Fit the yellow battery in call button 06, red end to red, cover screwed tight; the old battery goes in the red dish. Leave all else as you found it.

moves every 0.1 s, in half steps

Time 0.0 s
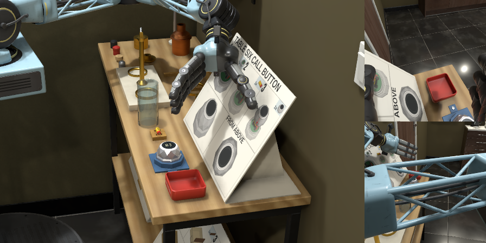C528 R523653574492548412401504511152t500408676i530590678m500590678r470590678e462628729

hold
B496500500
B484500500
B470500500
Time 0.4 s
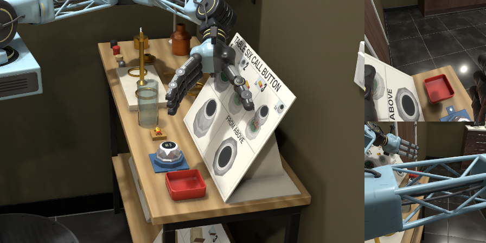C528 R519654572492548412401504511152t500408676i530590678m500590678r470590678e459628727

B457500500
B448500500
B443500500
B442500500
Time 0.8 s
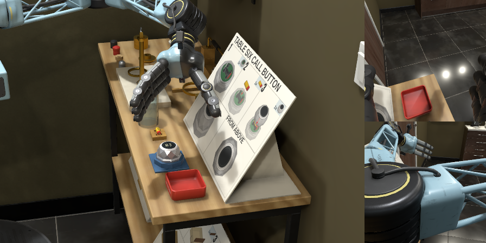C528 R498653562492548412401504511152t500408676i530590678m500590678r470590678e440628718

B446500500
B454500500
B467500500
B482500500
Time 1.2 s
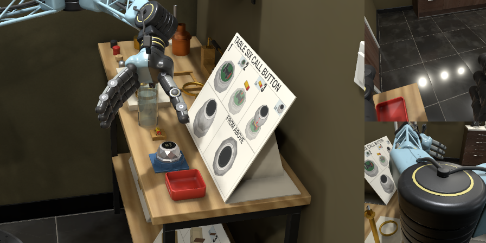C528 R482653555493548413401504511152t500408676i530590678m500590678r470590678e422628710

hold
hold
hold
hold
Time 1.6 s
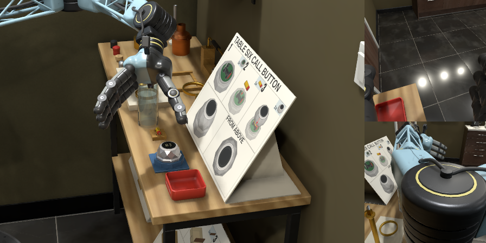C528 R482653555493548412401504511152t500408676i530590678m500590678r470590678e421628709

hold
hold
R501502502505498494500t500503500i500497500m500497500r500497500
R500504506510496491500t500507500i500493500m500493500r500493500
R501506510513496488500t500509500i500491500m500491500r500491500
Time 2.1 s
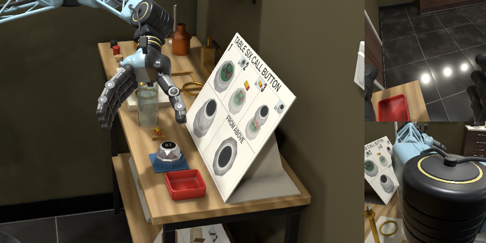C528 R482654556496552415401508509148t500413677i530584679m500584679r470584679e420624710

R501510510516494485500t500510499i500490499m500490499r500490499
R502510512519492480500t500509499i500490499m500490499r500490499
R500510515522492477500t500508500i500490500m500490500r500490500
R501514518524492476500t500507500i500490500m500490500r500490500e482416497
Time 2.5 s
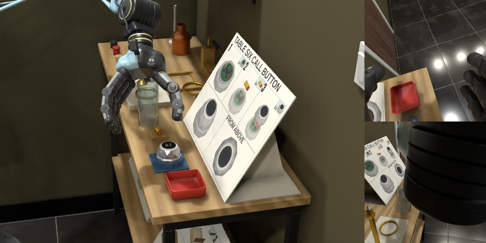C528 R483657559510564424403522506124t500424676i530571678m500571678r470571678e417607710

R503514518525490474500t500507500i500490500m500490500r500490500e486440496
R503514516525490474500t500507500i500489500m500489500r500489500e489440491
R500512515525490474500t500508499i500489500m500489500r500489500e489428484
R501514516527490473500t500508499i500489500m500489500r500489500e488412474
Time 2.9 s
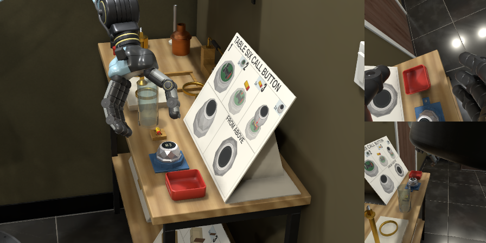C528 R484660563528573438409540505102t500432676i530558678m500558678r470558678e414594709

R503516518527490473500t500509500i500489500m500489500r500489500e488400462
R503518518528490475500t500509500i500495500m500495500r500495500e493406456
R504518520528490475500t500510500i500495500m500495500r500495500e501428454
R505520524530492476500t500510500e507444454
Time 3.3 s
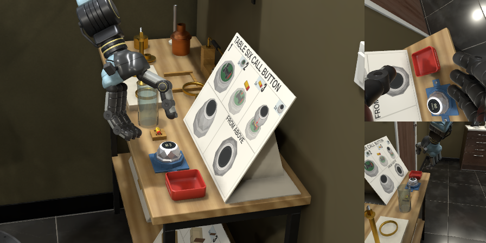C528 R485664567546577456417556510084t500442676i530550678m500550678r470550678e413575701

R507522523534494479500t500499500i500499500m500499500r500499500e515454452
R512526528535494485500t500509500i500493500m500493500r500493500
R516528533538496493500t500502500i500499500m500499500r500499500
R519530536537500504500t500505500e517456438
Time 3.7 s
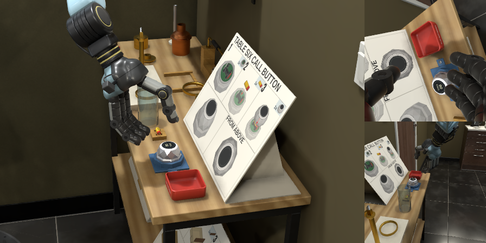C528 R488670574554581477422558523075t500448676i530546678m500546678r470546678e416566690

R521530535536504514500e518466442
R523528535530506524500e520482454
R524522530524508530500e522500468
R523520527519508534500t500501500e530522481
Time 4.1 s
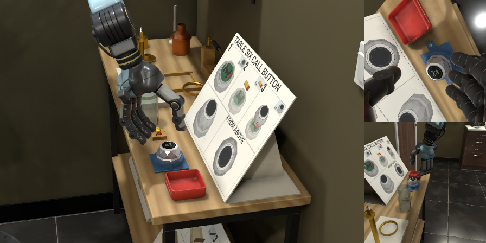C528 R493676582538592492415538537075t500449676i530548678m500548678r470547678e420562681

R520520523515508535500e534536488
R518516520510508534500e534542490
R515514516508506533500e535546492
R514512512506506527500
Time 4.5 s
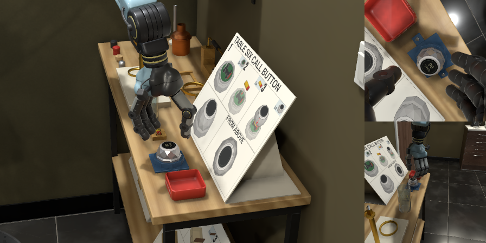C528 R496680586513599498411513544074t500450676i530548678m500548678r470548678e427570679

R512510511505504524500e530550497
R509508510503504518500e525546499
R509508508502502514500
R503504503502502508500
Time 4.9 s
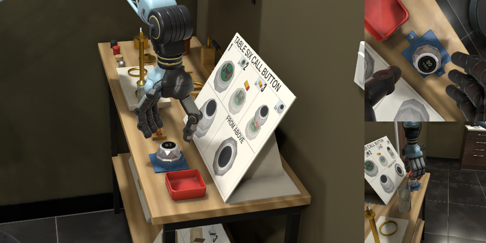C528 R497681588500600500411501546074t500450676i530548678m500548678r470548678e432579679

R501500502
hold
hold
hold
Re496476487
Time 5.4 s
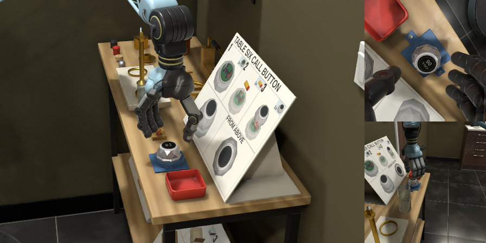C528 R497681589500600500412500547074t500450676i530548678m500548678r470548678e432579678

Re491452471
Re487442464
Re487444462
Re486446460
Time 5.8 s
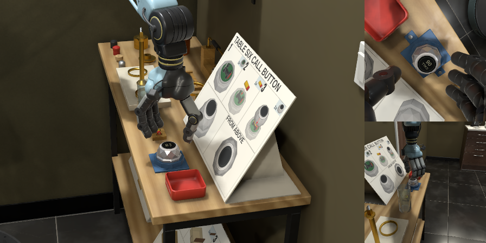C528 R497682589500600500412500547074t500450676i530548678m500548678r470548678e430568671

Re487448458
Re487452458
Re487454458
Re487458456
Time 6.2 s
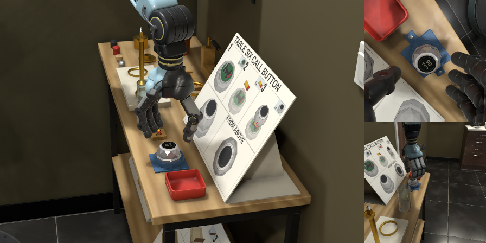C528 R497682589500600500412500547074t500450676i530548678m500548678r470548678e427557662

Re487460456
Re489464455
Re489466455
Re489468455
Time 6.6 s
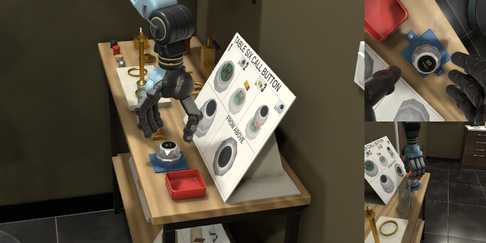C528 R497681589500600500412500547074t500450676i530548678m500548678r470548678e425549653

Re489470455
Re488472453
Re489476455
R500498500500498500500e490480459
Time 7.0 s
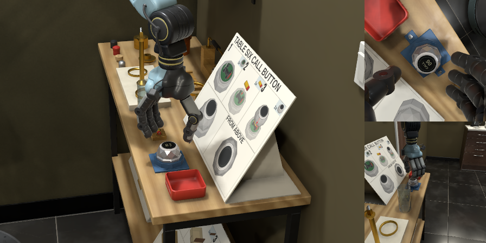C528 R497681589500600500412500547074t500450676i530548678m500548678r470548678e422543643

Re495488476
hold
R501500502
hold
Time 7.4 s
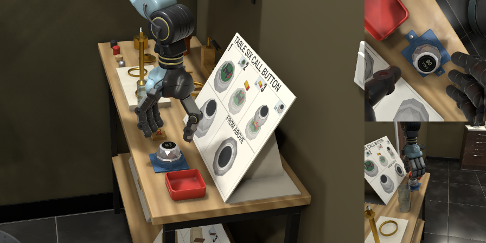C528 R497681589500600500411500546074t500450676i530548678m500548678r470548678e421542640

hold
R500504500500494500500
R500510500500486500500e506508505
R499516498500478500500e509514510
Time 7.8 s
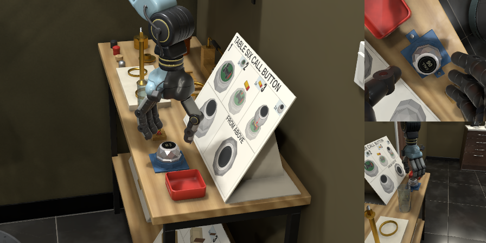C528 R497683589500600500408500540074t500450676i530548678m500548678r470548678e422542640

R498520499500474500500e509510502
R498530499500474500500e512510490
R499540498500480500500t500502500i500498500m500498500r500498500
R499540498500488500500t500505500i500495500m500495500r500495500
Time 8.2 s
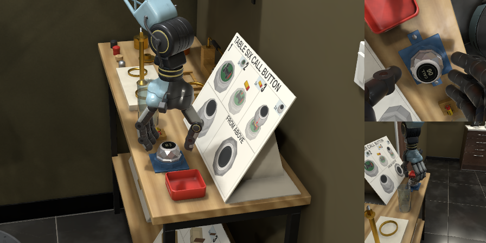C528 R497690588500600500403500524073t500450676i530547678m500547678r470547678e425545639

R498530501t500508500i500491500m500491500r500491500
R498514501t500511500i500490500m500490500r500490500
Rt500512500i500489500m500489500r500489500
Rt500501500i500501500m500499500r500501500
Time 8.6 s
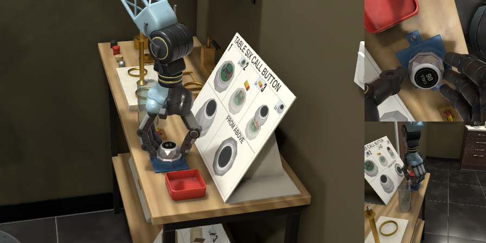C528 R497693588500600500403500523054t500461676i530535678m500539678r470535678e427547639

Rt500502499i500501500m500498500r500501500
Rt500507498i500499499m500495499r500499499
R502500499500494500500t500512497i500495499m500493499r500495499
R500500500500472500500t500510497m500493498
R500500500502448499500t500513497i500493499m500487498r500493499
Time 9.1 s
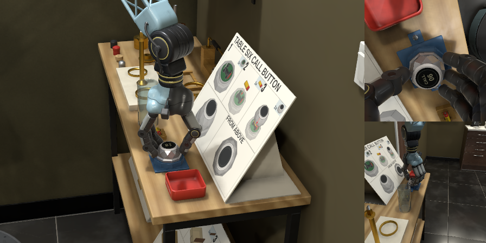C528 R497693588500600500402500518053t500464675i530534677m500541678r470534677e426547637

R499500502502424499500m500486498
R499500504500408500500i500495500m500485498r500495500
R497500505500402500500i500497500m500484498r500496500
R497498503500400500500t500512498
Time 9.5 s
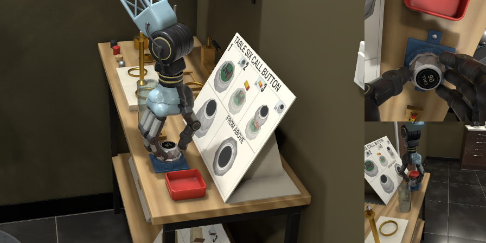C528 R497693589500600500412500452052t500465675i530528677m500540678r470529677e425543629

R497498503502400499500t500513497i500498499m500483497
R497500503502398499500
R496500501500398500500
R496500501500398500500
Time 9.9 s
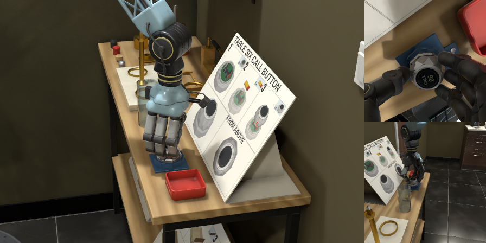C528 R497693589500600499471499404052t500465675i530527676m500540679r470528677e422540620

R496500499502398499500e487490441
R498500499502398499500
R498500499502398501500
R498500499501398502500
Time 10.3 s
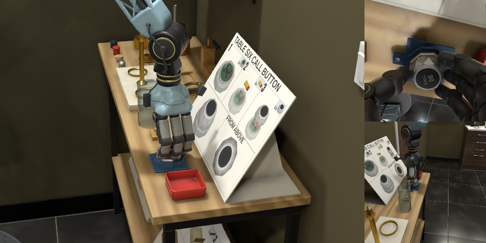C528 R496693589500600500547500412052t500465675i530527676m500540679r470528677e420539608

R497500497500398500500
R499500496502398499500e487500441
R499500496502398499500
R501500496500398500500
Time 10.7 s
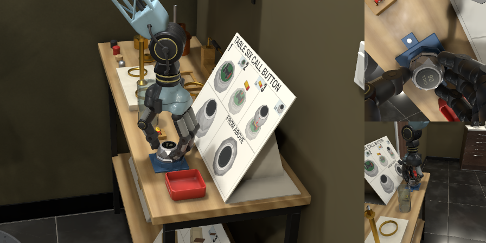C528 R495693589500600500596500470052t500465675i530526676m500540679r470528677e417538597

R501500498500398500500
R501500496501398502500
R503500495501398502500
R503500497500400500500e491512442
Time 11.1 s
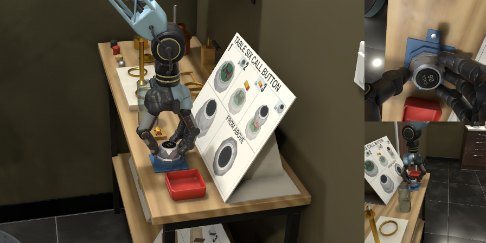C528 R495693588500600500589500546052t500465675i530526676m500540679r470528677e415540587

R503500497500402500500
R503500497500402500500
R504500499500402500500
R504500499500402500500
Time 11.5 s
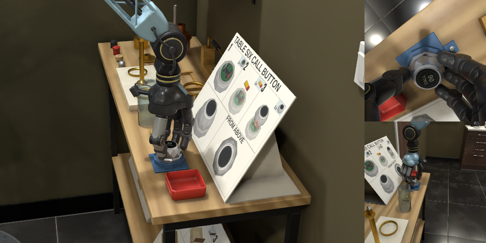C528 R496693588500600500533500594052t500465675i530526676m500540679r470528677e413543575

R504500499500402500500t500513497i500500501r500497499
R504500501500404500500
R502502501500406500500e493528448
R502500501500406500500
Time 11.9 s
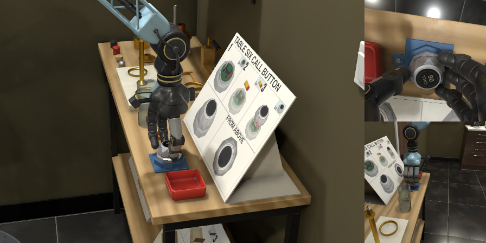C528 R497693588500600500461500592052t500465675i530527677m500540679r470528677e412548565

R502500501500406500500
R503502503500408500500
R502502501500408500500
R501500502500406500500
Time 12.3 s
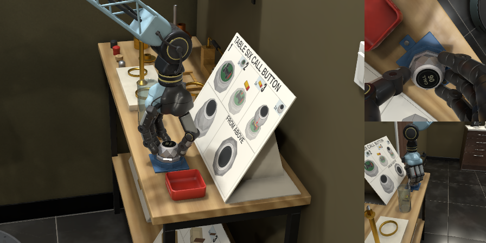C528 R497693588500600500410500544052t500465675i530527677m500541679r470528677e410554555

R501500502500412500500t500507499m500490499r500498500e494532458
R501500502500424500500t500501500m500499500r500499500
R501500502500446500500t500499500i500501500m500501500r500501500
R501502502500474500500
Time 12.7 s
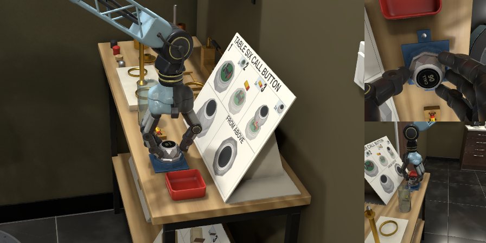C528 R497692588500600500401500489054t500464676i530527677m500542679r470529677e409559548

Rt500499500i500502500r500501500
R500500500t500499500i500502500m500500499r500502500
Rt500495500i500505500m500504500r500505500
Rt500491500i500512501m500507500r500512501
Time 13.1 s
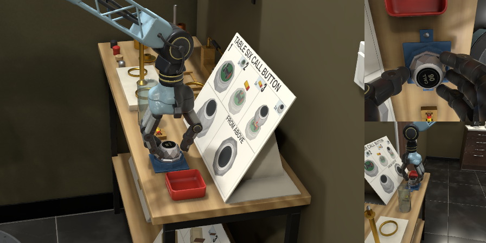C528 R497693588500600500401500486057t500463676i530529677m500543679r470531677e409560548

Rt500493500i500512501m500506500
Rm500502499
R500500500500512500500m500499499
R499500498500538500500t500496500i500505500m500502500r500505500
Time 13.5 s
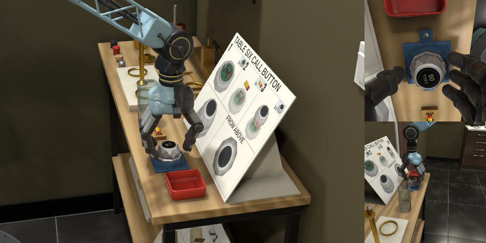C528 R497693588500600500400500490068t500456676i530541678m500548678r470541678e409559549

R499500498499562498500t500494500i500507500m500504500r500507500
R498500501499578498500
R500498500500586500500i500503500m500501500r500503500e504476534
R499498498500592500500m500499500
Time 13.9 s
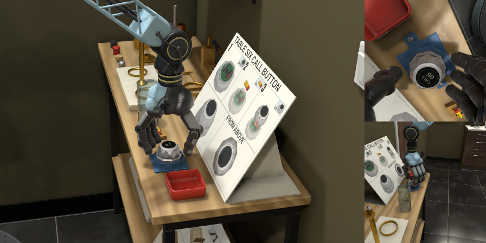C528 R497693588500600500410500544077t500451676i530548678m500551678r470548678e410554555

R499500496500594500500m500498500
R496500499500592500500m500497500
R498500499500592500500
R498498499500594500500
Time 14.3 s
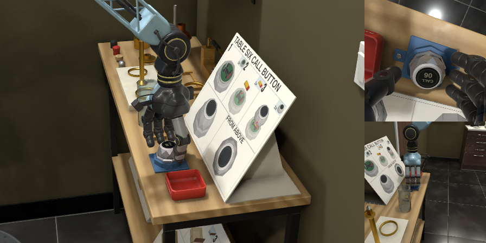C528 R497693587500600500461500592075t500451676i530548678m500549678r470548678e412548565

R496498501500596500500e508480539
R496500501500596500500
R498500501500596500500
R499500502500598500500
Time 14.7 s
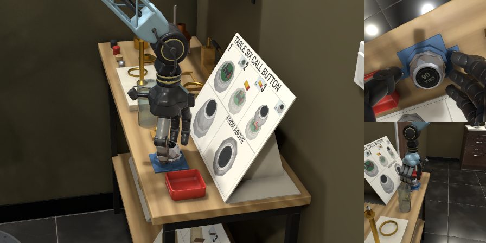C528 R496693588500600500533500594074t500450676i530548678m500548678r470548678e413543575

R497498503500598500500
R496498501500598500500
R498500501500596500500
R499500502500596500500
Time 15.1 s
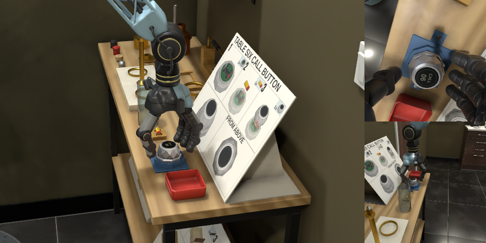C528 R496693588500600500589500547074t500450676i530548678m500548678r470548678e415540586

R499500502500598500500
R501498504500600500500e509494545
R501498504500602500500
R501500502500602500500
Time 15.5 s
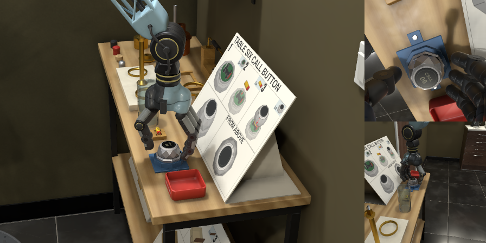C528 R496693589500600500596500472074t500450676i530548678m500548678r470548678e417538596

R501500502498602501500
R501500502498602501500
R501500504500602500500
R501500502500602500500
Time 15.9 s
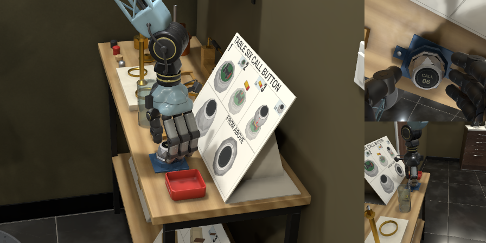C528 R496693589500600500557500418074t500450676i530548678m500548678r470548678e420538608

R502500499500602500500e509504543
R502500501500602500500
R502500499498602501500
R502500499498600501500
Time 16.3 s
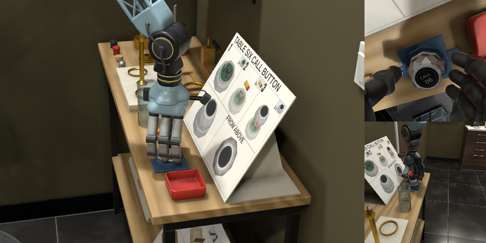C528 R496693589500600501482501402074t500450676i530548678m500548678r470548678e422540618

R502500499498600501500
R501500498500600500500e511512543
R502500499500598500500
R501500498498598501500
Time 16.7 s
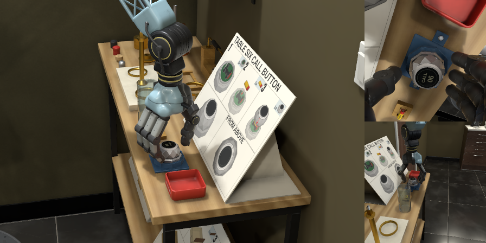C528 R497692589500600501419500442074t500450676i530548678m500548678r470548678e424543628

R501502498498598501500t500501500
R501500498498588501500t500504500i500496500m500496500r500496500
R499500498500574500500t500507500i500493500m500493500r500493500
R500500500500548500500t500510500i500490500m500490500r500490500
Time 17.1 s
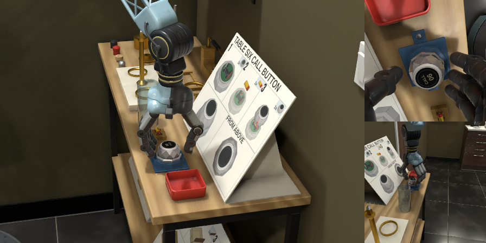C528 R497693588500600501401500514068t500453676i530545678m500545678r470545678e426546638

Rt500511500i500489500m500489500r500489500
R499500498500502500500t500511500i500489500m500488500r500489500
R499500498500500500500t500500499i500501500m500499500r500501500
Rt500502499i500502499m500497499r500502499
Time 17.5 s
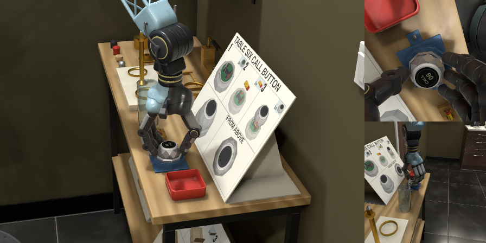C528 R497692588500600501403500523054t500462676i530534678m500540679r470534678e427547639

Rt500508498i500500499m500494498r500500499
Rt500511498i500496499m500493498r500496499
Rt500513497i500493499m500489498r500493499
R498500501500484500500i500493499m500487498r500493499
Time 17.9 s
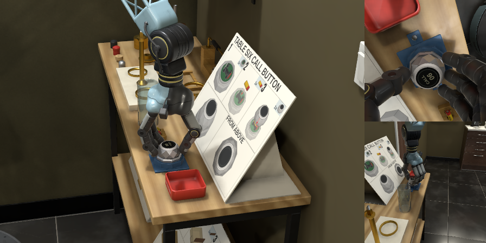C528 R497693588500600501403500522052t500465675i530532677m500541678r470532677e427547639

R498500501500456500500t500512497m500486498e493488475
R499500502500430500500i500497500m500485498r500496500
R499500502500412500500t500513497
R499500502500404500500i500497500m500484498
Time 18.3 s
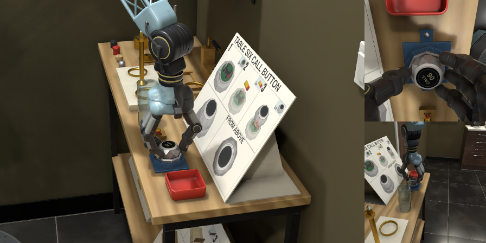C528 R497693589500600500403500475052t500465675i530528677m500540678r470528677e425544632

R498500501500402500500
R496500501500402500500
R496500501502400499500
R496500501502398499500e487484443
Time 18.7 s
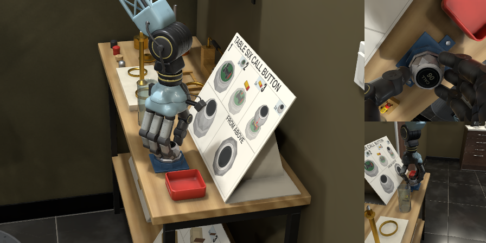C528 R497693589500600500446500416052t500465675i530527677m500540679r470527677e423541623

R496500501500398500500
R498500499500398500500
R498500499502398499500
R498500499502398501500
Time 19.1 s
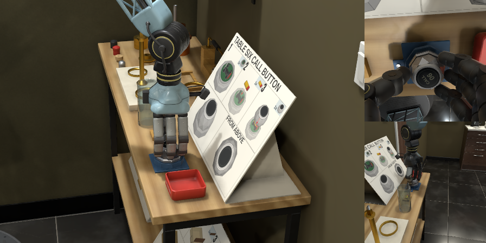C528 R496692589500600499512499401052t500465675i530527677m500540679r470527677e420539612

R498500499501398502500
R498500499500398500500e487498443
R498500499502398499500
R499500496502398499500
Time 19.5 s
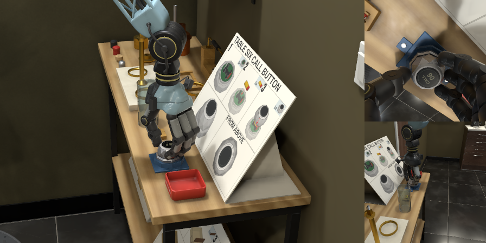C528 R495692589500600499584500445052t500465675i530528677m500541679r470527677e418538601

R499500498501398502500
R499500498501398502500
R499500498500398500500
R499500498502400499500
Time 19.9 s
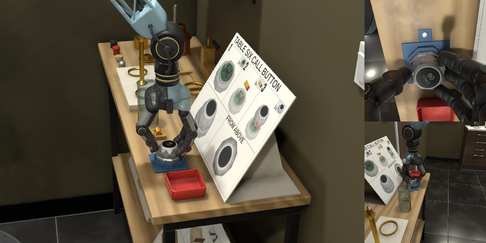C528 R495692588500600499599500511052t500465675i530528677m500541679r470527677e415539590

R501500498501402502500
R501500498501402502500
R502500499500402500500e490516445
R501500498500404500500
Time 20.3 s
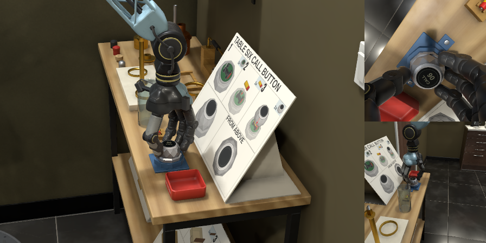C528 R496692588500600500558500582052t500466675i530528677m500541679r470528677e414541579

R502500499500404500500
R500500500500402500500
R500500500500402500500
R502500501501404502500
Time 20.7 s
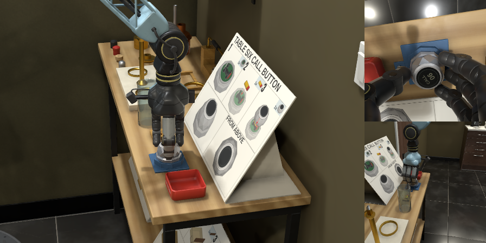C528 R496692588501600500487500599052t500466675i530528677m500541679r470528677e411545569

R502502501501406502500
R501502502500406500500e491528448
R501500502500406500500
R501500502500406500500
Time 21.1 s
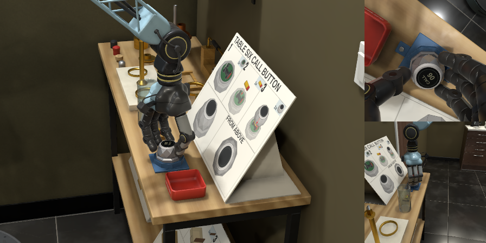C528 R496692588500600500425500566052t500466675i530528677m500541679r470528677e410551558

R499502502500408500500
R499500502500408500500
R499500502500418500500
R499500502500432500500e494528466
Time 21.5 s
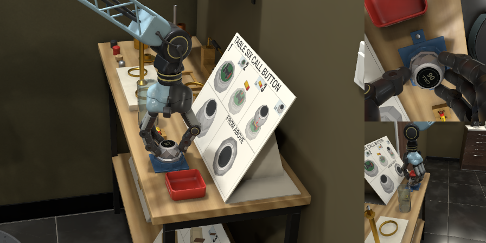C528 R497692588500600500400500504052t500466675i530528677m500541679r470528677e409557551

R499498502500460500500
R500496500500486500500
R498492501
R500490500
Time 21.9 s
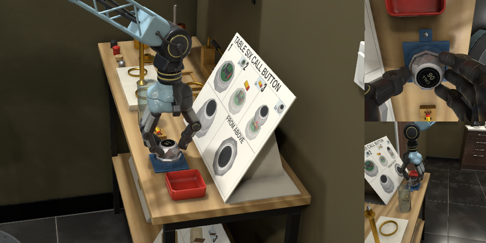C528 R496691588500600500401500486052t500466675i530528677m500541679r470528677e408559548

R500494500
hold
hold
hold
R494482508
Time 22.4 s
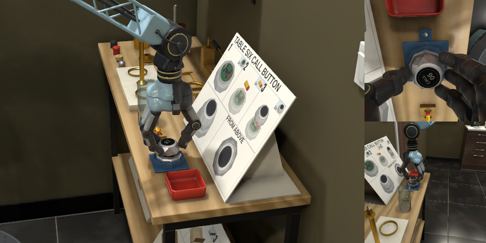C528 R496691588500600500401500486052t500466675i530528677m500541679r470528677e408558548

R485468519500498500500
R467474541500494500500
R452494562501490502500
R441510576501490502500
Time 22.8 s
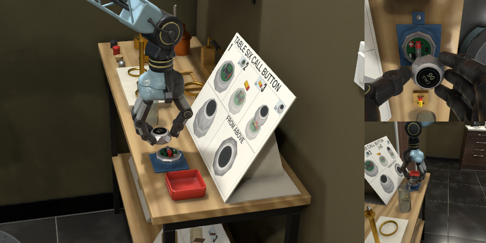C528 R490686597500600500402500482052t500466675i530528677m500541679r470528677e405552551

R443520576500490500500
R461542551500492500500e518506511
R482562522
R495560506
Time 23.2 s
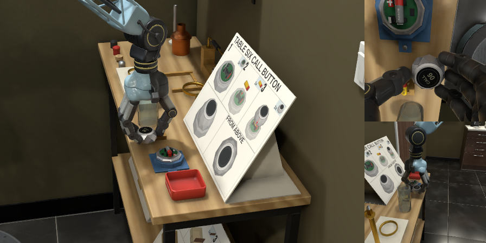C528 R481695608500600500403500477052t500466675i530528677m500541679r470528677e409553555

R499538502t500509498m500488497r500498499
R500516500t500503500i500499500m500496500r500499500
Rt500499500i500501500m500501500r500501500
hold
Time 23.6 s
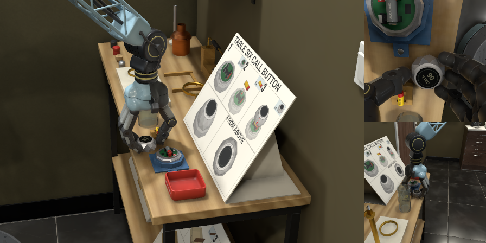C528 R481700608500600500403500477054t500464675i530528677m500542679r470528677e411555555

R500502500t500500499i500502500m500501500r500502500
Rt500499500i500502500m500501500r500502500
Rt500497500i500504500m500503500r500504500
Rt500493500i500509500m500507499r500509500
Rt500492501i500511501m500508500r500511501
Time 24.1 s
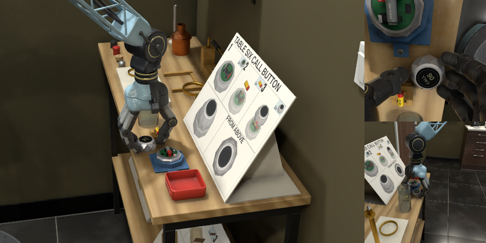C528 R481700608500600500403500477060t500461675i530533677m500545679r470533677e411555555

Rt500498501i500505501m500502500r500505501
R500484500t500498501i500505501m500500499r500505501
R500464500499498498500t500495500i500506500m500502499r500506500
R499442498493498492500t500492500i500509500m500505500r500509500
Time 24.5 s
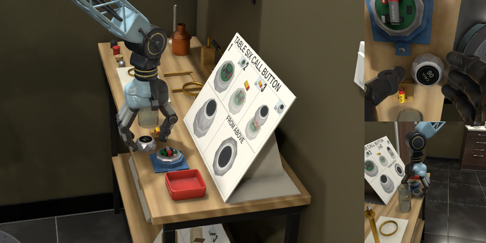C528 R481697608500600500403500476068t500456676i530541678m500548678r470541678e409553555

R501428498485500484500m500504500e460428541
R501438498476500476500t500496500m500501500e463424559
R503458495469500467500m500499500e474424587
R505472494466500462500m500498500e483430603
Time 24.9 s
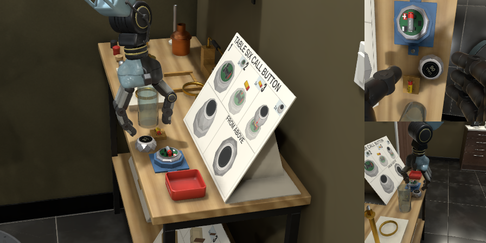C528 R482685606518597484404514475078t500450676i530548678m500552678r470548678e402537568

R503474495466500462500m500497500e492444598
R502476493466500464500m500497500e502464583
R504478493466500462500e514484567
R503478495466500462500e526502551
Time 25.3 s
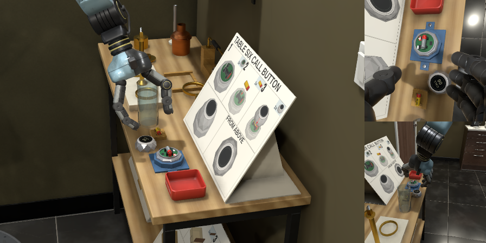C528 R483679604543582462411533469075t500450676i530548678m500549678r470548678e401529585

R505478494468502464500e537514539
R505482494472502469500e542522529
R503488497478500475500
R501494498485500484500
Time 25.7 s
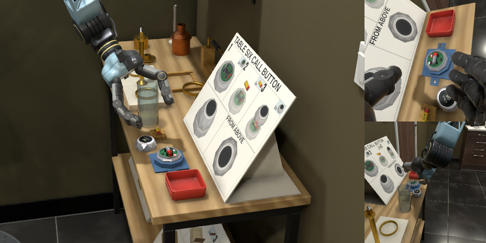C528 R484674603559561448420545462075t500450676i530548678m500548678r470548678e408532592

hold
hold
hold
hold
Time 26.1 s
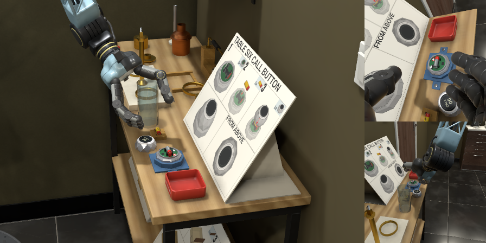C528 R485674603561557446421547460075t500450676i530548678m500548678r470548678e410533593

hold
Rt500498501i500504501m500502501r500504501
Rt500487503i500518501m500512502r500518501
Rt500476504i500549495m500527503r500549495
Rt500466501i500561485m500530501r500561485
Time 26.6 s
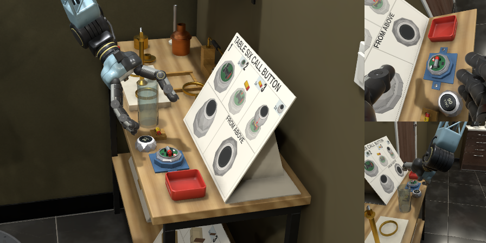C528 R485674603561557446421547460112t500433680i530583678m500568682r470583678e410533593

Rt500472498i500548482m500529497r500548482
hold
Rt500488496i500511492r500512492
Rt500494498i500507495r500508494
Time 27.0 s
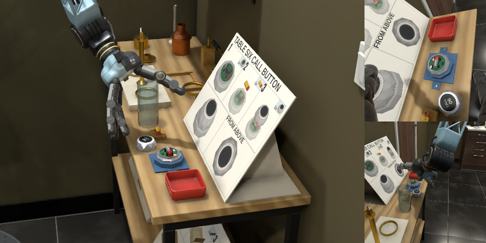C528 R485674603561557446421547460152t500411677i530618662m500590678r470619662e410533593

Ri500506496r500506495
R501500498t500503500i500504497m500497500
R505500494502500501500t500507500m500493500
R507500489503500503500t500509500m500491500
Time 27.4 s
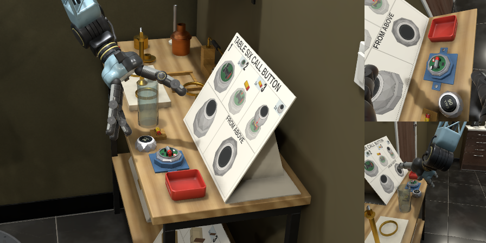C528 R485674602561558446421546461148t500413677i530623659m500585679r470622660e410533592

R509500487504500505500t500510499m500490499
R511502486504500505500t500509499m500490499
R511502486506500505500t500507499m500490499
R512502484506500507500t500506499m500490500
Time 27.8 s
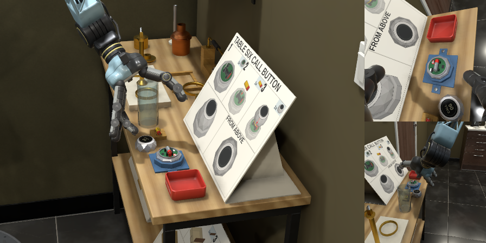C528 R487675599558562448419545462124t500424676i530622660m500571678r470622660e408532590

R512502484507500508500t500506500m500490501
R510504484507500508500t500507500m500489501
R510504484509500508500t500508500m500489500
R510504484509500508500t500509500m500489500e487498479
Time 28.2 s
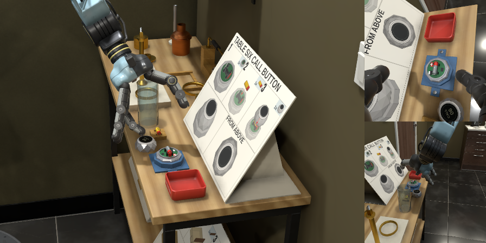C528 R490676595554569451416541465103t500431676i530622660m500558678r470622660e405531588

R511504486509500510500t500509500m500489500
R509506489509500510500t500509500m500489498
R507504489509500510500t500509500m500489493
R507504489509500510500t500509500m500489488
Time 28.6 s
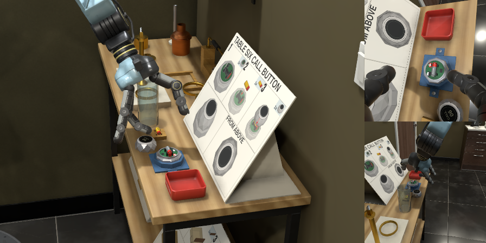C528 R492677593549575456413537468078t500441676i530622660m500543673r470622659e403531585

R507504489509498510500t500509500m500490485
R504506493509498510500t500509499m500490489
R505506494509500510500t500510495m500491494
R505506494509500510500t500511490m500490498
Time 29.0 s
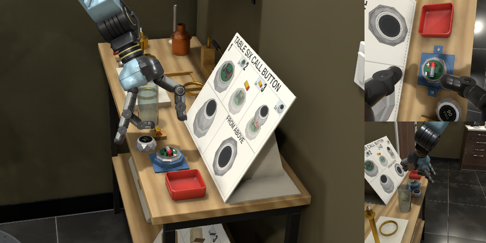C528 R493678592543582461411533470054t500453673i530622660m500530660r470622659e402531582

R505506494509500510500t500511486m500490500
R503504495509500510500t500510486m500490500
R503506497509500510500t500509491m500495500
R503506497509500508500t500507496m500496500
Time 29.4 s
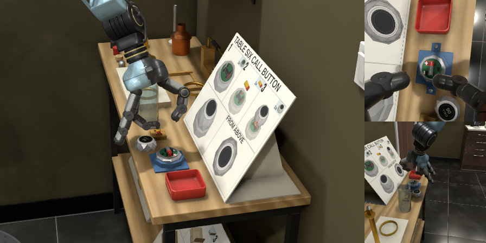C528 R493680591537587467408528472030t500467658i530622660m500520660r470622659e401531580

R503506495509500510500t500506500m500498500
R503504497509500510500t500506501
R503506497509500510500t500506501
R503506495509500510500t500506500
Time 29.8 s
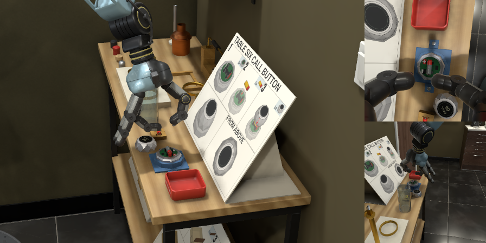C528 R494681590530591473406523474022t500473658i530622660m500519660r470622659e401533575

R503506497509500510500t500505500
R501506498509500510500t500505500
R503506497509500508500t500501499i500502498m500497499r500502498
R503506497509500508500t500501500i500503497m500499500
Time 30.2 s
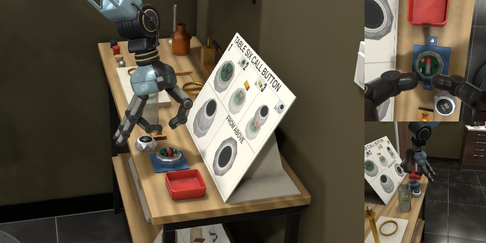C528 R494683590524595479405519475016t500477658i530622660m500517660r470622660e402536570

R503508495507500510500t500501499m500499499
R501508496509500510500t500502500i500504496m500501500r500504496
R501508498509500510500
R503506495509500510500i500505496
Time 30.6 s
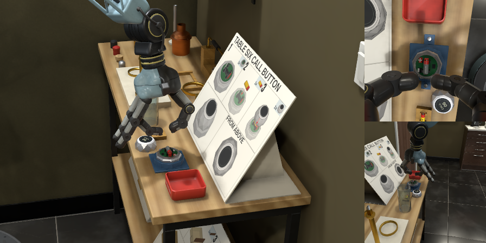C528 R494684589518597484404514476015t500479658i530621660m500518660r470621660e403541564

R504508499509500510500r500505496
R501510498509500510500i500503497
R501508498509500508500r500503497
R503508497509500508500
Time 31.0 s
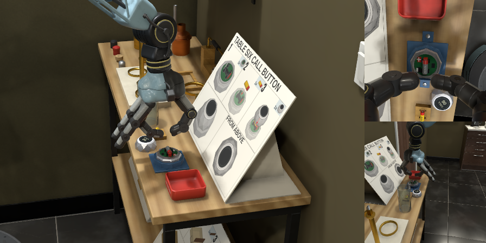C528 R495686589510599491403508477015t500479658i530625656m500518660r470625657e404546558

R503510497509500508500
R501510498507500508500
R502508499506500507500i500499501
R502508499506500507500
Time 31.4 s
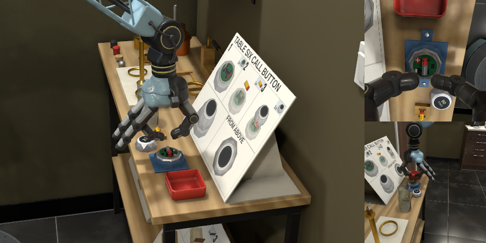C528 R495688588504600496403503477015t500479658i530625657m500518660r470625656e406551553

R501508498506500505500
R499508498504500505500
R500508500
R502506499503500503500
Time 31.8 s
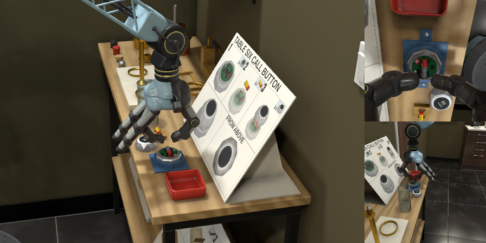C528 R495690588501600499403501477015t500479658i530624657m500518660r470625656e407554551

R500504500
R499504498502500501500
hold
R500500500
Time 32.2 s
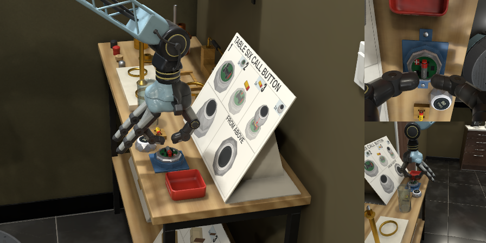C528 R495691588500600500403500477015t500479658i530624657m500518660r470625656e407556550

hold
hold
hold
R500516500501498496500
R499528502502498491500e496508487
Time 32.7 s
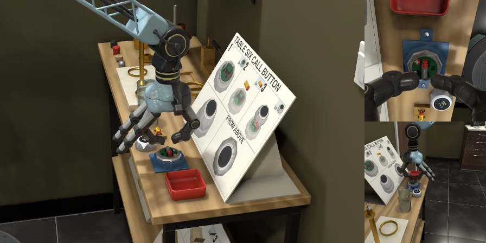C528 R496692588501600501403501476015t500479658i530624657m500518660r470625656e407556550

R499530502502498491500
R500522500
R500514500
R500508500
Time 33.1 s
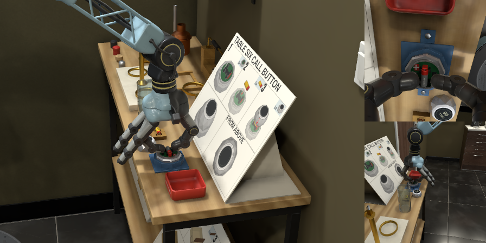C528 R496697588505600501403505476015t500479658i530624657m500518660r470625656e408558548

hold
hold
Rt500502500m500499500
Rt500505500m500496500
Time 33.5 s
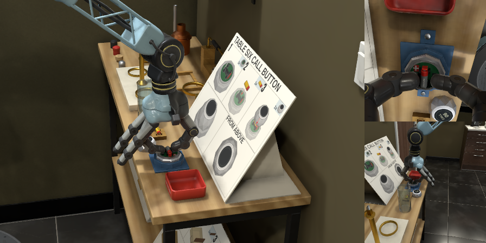C528 R495697588505600501403505476014t500480658i530624657m500518660r470625656e408558548

Rt500505500
Rt500504500m500495500
Rt500499499m500495500
R498502501m500495500
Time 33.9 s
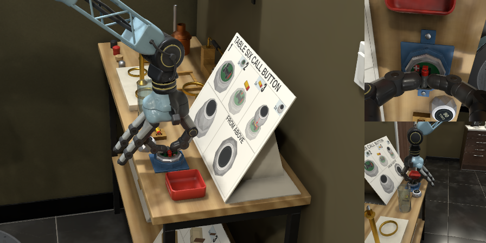C528 R496697588505600501403505476007t500482658i530624657m500512660r470625656e408558548

Rt500503498m500497498r500499501
Rt500510495i500495504m500489493r500494506
Rt500512494i500493506m500488492r500493506
R500498500496500499500t500510495i500492506m500490494r500493506
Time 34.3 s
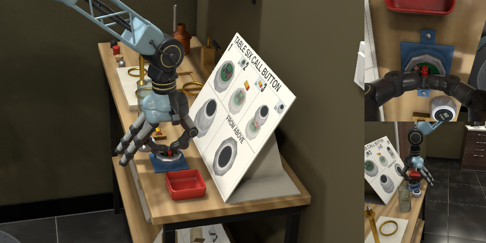C528 R496697588505600501403505476005t500482658i530619662m500511659r470620661e408558548

R498498501491500498500t500511494i500492506m500487493r500492506
R499498502484500496500t500513492i500492506m500485491r500492506
R499500502475500495500i500492505m500484491r500492506
R499500502469500493500t500515491i500492505m500482489r500492505
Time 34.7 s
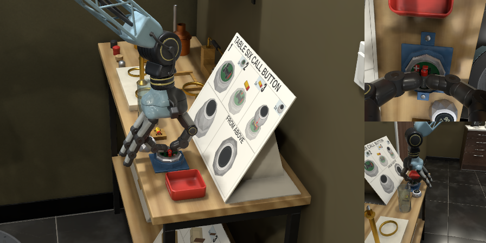C528 R496697588509599487403505475002t500484658i530609669m500509658r470610668e411553557

R497502505464500492500t500516489i500492505m500480487r500492505
R499502504462500493500t500515491i500492505m500479486
R499502504462500491500i500492505r500494503
R499502504462500491500i500494503
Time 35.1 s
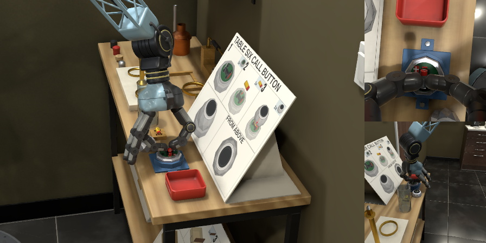C528 R495696588515591462404505474002t500484657i530600674m500510658r470602673e417547576

R499502502462500491500r500496502e539504574
R499504502462500493500r500496502
R501504502462500493500i500498501r500496502
R501506504464500492500
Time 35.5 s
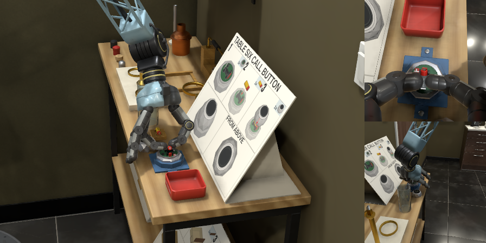C528 R495696588521577440404504472002t500485657i530596676m500510659r470597675e424548590

R501504504469500493500
R501502502479500494500i500498500r500498501
R500500500
hold
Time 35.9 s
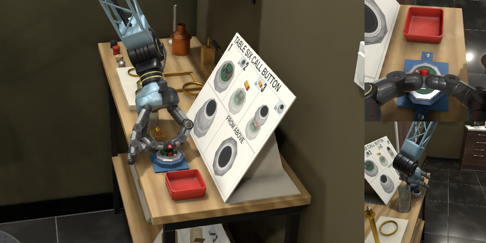C528 R495695588523569431404504472002t500485657i530594676m500510659r470596676e429550598

R500500500
R500500500
hold
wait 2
R499480498502502501500m500478484
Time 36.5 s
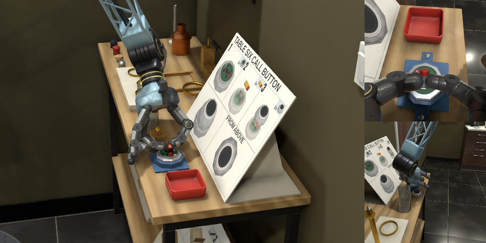C528 R496695588523568431404504472002t500485658i530594676m500510659r470595676e429551599

R500460494508504500500e469470480
R507458481520510496500
R511474466532520495500
R514488456538528493500
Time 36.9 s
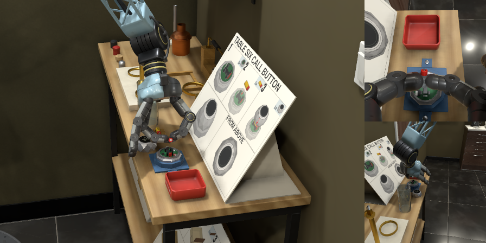C528 R497688585519577439402509481002t500485658i530594676m500510659r470595676e421544591

R513496452538530493500
R514498450538532493500
R515498447538534495500e469512417
R515498447537536497500e473522412
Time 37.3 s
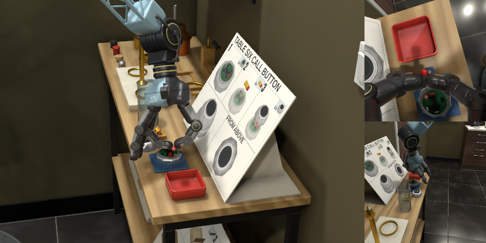C528 R499688575510590458402515509002t500485658i530594676m500510659r470595676e414544576

R515500447535536500500
R514502450536536502500
R514502450535536504500
R513504454533534507500
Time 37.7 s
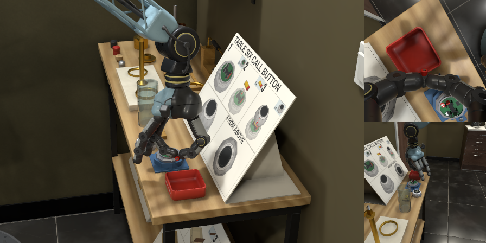C528 R502688566502598478407510535002t500485657i530594676m500510659r470595676e411551559

R511508461532530509500
R506512473530520508500
R504512484525510505500
R500508494513504502500
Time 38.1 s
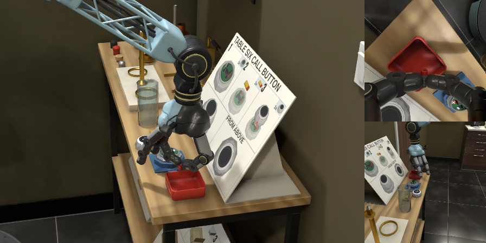C528 R504690559493600503416493553002t500485657i530594676m500510659r470595676e410562547

hold
hold
R500500500
R500502500
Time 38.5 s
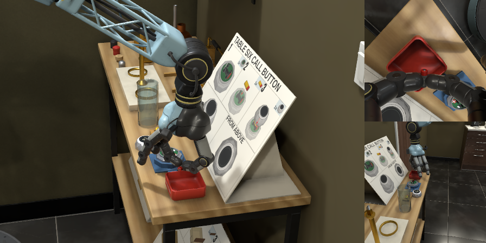C528 R504690559493600505416492553002t500485657i530594676m500510659r470595676e409563546

R500514500
R499526498
R499536498
R500538500
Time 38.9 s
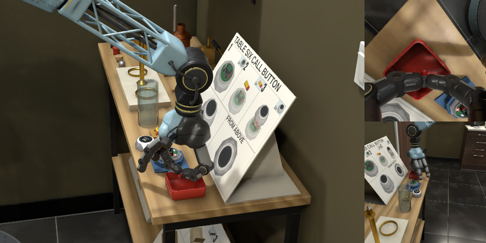C528 R504696558493600505416491553002t500485657i530594676m500510659r470595676e411565545

R500532500
R500524500t500511494m500482488
Rt500504498m500493496
R500502500500498500500t500499500m500501500
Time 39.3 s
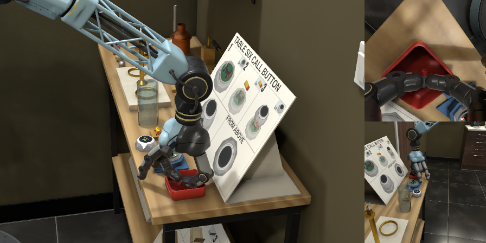C528 R504701558493600505416491553002t500485658i530594676m500510660r470595676e413568544

hold
Rt500499500m500501500
Rt500498500m500501500
Rt500496500i500502499m500504500r500502499
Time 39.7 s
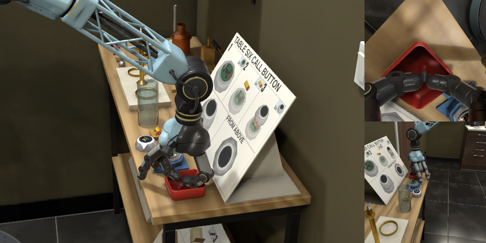C528 R504701558493600505415491553005t500483658i530594676m500511659r470595676e413568544

Rm500504500
R501498502m500504500
R501484502m500502500e493496498
R500466500i500507497m500502500r500507496e487486500
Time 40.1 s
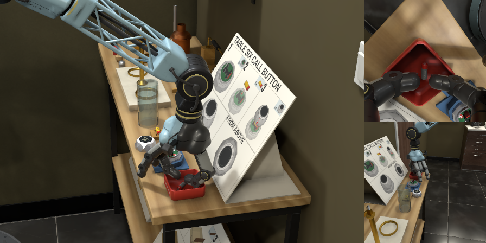C528 R504699558493600505415491553011t500481657i530596675m500516659r470597676e412568544

R497446509500496500500i500515492r500517490e483470505
R493434525502492499500i500517490r500518489e478460511
R486452552502482499500i500516490m500501501r500516489e481464514
R480478579503472497500t500499501i500512492m500502501r500512491e489474514
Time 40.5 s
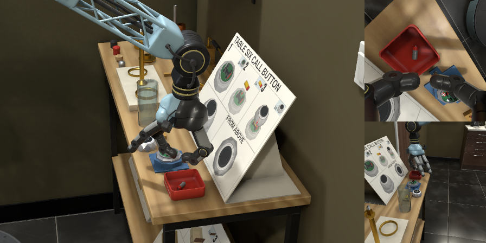C528 R503688564493600505412492546013t500480657i530613665m500517660r470615665e408561546

R478498594503468497500t500497500i500510493m500504500r500508493e496480514
R476502595505468496500t500497500i500507494r500505496
R476502593505466496500m500502500
R476500595505466496500
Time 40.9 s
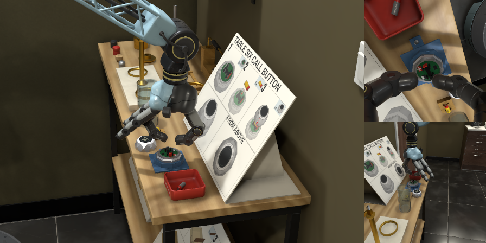C528 R497688587495600506402494520019t500478658i530624658m500520660r470625657e408557550

R476500595503468497500
R478502594503468495500
R476504595503466495500
R476502595505468496500e513500515
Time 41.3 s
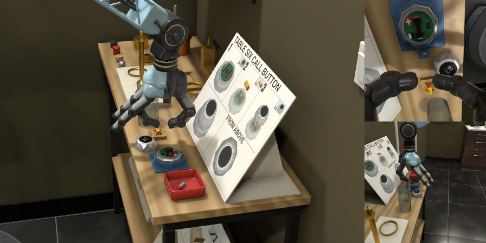C528 R492688608497600507400497494019t500477657i530624657m500520660r470624657e410554555

R478506588505470496500e517506514
R481516575503474497500e519508515
R486526552501482498500e522514512
R494532527502490499500
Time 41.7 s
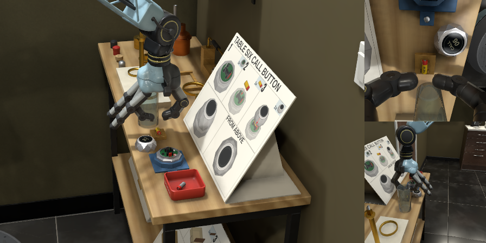C528 R488692621498600508402500478019t500477657i530624657m500520660r470624657e414555559

R498524509
hold
hold
hold
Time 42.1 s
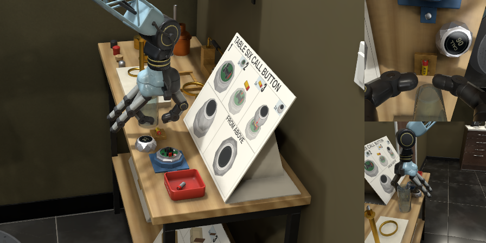C528 R488695623498600509403500477019t500477657i530624657m500520660r470624657e416557558

R499518498500502500500
R498534499500504500500
R498538501
R498528501
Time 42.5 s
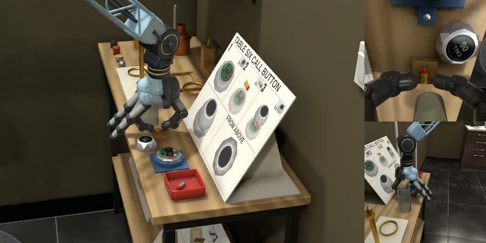C528 R488701622497600509402499479019t500477657i530624657m500520660r470624657e418560559

R500514500
R500504500
hold
Rt500502500m500498500
Rt500506500m500495500
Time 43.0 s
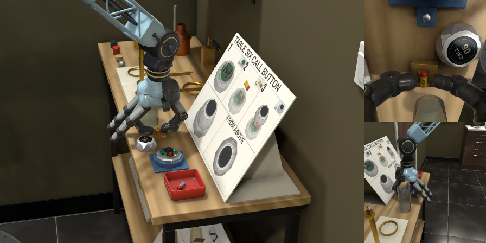C528 R488702622498600509402500479019t500478657i530624657m500520660r470624657e419561559

hold
Rm500495500
Rt500503500m500495500
Rt500503500m500495500
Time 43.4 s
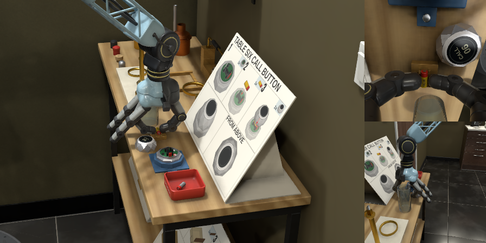C528 R488702622498600509402500479007t500483658i530624657m500514660r470624657e419561559

Rt500498500m500495500
Rt500499500m500499500
Rt500501499i500498502m500498498r500499501
Ri500493506m500498498r500496504
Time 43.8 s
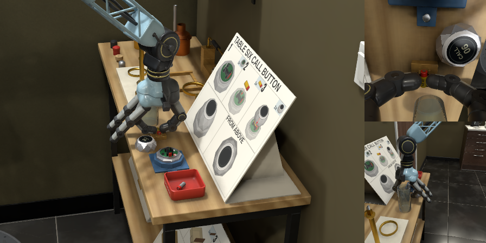C528 R488702622498600509402500479005t500482658i530624657m500511660r470624657e419561559

Rt500503499i500493506r500494505
Ri500492506
Ri500493505r500496503
Ri500494504r500495503
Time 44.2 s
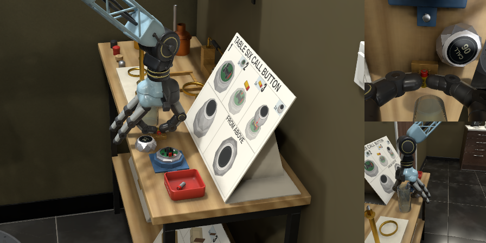C528 R488702622498600509402500479003t500484658i530615665m500511659r470618663e419561559

Ri500496503r500495504
Rr500495504
R500494500i500498501m500497499r500495503
R500488500i500498502r500498501
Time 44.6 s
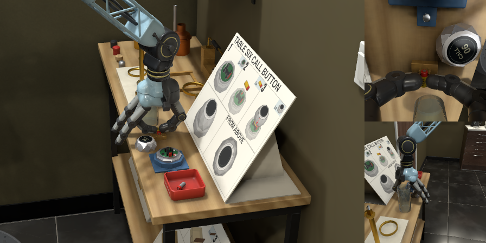C528 R488702622498600509402500479003t500484657i530611668m500511659r470611668e419561559

R500484500i500498501r500498501
R500480500498500499500i500498501r500498501
R500466500493500498500t500502499r500497502
R501454496489500497500i500499501
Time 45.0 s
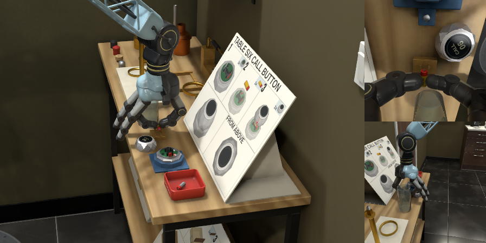C528 R488698622498600507402500479003t500484658i530608669m500510660r470609669e417557561

R508458464489500497500m500497499
R514472429491498498500
R519488404
R522498399498498501500i500499500m500496498r500499500e477518451
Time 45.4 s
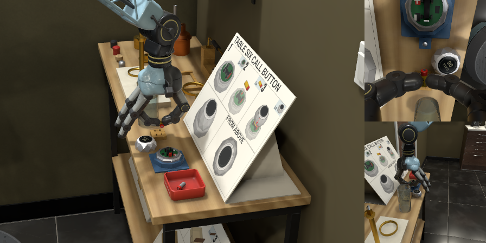C528 R491690609500600500403500478003t500484658i530608670m500510660r470608670e412552559

R522500406t500503499i500498501r500498501e481524449
R520502415500498500500i500496502m500495497r500495503e483520459
R514508435t500504498i500493504m500494497r500493504e489516472
R508512458i500493504m500493497r500492504
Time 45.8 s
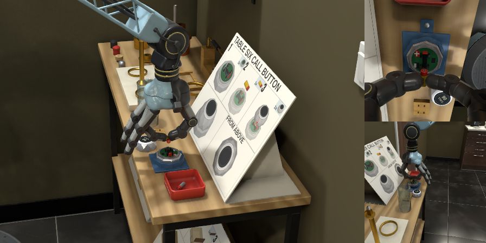C528 R495691591500600501403500476002t500484658i530603672m500510660r470603672e408557549

R504508480t500505497i500493503m500493496r500494503
Rt500503498m500495497r500495502
Rt500502499i500500499m500497498r500501500
Ri500506497r500505498
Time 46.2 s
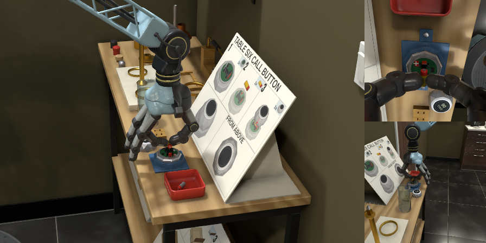C528 R495692588500600500403500476002t500484658i530597675m500510660r470597675e408558549

R500500500i500508497r500507496
R500508500i500507497r500506497
R501516502
R501518502i500502499r500503498
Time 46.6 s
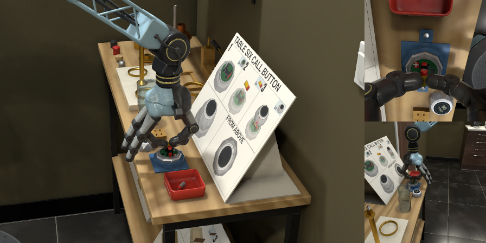C528 R496693588500600500403500476002t500484658i530605671m500510660r470605671e409559549

R500516500
R500512500
R500508500m500498499
R500506500500498500500t500501500m500499500
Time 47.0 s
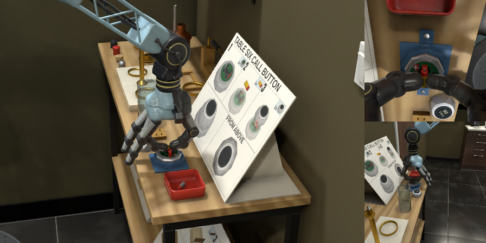C528 R496696588500600500403500476002t500484657i530607670m500510659r470606670e410560549

Rt500499500m500500501r500499501
Rm500501500
Rt500498500
R500504500t500498501m500502501
Rt500495501m500504501
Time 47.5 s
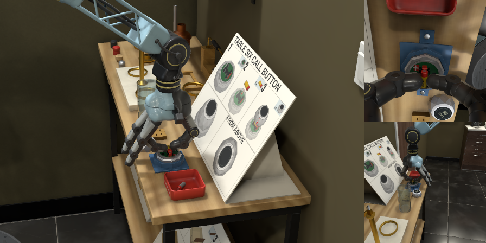C528 R496697588500600500403500475005t500484656i530607671m500512660r470605671e410560548

Rt500494502m500505501
Rt500493502
R500494500m500501500
R500488500t500499502i500518486m500498499r500519486
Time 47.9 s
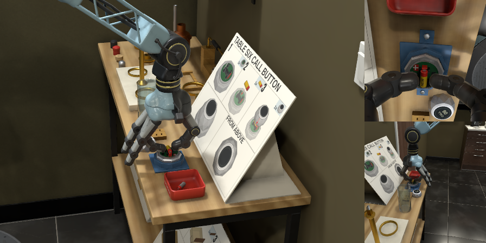C528 R496696588500600500403500475014t500478658i530607670m500516660r470606671e410560548

R500484500t500506501m500494500
R500484500t500507500i500514489m500495500
R500490500t500506500m500495500
Rt500505500m500495500r500502498
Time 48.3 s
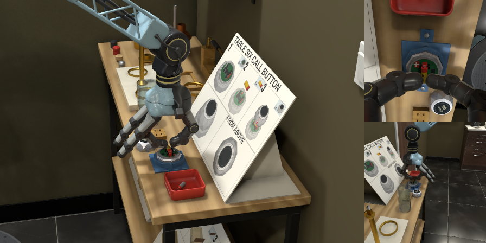C528 R496693588500600500403500475002t500485658i530625657m500510660r470624657e409558549

R500502500t500504500
R500506500t500504500
R500512500t500505499
R500514500t500502499i500497502m500496498r500498502
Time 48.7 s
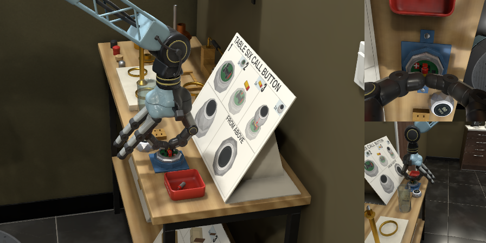C528 R496695588500600500403500475000t500488658i530625657m500509661r470624657e409559549

R498516501t500502498i500495504m500493497r500496504
R498516501i500494505r500495504
Ri500495504r500494505
Ri500496503r500495504
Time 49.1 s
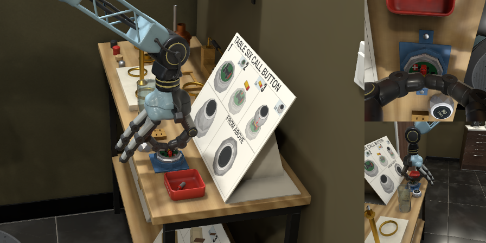C528 R495696588500600500403500475000t500488657i530618662m500507659r470618662e410559549

Ri500497502
Ri500498502m500494498r500498502
Rt500503499i500498502r500497502
R502506501i500497502m500493497r500496502
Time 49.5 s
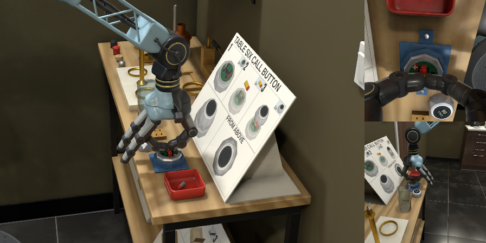C528 R495696588500600500403500475000t500488656i530616664m500507659r470616664e410559549

R501490502498502499500i500496503m500492497r500497502
R499468504494502493500t500504499i500496502m500491497r500497502e485470513
R491450511482500482500t500505498i500496502m500491496r500497502e470444526
R480448516470500471500i500497502m500490494r500496502e463426543
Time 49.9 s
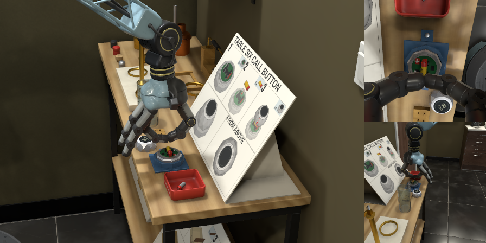C528 R494689589509599491403507476000t500488657i530610668m500506660r470610668e406553552

R477458521467500466500t500506497i500497502m500490494r500497502e471428557
R481470520467500466500i500497502m500489494r500497502e483432574
R482476518467500468500t500507496i500497502m500488493r500497502e495438587
R481476520467500468500i500497502r500496502e503450585
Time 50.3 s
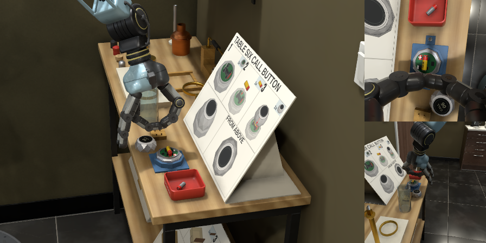C528 R491682593533589468407525472000t500488657i530607670m500506660r470607670e402538566

R479476519467500466500t500505497i500492505m500492495r500492505e512468574
R480476518464500465500t500500499i500492505m500498499r500492504e523488562
R481476520464500465500i500494503m500499499r500495503
R484478517469502467500t500500499i500502498m500499499r500503499e540506557
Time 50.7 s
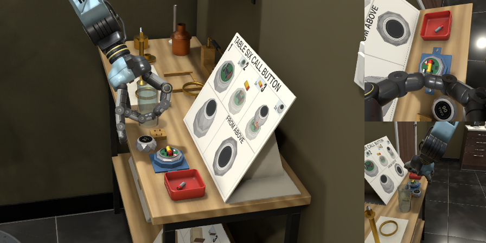C528 R487676596554567449416540464000t500487657i530599675m500507660r470599674e405534580

R489484512476502476500i500507496r500507496e538510549
R495492506485502486500i500509495r500507496e528510529
R498498501i500507496r500506496
hold
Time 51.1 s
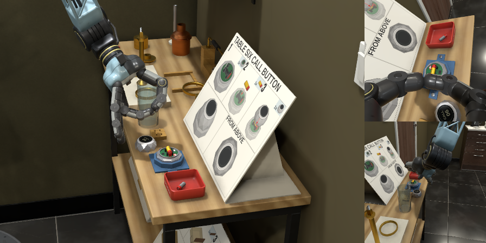C528 R486674597559558444420544461000t500487657i530607670m500507660r470607670e410535587

Ri500503498r500503498
hold
Rt500495506i500499501m500505505r500499501
Rt500476517i500493504m500526518r500493504
Rt500445523i500486508m500554523r500486508
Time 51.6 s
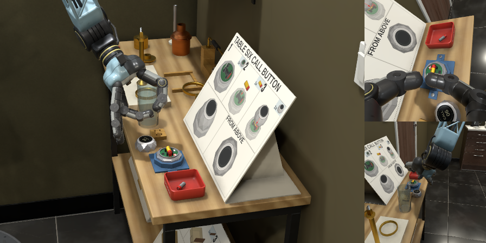C528 R486674597559557443419544461011t500480664i530607670m500515668r470607670e411536587

Rt500431513i500484508m500565514r500484508
Rt500446503i500488506m500556500r500488506
Rt500470496m500533494
Rt500487496
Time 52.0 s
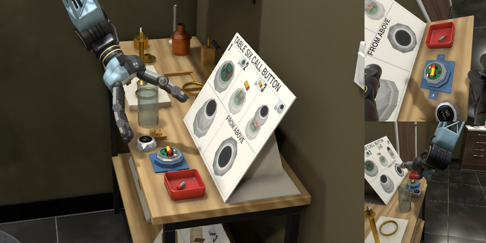C528 R486674597559557443419544461142t500416679i530592677m500582681r470592677e411536587

Rt500493497
Rt500497498i500498500m500500499r500498500
R498502507502500501500t500502499i500495500m500496500r500495500
R493504512504500505500t500506500i500492500m500493500r500492500
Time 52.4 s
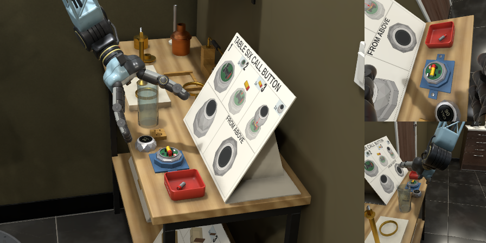C528 R486675597559558444419544461152t500410676i530588678m500588678r470588678e410536587

R491506517507500508500t500509500i500491500m500491500r500491500
R491508519509500510500t500510499i500490499m500490499r500491499
R491510519512500511500t500509499i500490499m500490499r500490499
R491510517514500512500t500507500i500490500m500490500r500490500
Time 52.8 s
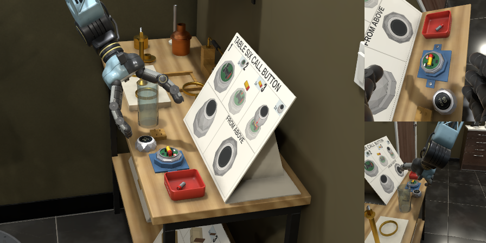C528 R484677602554565448416541464130t500421676i530575678m500575678r470575678e409534587

R490510516515500514500t500506500i500490500m500490500r500490500e483492484
R492512515515500516500t500507500i500490500m500489500r500489500
R495514510515500516500t500507499i500489500m500489500r500489500
R497510509515500516500t500508499i500489500m500489500r500489500
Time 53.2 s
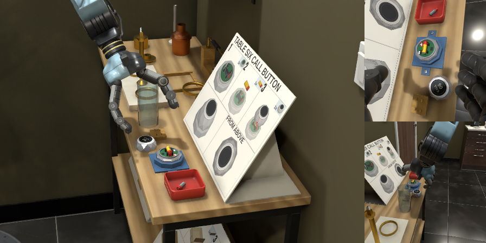C528 R482680605546576455412535468109t500429676i530562678m500562678r470562678e406533584

R496510507517500516500t500508500i500489500m500489500r500489500
R497512503517500516500t500509500i500489500m500489500r500489500
R501510502515498516500t500510500i500495500m500495500r500495500
R501510502516498518500t500510500i500496500m500496500r500496500e492508467
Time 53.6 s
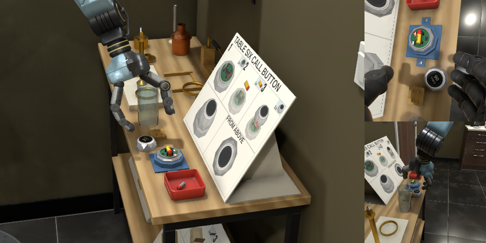C528 R481682606537586464408528472088t500439676i530550678m500550678r470550678e403532581

R501510502517500516500t500510500e495514462
R500512500517500516500t500499500
R500512500517500516500t500505500i500495500m500495500r500495500
R500512500515500516500t500502500i500499500m500499500r500499500
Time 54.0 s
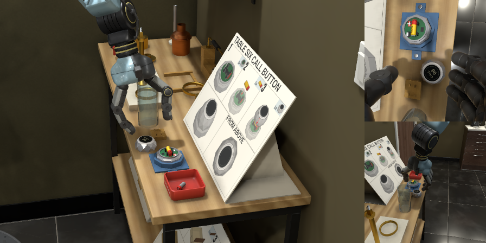C528 R481685607526593476405519474079t500444676i530548678m500547678r470547678e402535573

R502512499515500516500t500505500
R500514500515500516500t500502500i500499500m500500499r500499500
R500514500515500516500t500508500i500496500m500496500r500496500
R502514499515500516500t500502500i500501500m500501500r500501500
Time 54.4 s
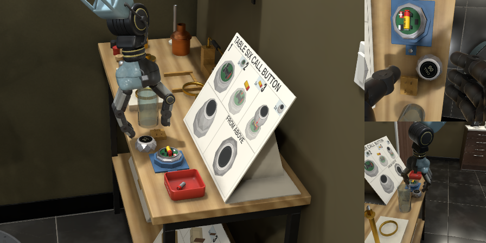C528 R481688607514598486403510476073t500449676i530546678m500546678r470545678e404542564

R500516500515500514500
R500518500514500512500
R500516500512500511500
R500514500509500510500
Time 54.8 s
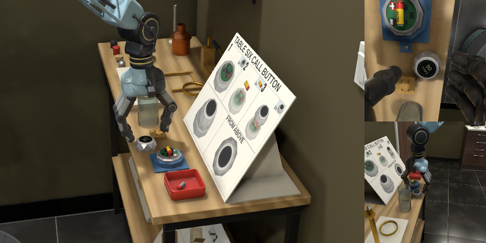C528 R481691608505600495403504477073t500451676i530547678m500547678r470547678e406550555

R500512500508500506500
R500510500506500505500
R500506500
hold
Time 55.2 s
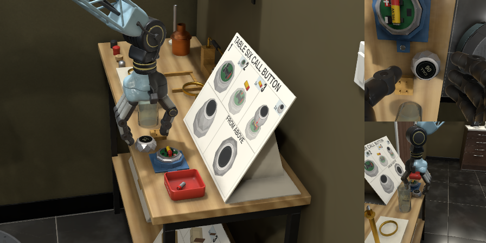C528 R481693608500600500403500477073t500450676i530547678m500547678r470547678e407554552

R500500500
hold
hold
R501512502e507512494
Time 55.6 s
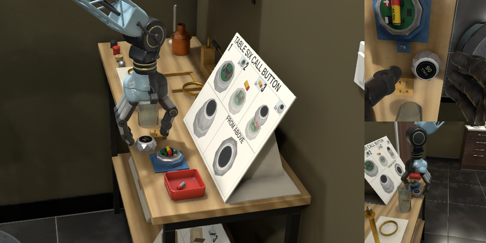C528 R481694608500600500403500477073t500450676i530547678m500547678r470547678e407554552

R501528502t500501500i500499500m500499500r500499500
R501534502t500505500i500495500m500495500r500495500
R501528502t500508500i500492500m500492500r500492500
R500516500t500510500i500490500m500490500r500490500
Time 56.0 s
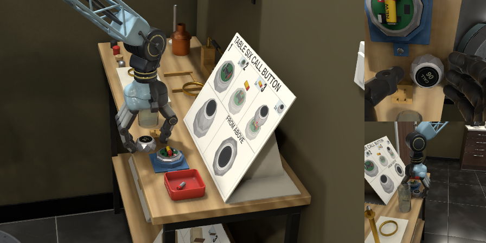C528 R481700608500600500403500477063t500455676i530542678m500542678r470542678e410558551

Rt500511500i500489500m500489500r500489500
Rt500502500i500499500m500499500r500499500
Rt500505499i500499500m500498500r500499500
Rt500510497i500497499m500495499r500497499
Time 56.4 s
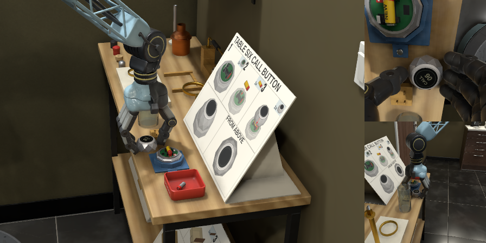C528 R481700608500600500403500477054t500461676i530537678m500539678r470536678e411558551

Rt500514496i500494498m500491498r500494498
Rt500512497i500495499r500495499
Rt500512498i500495500m500486498r500495500
Ri500496500r500496500
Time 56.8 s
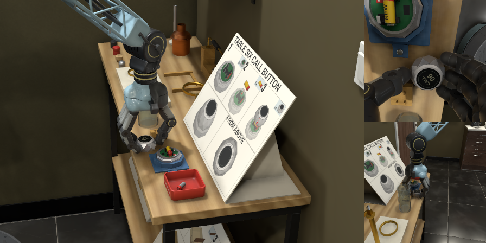C528 R481700608500600500403500477052t500465675i530530677m500541678r470530677e411558551

R500488500t500511498i500496500m500483497r500496500
R500472500t500512498m500482497r500496500
R501448498i500497499
R506432492
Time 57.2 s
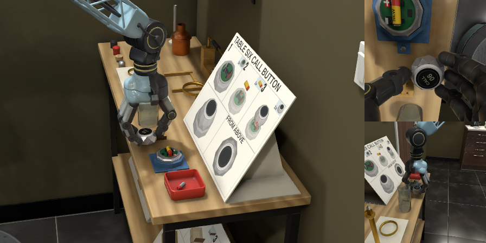C528 R481692607500600500403500477052t500465676i530527677m500540679r470528677e408554552

R526444469500504500500e475488487
R549470439501510502500t500514497i500499500m500482497r500497499e491514476
R559492426501512502500e503530474
R558502428500510500500
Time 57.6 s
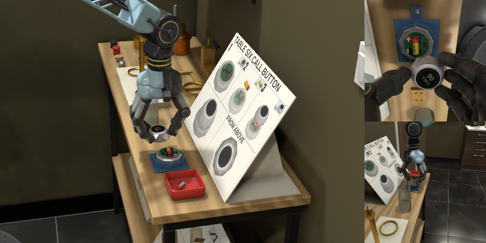C528 R491686595500600500401500483051t500465676i530527677m500540679r470528677e405555548

R543510447500506500500
R529516464500504500500
R514512483t500512497i500499500r500498499
hold
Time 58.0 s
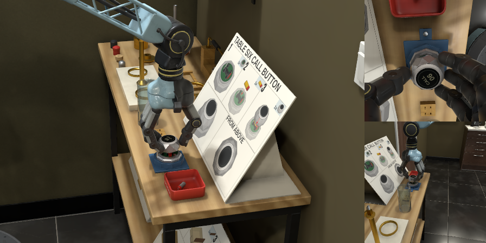C528 R497689588499600501401499486051t500465676i530527677m500540679r470528677e407561545

R500500500
hold
hold
R501508502
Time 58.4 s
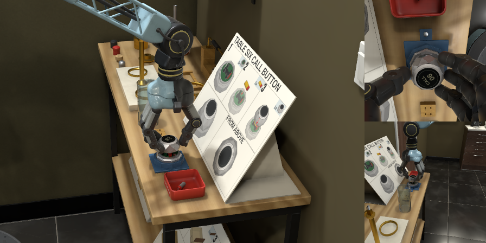C528 R497689588500600500401500486052t500465676i530527677m500540679r470528677e407560545

R501516502
R500520500
R500516500
R500510500
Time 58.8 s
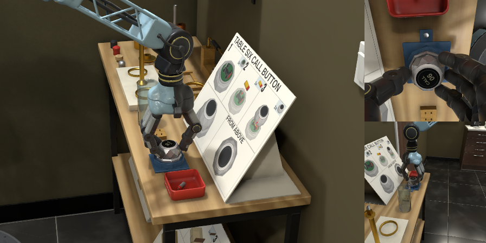C528 R497693588500600500401500486052t500465676i530527677m500540679r470528677e408562545

R500508500499502498500
R500506500499522498500
R500506500500550500500
R499506498500572500500e505480524
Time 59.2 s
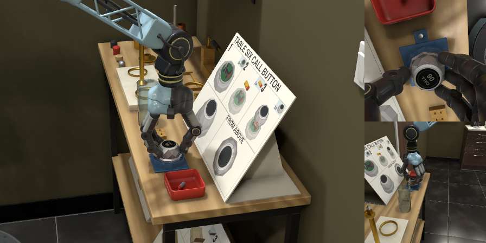C528 R497693588500600500401499511051t500465676i530527677m500540679r470528677e409560547

R499504498499584498500
R499504498499590498500
R499504498500594500500
R499506496500596500500e507474538
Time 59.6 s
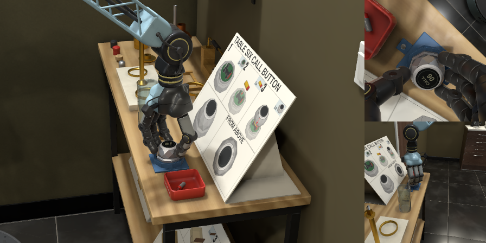C528 R497693588499600500430499571051t500465676i530527677m500540679r470528677e410554555

R498504499499596498500
R498504499499594498500
R498506499499594498500
R498506499498596501500
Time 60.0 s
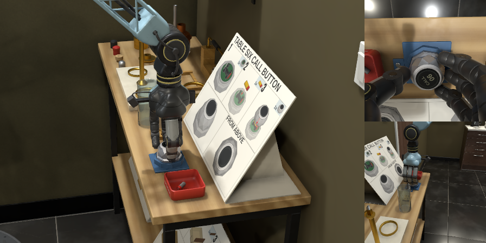C528 R496693587500600501493499600051t500465676i530527677m500540679r470528677e411548564

R498504501498596501500e512480547
R498504501498598501500t500513497m500481496
R496504501500600500500
R498506501500600500500
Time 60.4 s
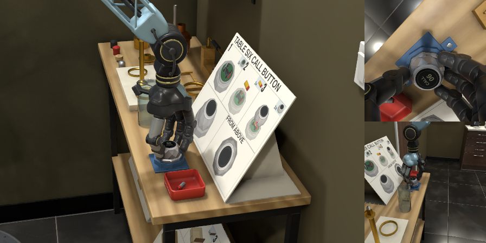C528 R496693588500600501562499578051t500465676i530527677m500540678r470527677e413544574

R498504501498598501500
R499504502498598501500
R499506502498600501500
R499506502500602500500e512494548
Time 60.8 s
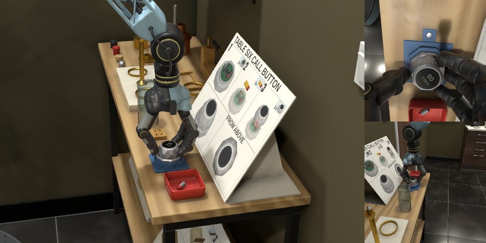C528 R495693588501600500597499525051t500465676i530527677m500540678r470527677e415540586

R499504504500604500500
R501504502501604502500
R501506504501604502500
R501506504498604501500
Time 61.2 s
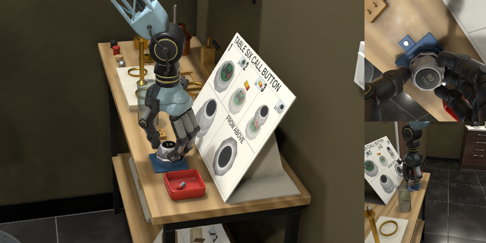C528 R496693589500600500586500450051t500465676i530527677m500540678r470527677e417539596

R501506504498604501500e515502550
R503506503501604502500
R502506501502604501500
R502506501500604500500
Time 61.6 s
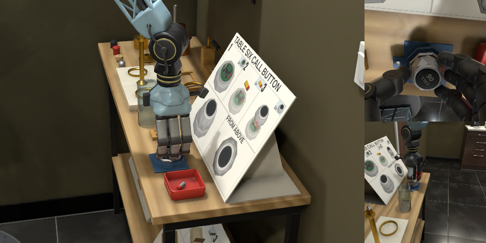C528 R496693589500600500516500401051t500465676i530527677m500540678r470527677e420539607

R502506501500604500500
R504506501500604500500
R504506499500604500500
R504506499500604500500e516512545
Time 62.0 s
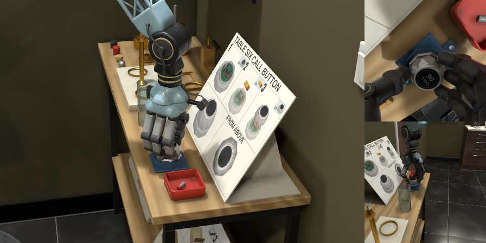C528 R497693589500600500442500418051t500465676i530527677m500540678r470527677e422540618

R504506499500604500500
R504506499500604500500
R502506499500602500500
R501506498500598500500t500510498m500486498r500499500
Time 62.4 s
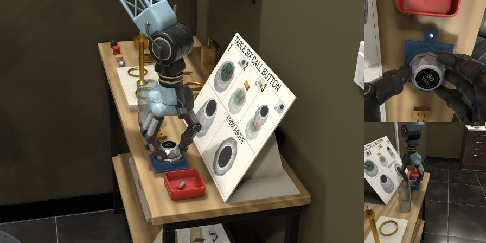C528 R497693588500600500402500482051t500465676i530527677m500540678r470527677e425543629

R501506498500586500500t500503499m500495499
R502506499500568500500t500499500i500501500m500500501r500501500e507514525
R500506500500538500500m500500501
R500504500t500499500i500501500m500501500r500501500
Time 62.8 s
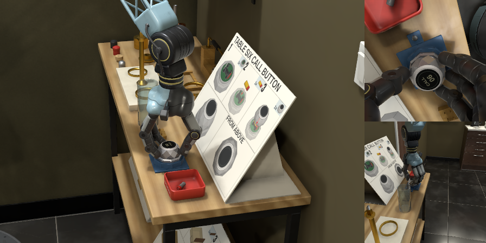C528 R497694588500600500402500522055t500464676i530528677m500542679r470528677e426546634

Rt500499500i500502500r500501500
R500500500499496498500t500497500i500504500m500502499r500503500
R501500502499474498500t500492500i500511501m500506500r500511501
R499500502500446500500t500490500i500515501m500510500r500515501
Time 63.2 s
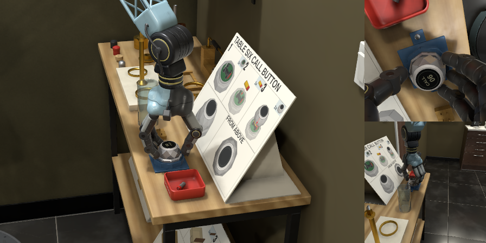C528 R497694589500600500400500508064t500459676i530535677m500546678r470535677e426545634

R498500501500424500500t500489500i500515501m500510500r500515501
R500500500500408500500m500506500
R499498502500402500500i500505500m500501500r500505500
R499498504500400500500m500499500
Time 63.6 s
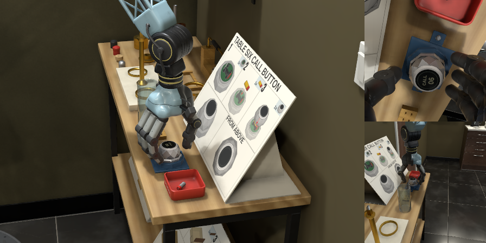C528 R497694589500600500418500443079t500450676i530547678m500553678r470547678e424543625

R497500503500398500500m500497500
R496500501502398501500i500501500e487488443
R498498501502398499500m500497500
R498498499500398500500m500497500
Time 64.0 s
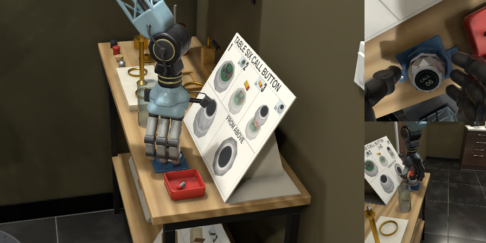C528 R497694589500600500473500404077t500450676i530548678m500551678r470548678e422540615

R496500501500398500500
R496500501500398500500
R497498497502398499500e487496443
R498498499502398501500
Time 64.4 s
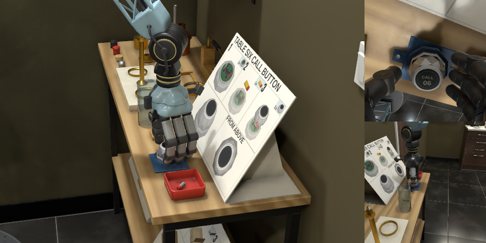C528 R496694589500600500557500418075t500450676i530548678m500549678r470548678e419539604

R499498498501398502500
R499500498500398500500
R498500499500398500500e487504443
R497500497500398500500
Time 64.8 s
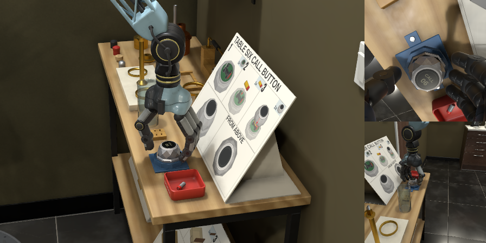C528 R496693589500600499598500482075t500450676i530548678m500549678r470548678e417539593

R499500496502400499500
R501500498502402501500
R501500496500402500500
R501500498500402500500
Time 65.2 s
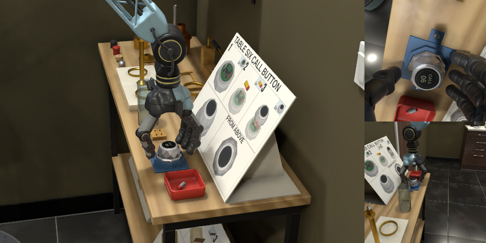C528 R496694588500600500583500555075t500450676i530548678m500549678r470548678e415541582

R500498500500402500500
R501500498500404500500e490518447
R501500498500404500500
R502500499500404500500
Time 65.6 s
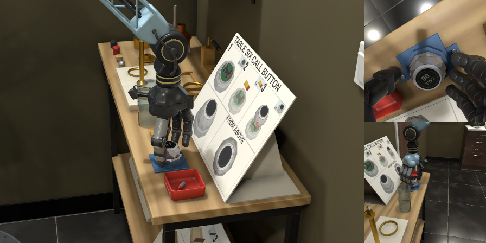C528 R496693587500600500524500597075t500450676i530548678m500549678r470548678e413545571

R502500501500406500500
R502500499500406500500
R502498499500406500500e491528450
R502500501500408500500
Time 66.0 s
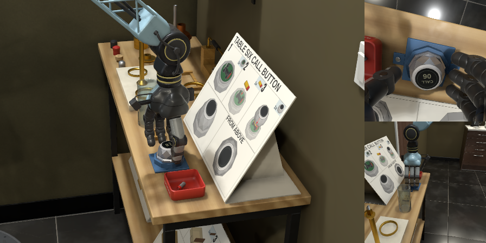C528 R496693588500600500454500589075t500450676i530548678m500549678r470548678e411550561

R502500501500408500500
R501500502500408500500
R501500502500408500500
R501500502500410500500e494534458
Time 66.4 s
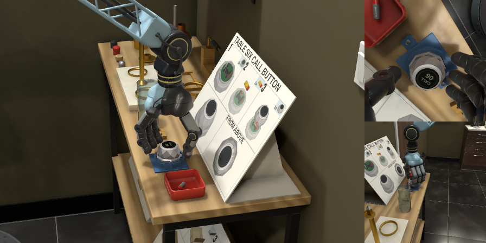C528 R497693588500600500408500538075t500450676i530548678m500549678r470548678e409556552

R501500504500414500500
R501500502500424500500
R499500502500440500500
R499500502500468500500
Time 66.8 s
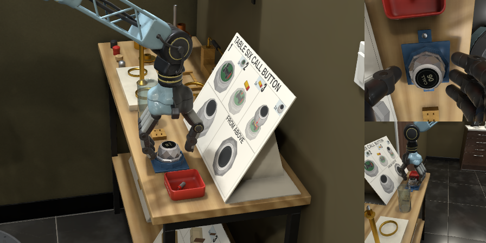C528 R497693588500600500400500490075t500450676i530548678m500549678r470548678e408562546

hold
hold
hold
R500500500500500500500t500502500i500498500m500498500r500498500
Rt500506500i500494500m500494500r500494500
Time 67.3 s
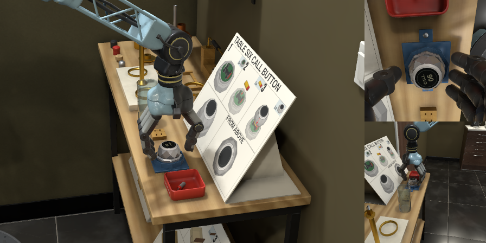C528 R497693588500600500401500486074t500451676i530547678m500548678r470547678e408562545

Rt500509500i500491500m500491500r500491500
Rt500511500i500489500m500489500r500489500
Rt500512500i500489500m500489500r500489500
Rt500501500i500501500m500499500r500501500
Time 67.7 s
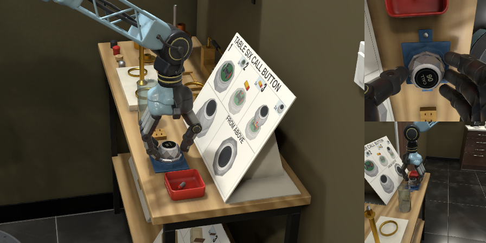C528 R497693588500600500401500486054t500462676i530535678m500540679r470535678e408562545

Rt500504499i500500499m500497499r500500499
R502500499500504500500t500510497i500498499m500493498r500498499
R500500500500526500500t500516495i500493498m500490497r500493498
R499500498500552500500t500514496i500494499m500489498e503484516
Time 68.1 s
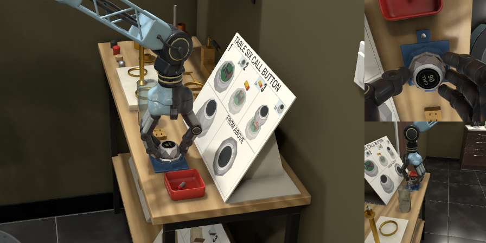C528 R497693588500600500400500500052t500465674i530533677m500541678r470532676e409561546

R499500498500574500500t500516496i500492499m500483497r500492499
R498500499500586500500i500493500m500482497r500493500
R498500499500592500500m500481497e505470536
R498500499500592500500t500516496m500480496
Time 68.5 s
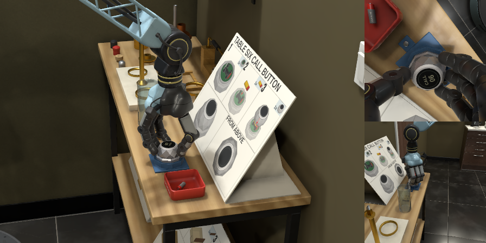C528 R497693588500600500421500561051t500466675i530528677m500541678r470527677e410555553

R498500499500592500500i500497499
R498500501500594500500
R498500501500594500500e508476541
R498500501500594500500
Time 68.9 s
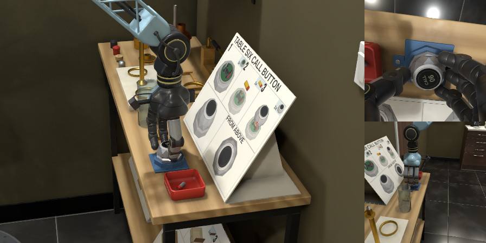C528 R496693587500600500480500598051t500466675i530527676m500541678r470527677e411549562

R498500501500596500500
R499500502500596500500
R499500502500596500500
R499500502500596500500e509482545
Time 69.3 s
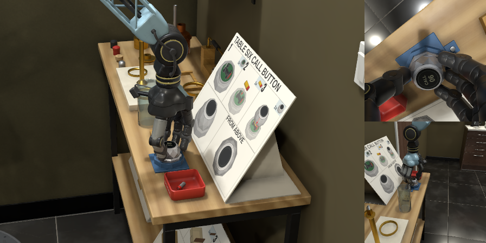C528 R496693587500600500542500591051t500466675i530527676m500541678r470527677e413544573

R499500502500598500500
R501500502500600500500
R501500504500600500500
R501500504500600500500
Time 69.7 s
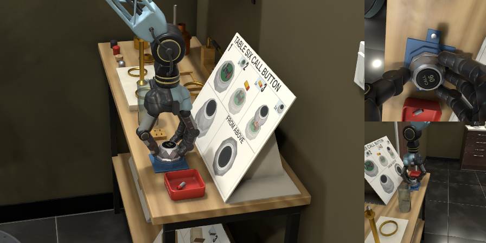C528 R495693588500600500596500528051t500466675i530527676m500541678r470527677e415541583

R501500504500600500500e510492547
R503500503500600500500
R503500503500600500500
R503500503498600501500
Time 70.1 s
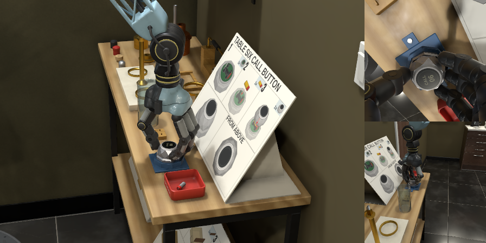C528 R495693589500600500588500453051t500466675i530527676m500541678r470527677e417539594

R504500501498600501500
R504500501500600500500e511500543
R504500501500600500500
R504502499500600500500m500481497r500496499
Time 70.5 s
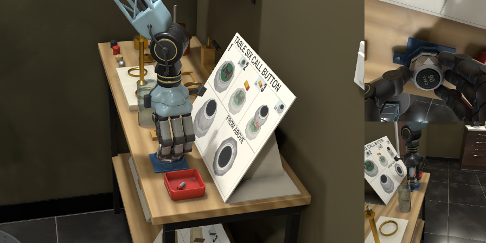C528 R496693589500600500540501408051t500466675i530527676m500541678r470527677e420539605

R504502499498598501500
R504502499498598501500
R502502499498600499500
R502502499499600498500e509508543
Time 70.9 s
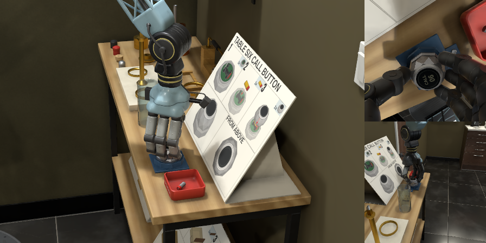C528 R497693589500600500458500409051t500466675i530527676m500541679r470527677e422540616

R501504498500600500500
R503504497500600500500t500515496
R501504498498600501500
R501504498498598501500e513514544
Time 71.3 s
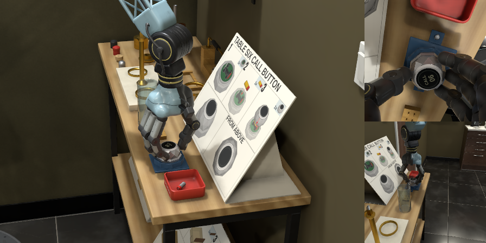C528 R497693589500600500407500464051t500466675i530527676m500541679r470527677e424543626

R501504498500588500500
R499504498500572500500
R498504501500544500500
R499502502500518500500t500514497i500501500r500494498
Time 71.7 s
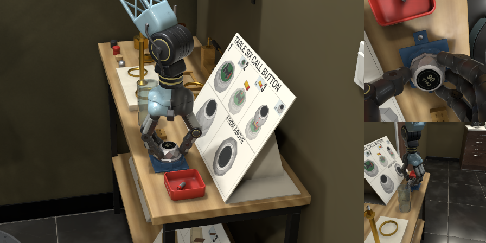C528 R497694588500600500400500506052t500466675i530525676m500541679r470528677e426545632

R499502502
hold
Rt500512497m500484497r500496498
Rt500505499m500493499r500498500
Rt500499500i500499500m500500501r500501500
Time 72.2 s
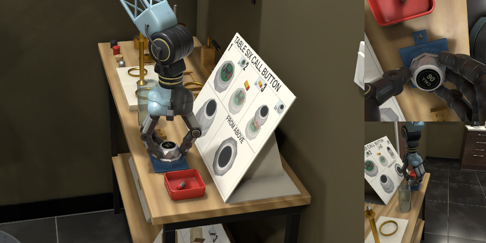C528 R497694588500600500400500506053t500465675i530527676m500542679r470528677e426545632

Ri500499500m500501500
Rt500499500i500501500r500501500
Rm500501499r500502500
R500500500500500500500t500498500i500502500m500502500r500503500
R500490500t500494500i500509501m500506500r500508501
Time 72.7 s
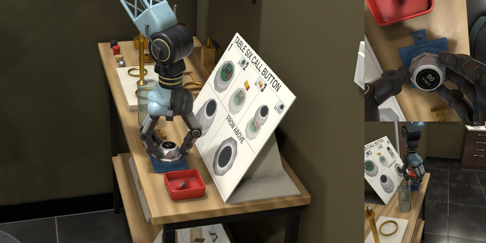C528 R497694588500600500400500507057t500463675i530528676m500544679r470530677e426545632

R500476500t500489500i500518501m500507499r500513501
R496454499501500498500t500488500i500518501m500509499r500515501
R493438498504498493500i500512501r500512500
R481436493509492481500m500503500e441442476
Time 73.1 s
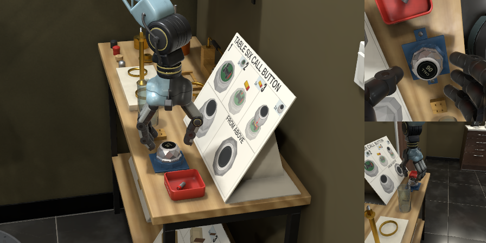C528 R497685588503600501400503506077t500452675i530546677m500553678r470545678e420539632

R472444490512484469500t500498500i500501500m500498500r500502500e424430454
R467456489512482465500t500496500i500503500m500501500r500503500e421434440
R467466489511486467500t500493500i500507500m500505499r500507500e432446441
R470474492510486470500t500490500i500510500m500509499r500510500e442458446
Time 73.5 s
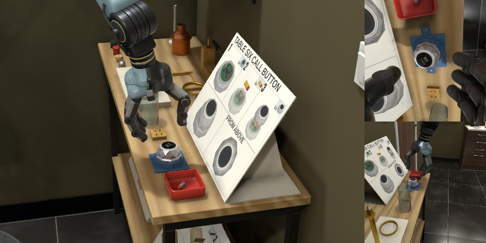C528 R492676586523597510403523497080t500449675i530549678m500553678r470549678e405526621

R472476492510486470500t500489500i500511500m500511500r500511500e447466449
R474476489510488470500t500488500i500511500m500511500r500511500e449474449
R474478491508488470500t500488500i500511500m500511500r500511500e452476445
R475478493506488471500t500487500i500511500m500511500r500511500e455480447
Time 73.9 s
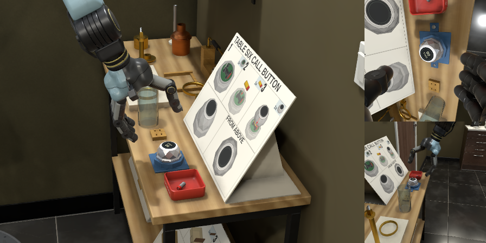C528 R486670585545587520412547489109t500435676i530564678m500568678r470564678e394519610

R474478491506488471500t500487500i500511500m500511500r500511500
R474478491506488471500t500488500i500511500m500511500r500511500
R474476491507488469500t500490500i500511500m500510500r500511500
R470476492506488465500t500490501i500511500m500507501r500511500
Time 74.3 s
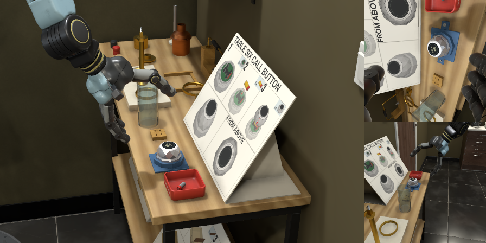C528 R481665583559577526424563485135t500422676i530576678m500580678r470577678e386516602

R470476490506488463500t500488500i500511500m500506501r500508501
R476480490503492468500t500493501i500508500m500506500r500507500e493504464
R483486493501494477500t500496501r500505500e497504470
Rt500497500
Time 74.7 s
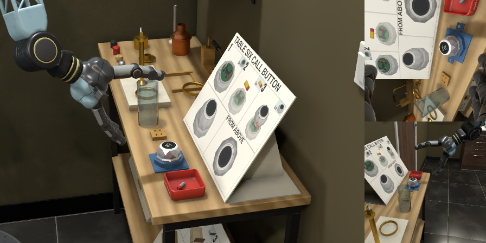C528 R476659581574559533444581482152t500410677i530590678m500590678r470590678e384517595

hold
hold
hold
hold
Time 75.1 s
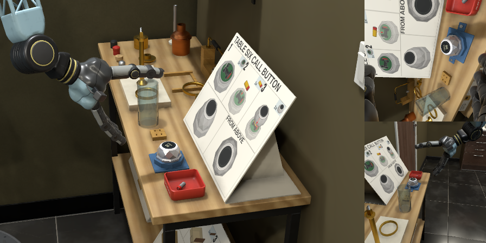C528 R475659581575558533445582482152t500408676i530590678m500591678r470591678e385517594

hold
hold
hold
hold
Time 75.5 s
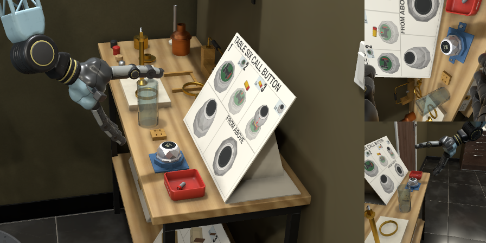C528 R475659581574558534445582482152t500407676i530590678m500591678r470591678e385517594

hold
hold
hold
hold
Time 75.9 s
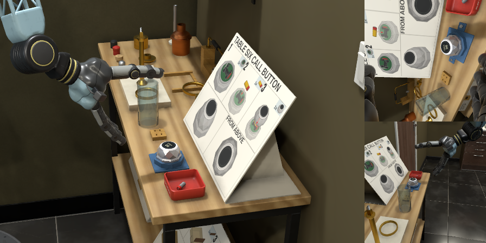C528 R475659581574558534445582482152t500407676i530590678m500591678r470591678e385517594

done
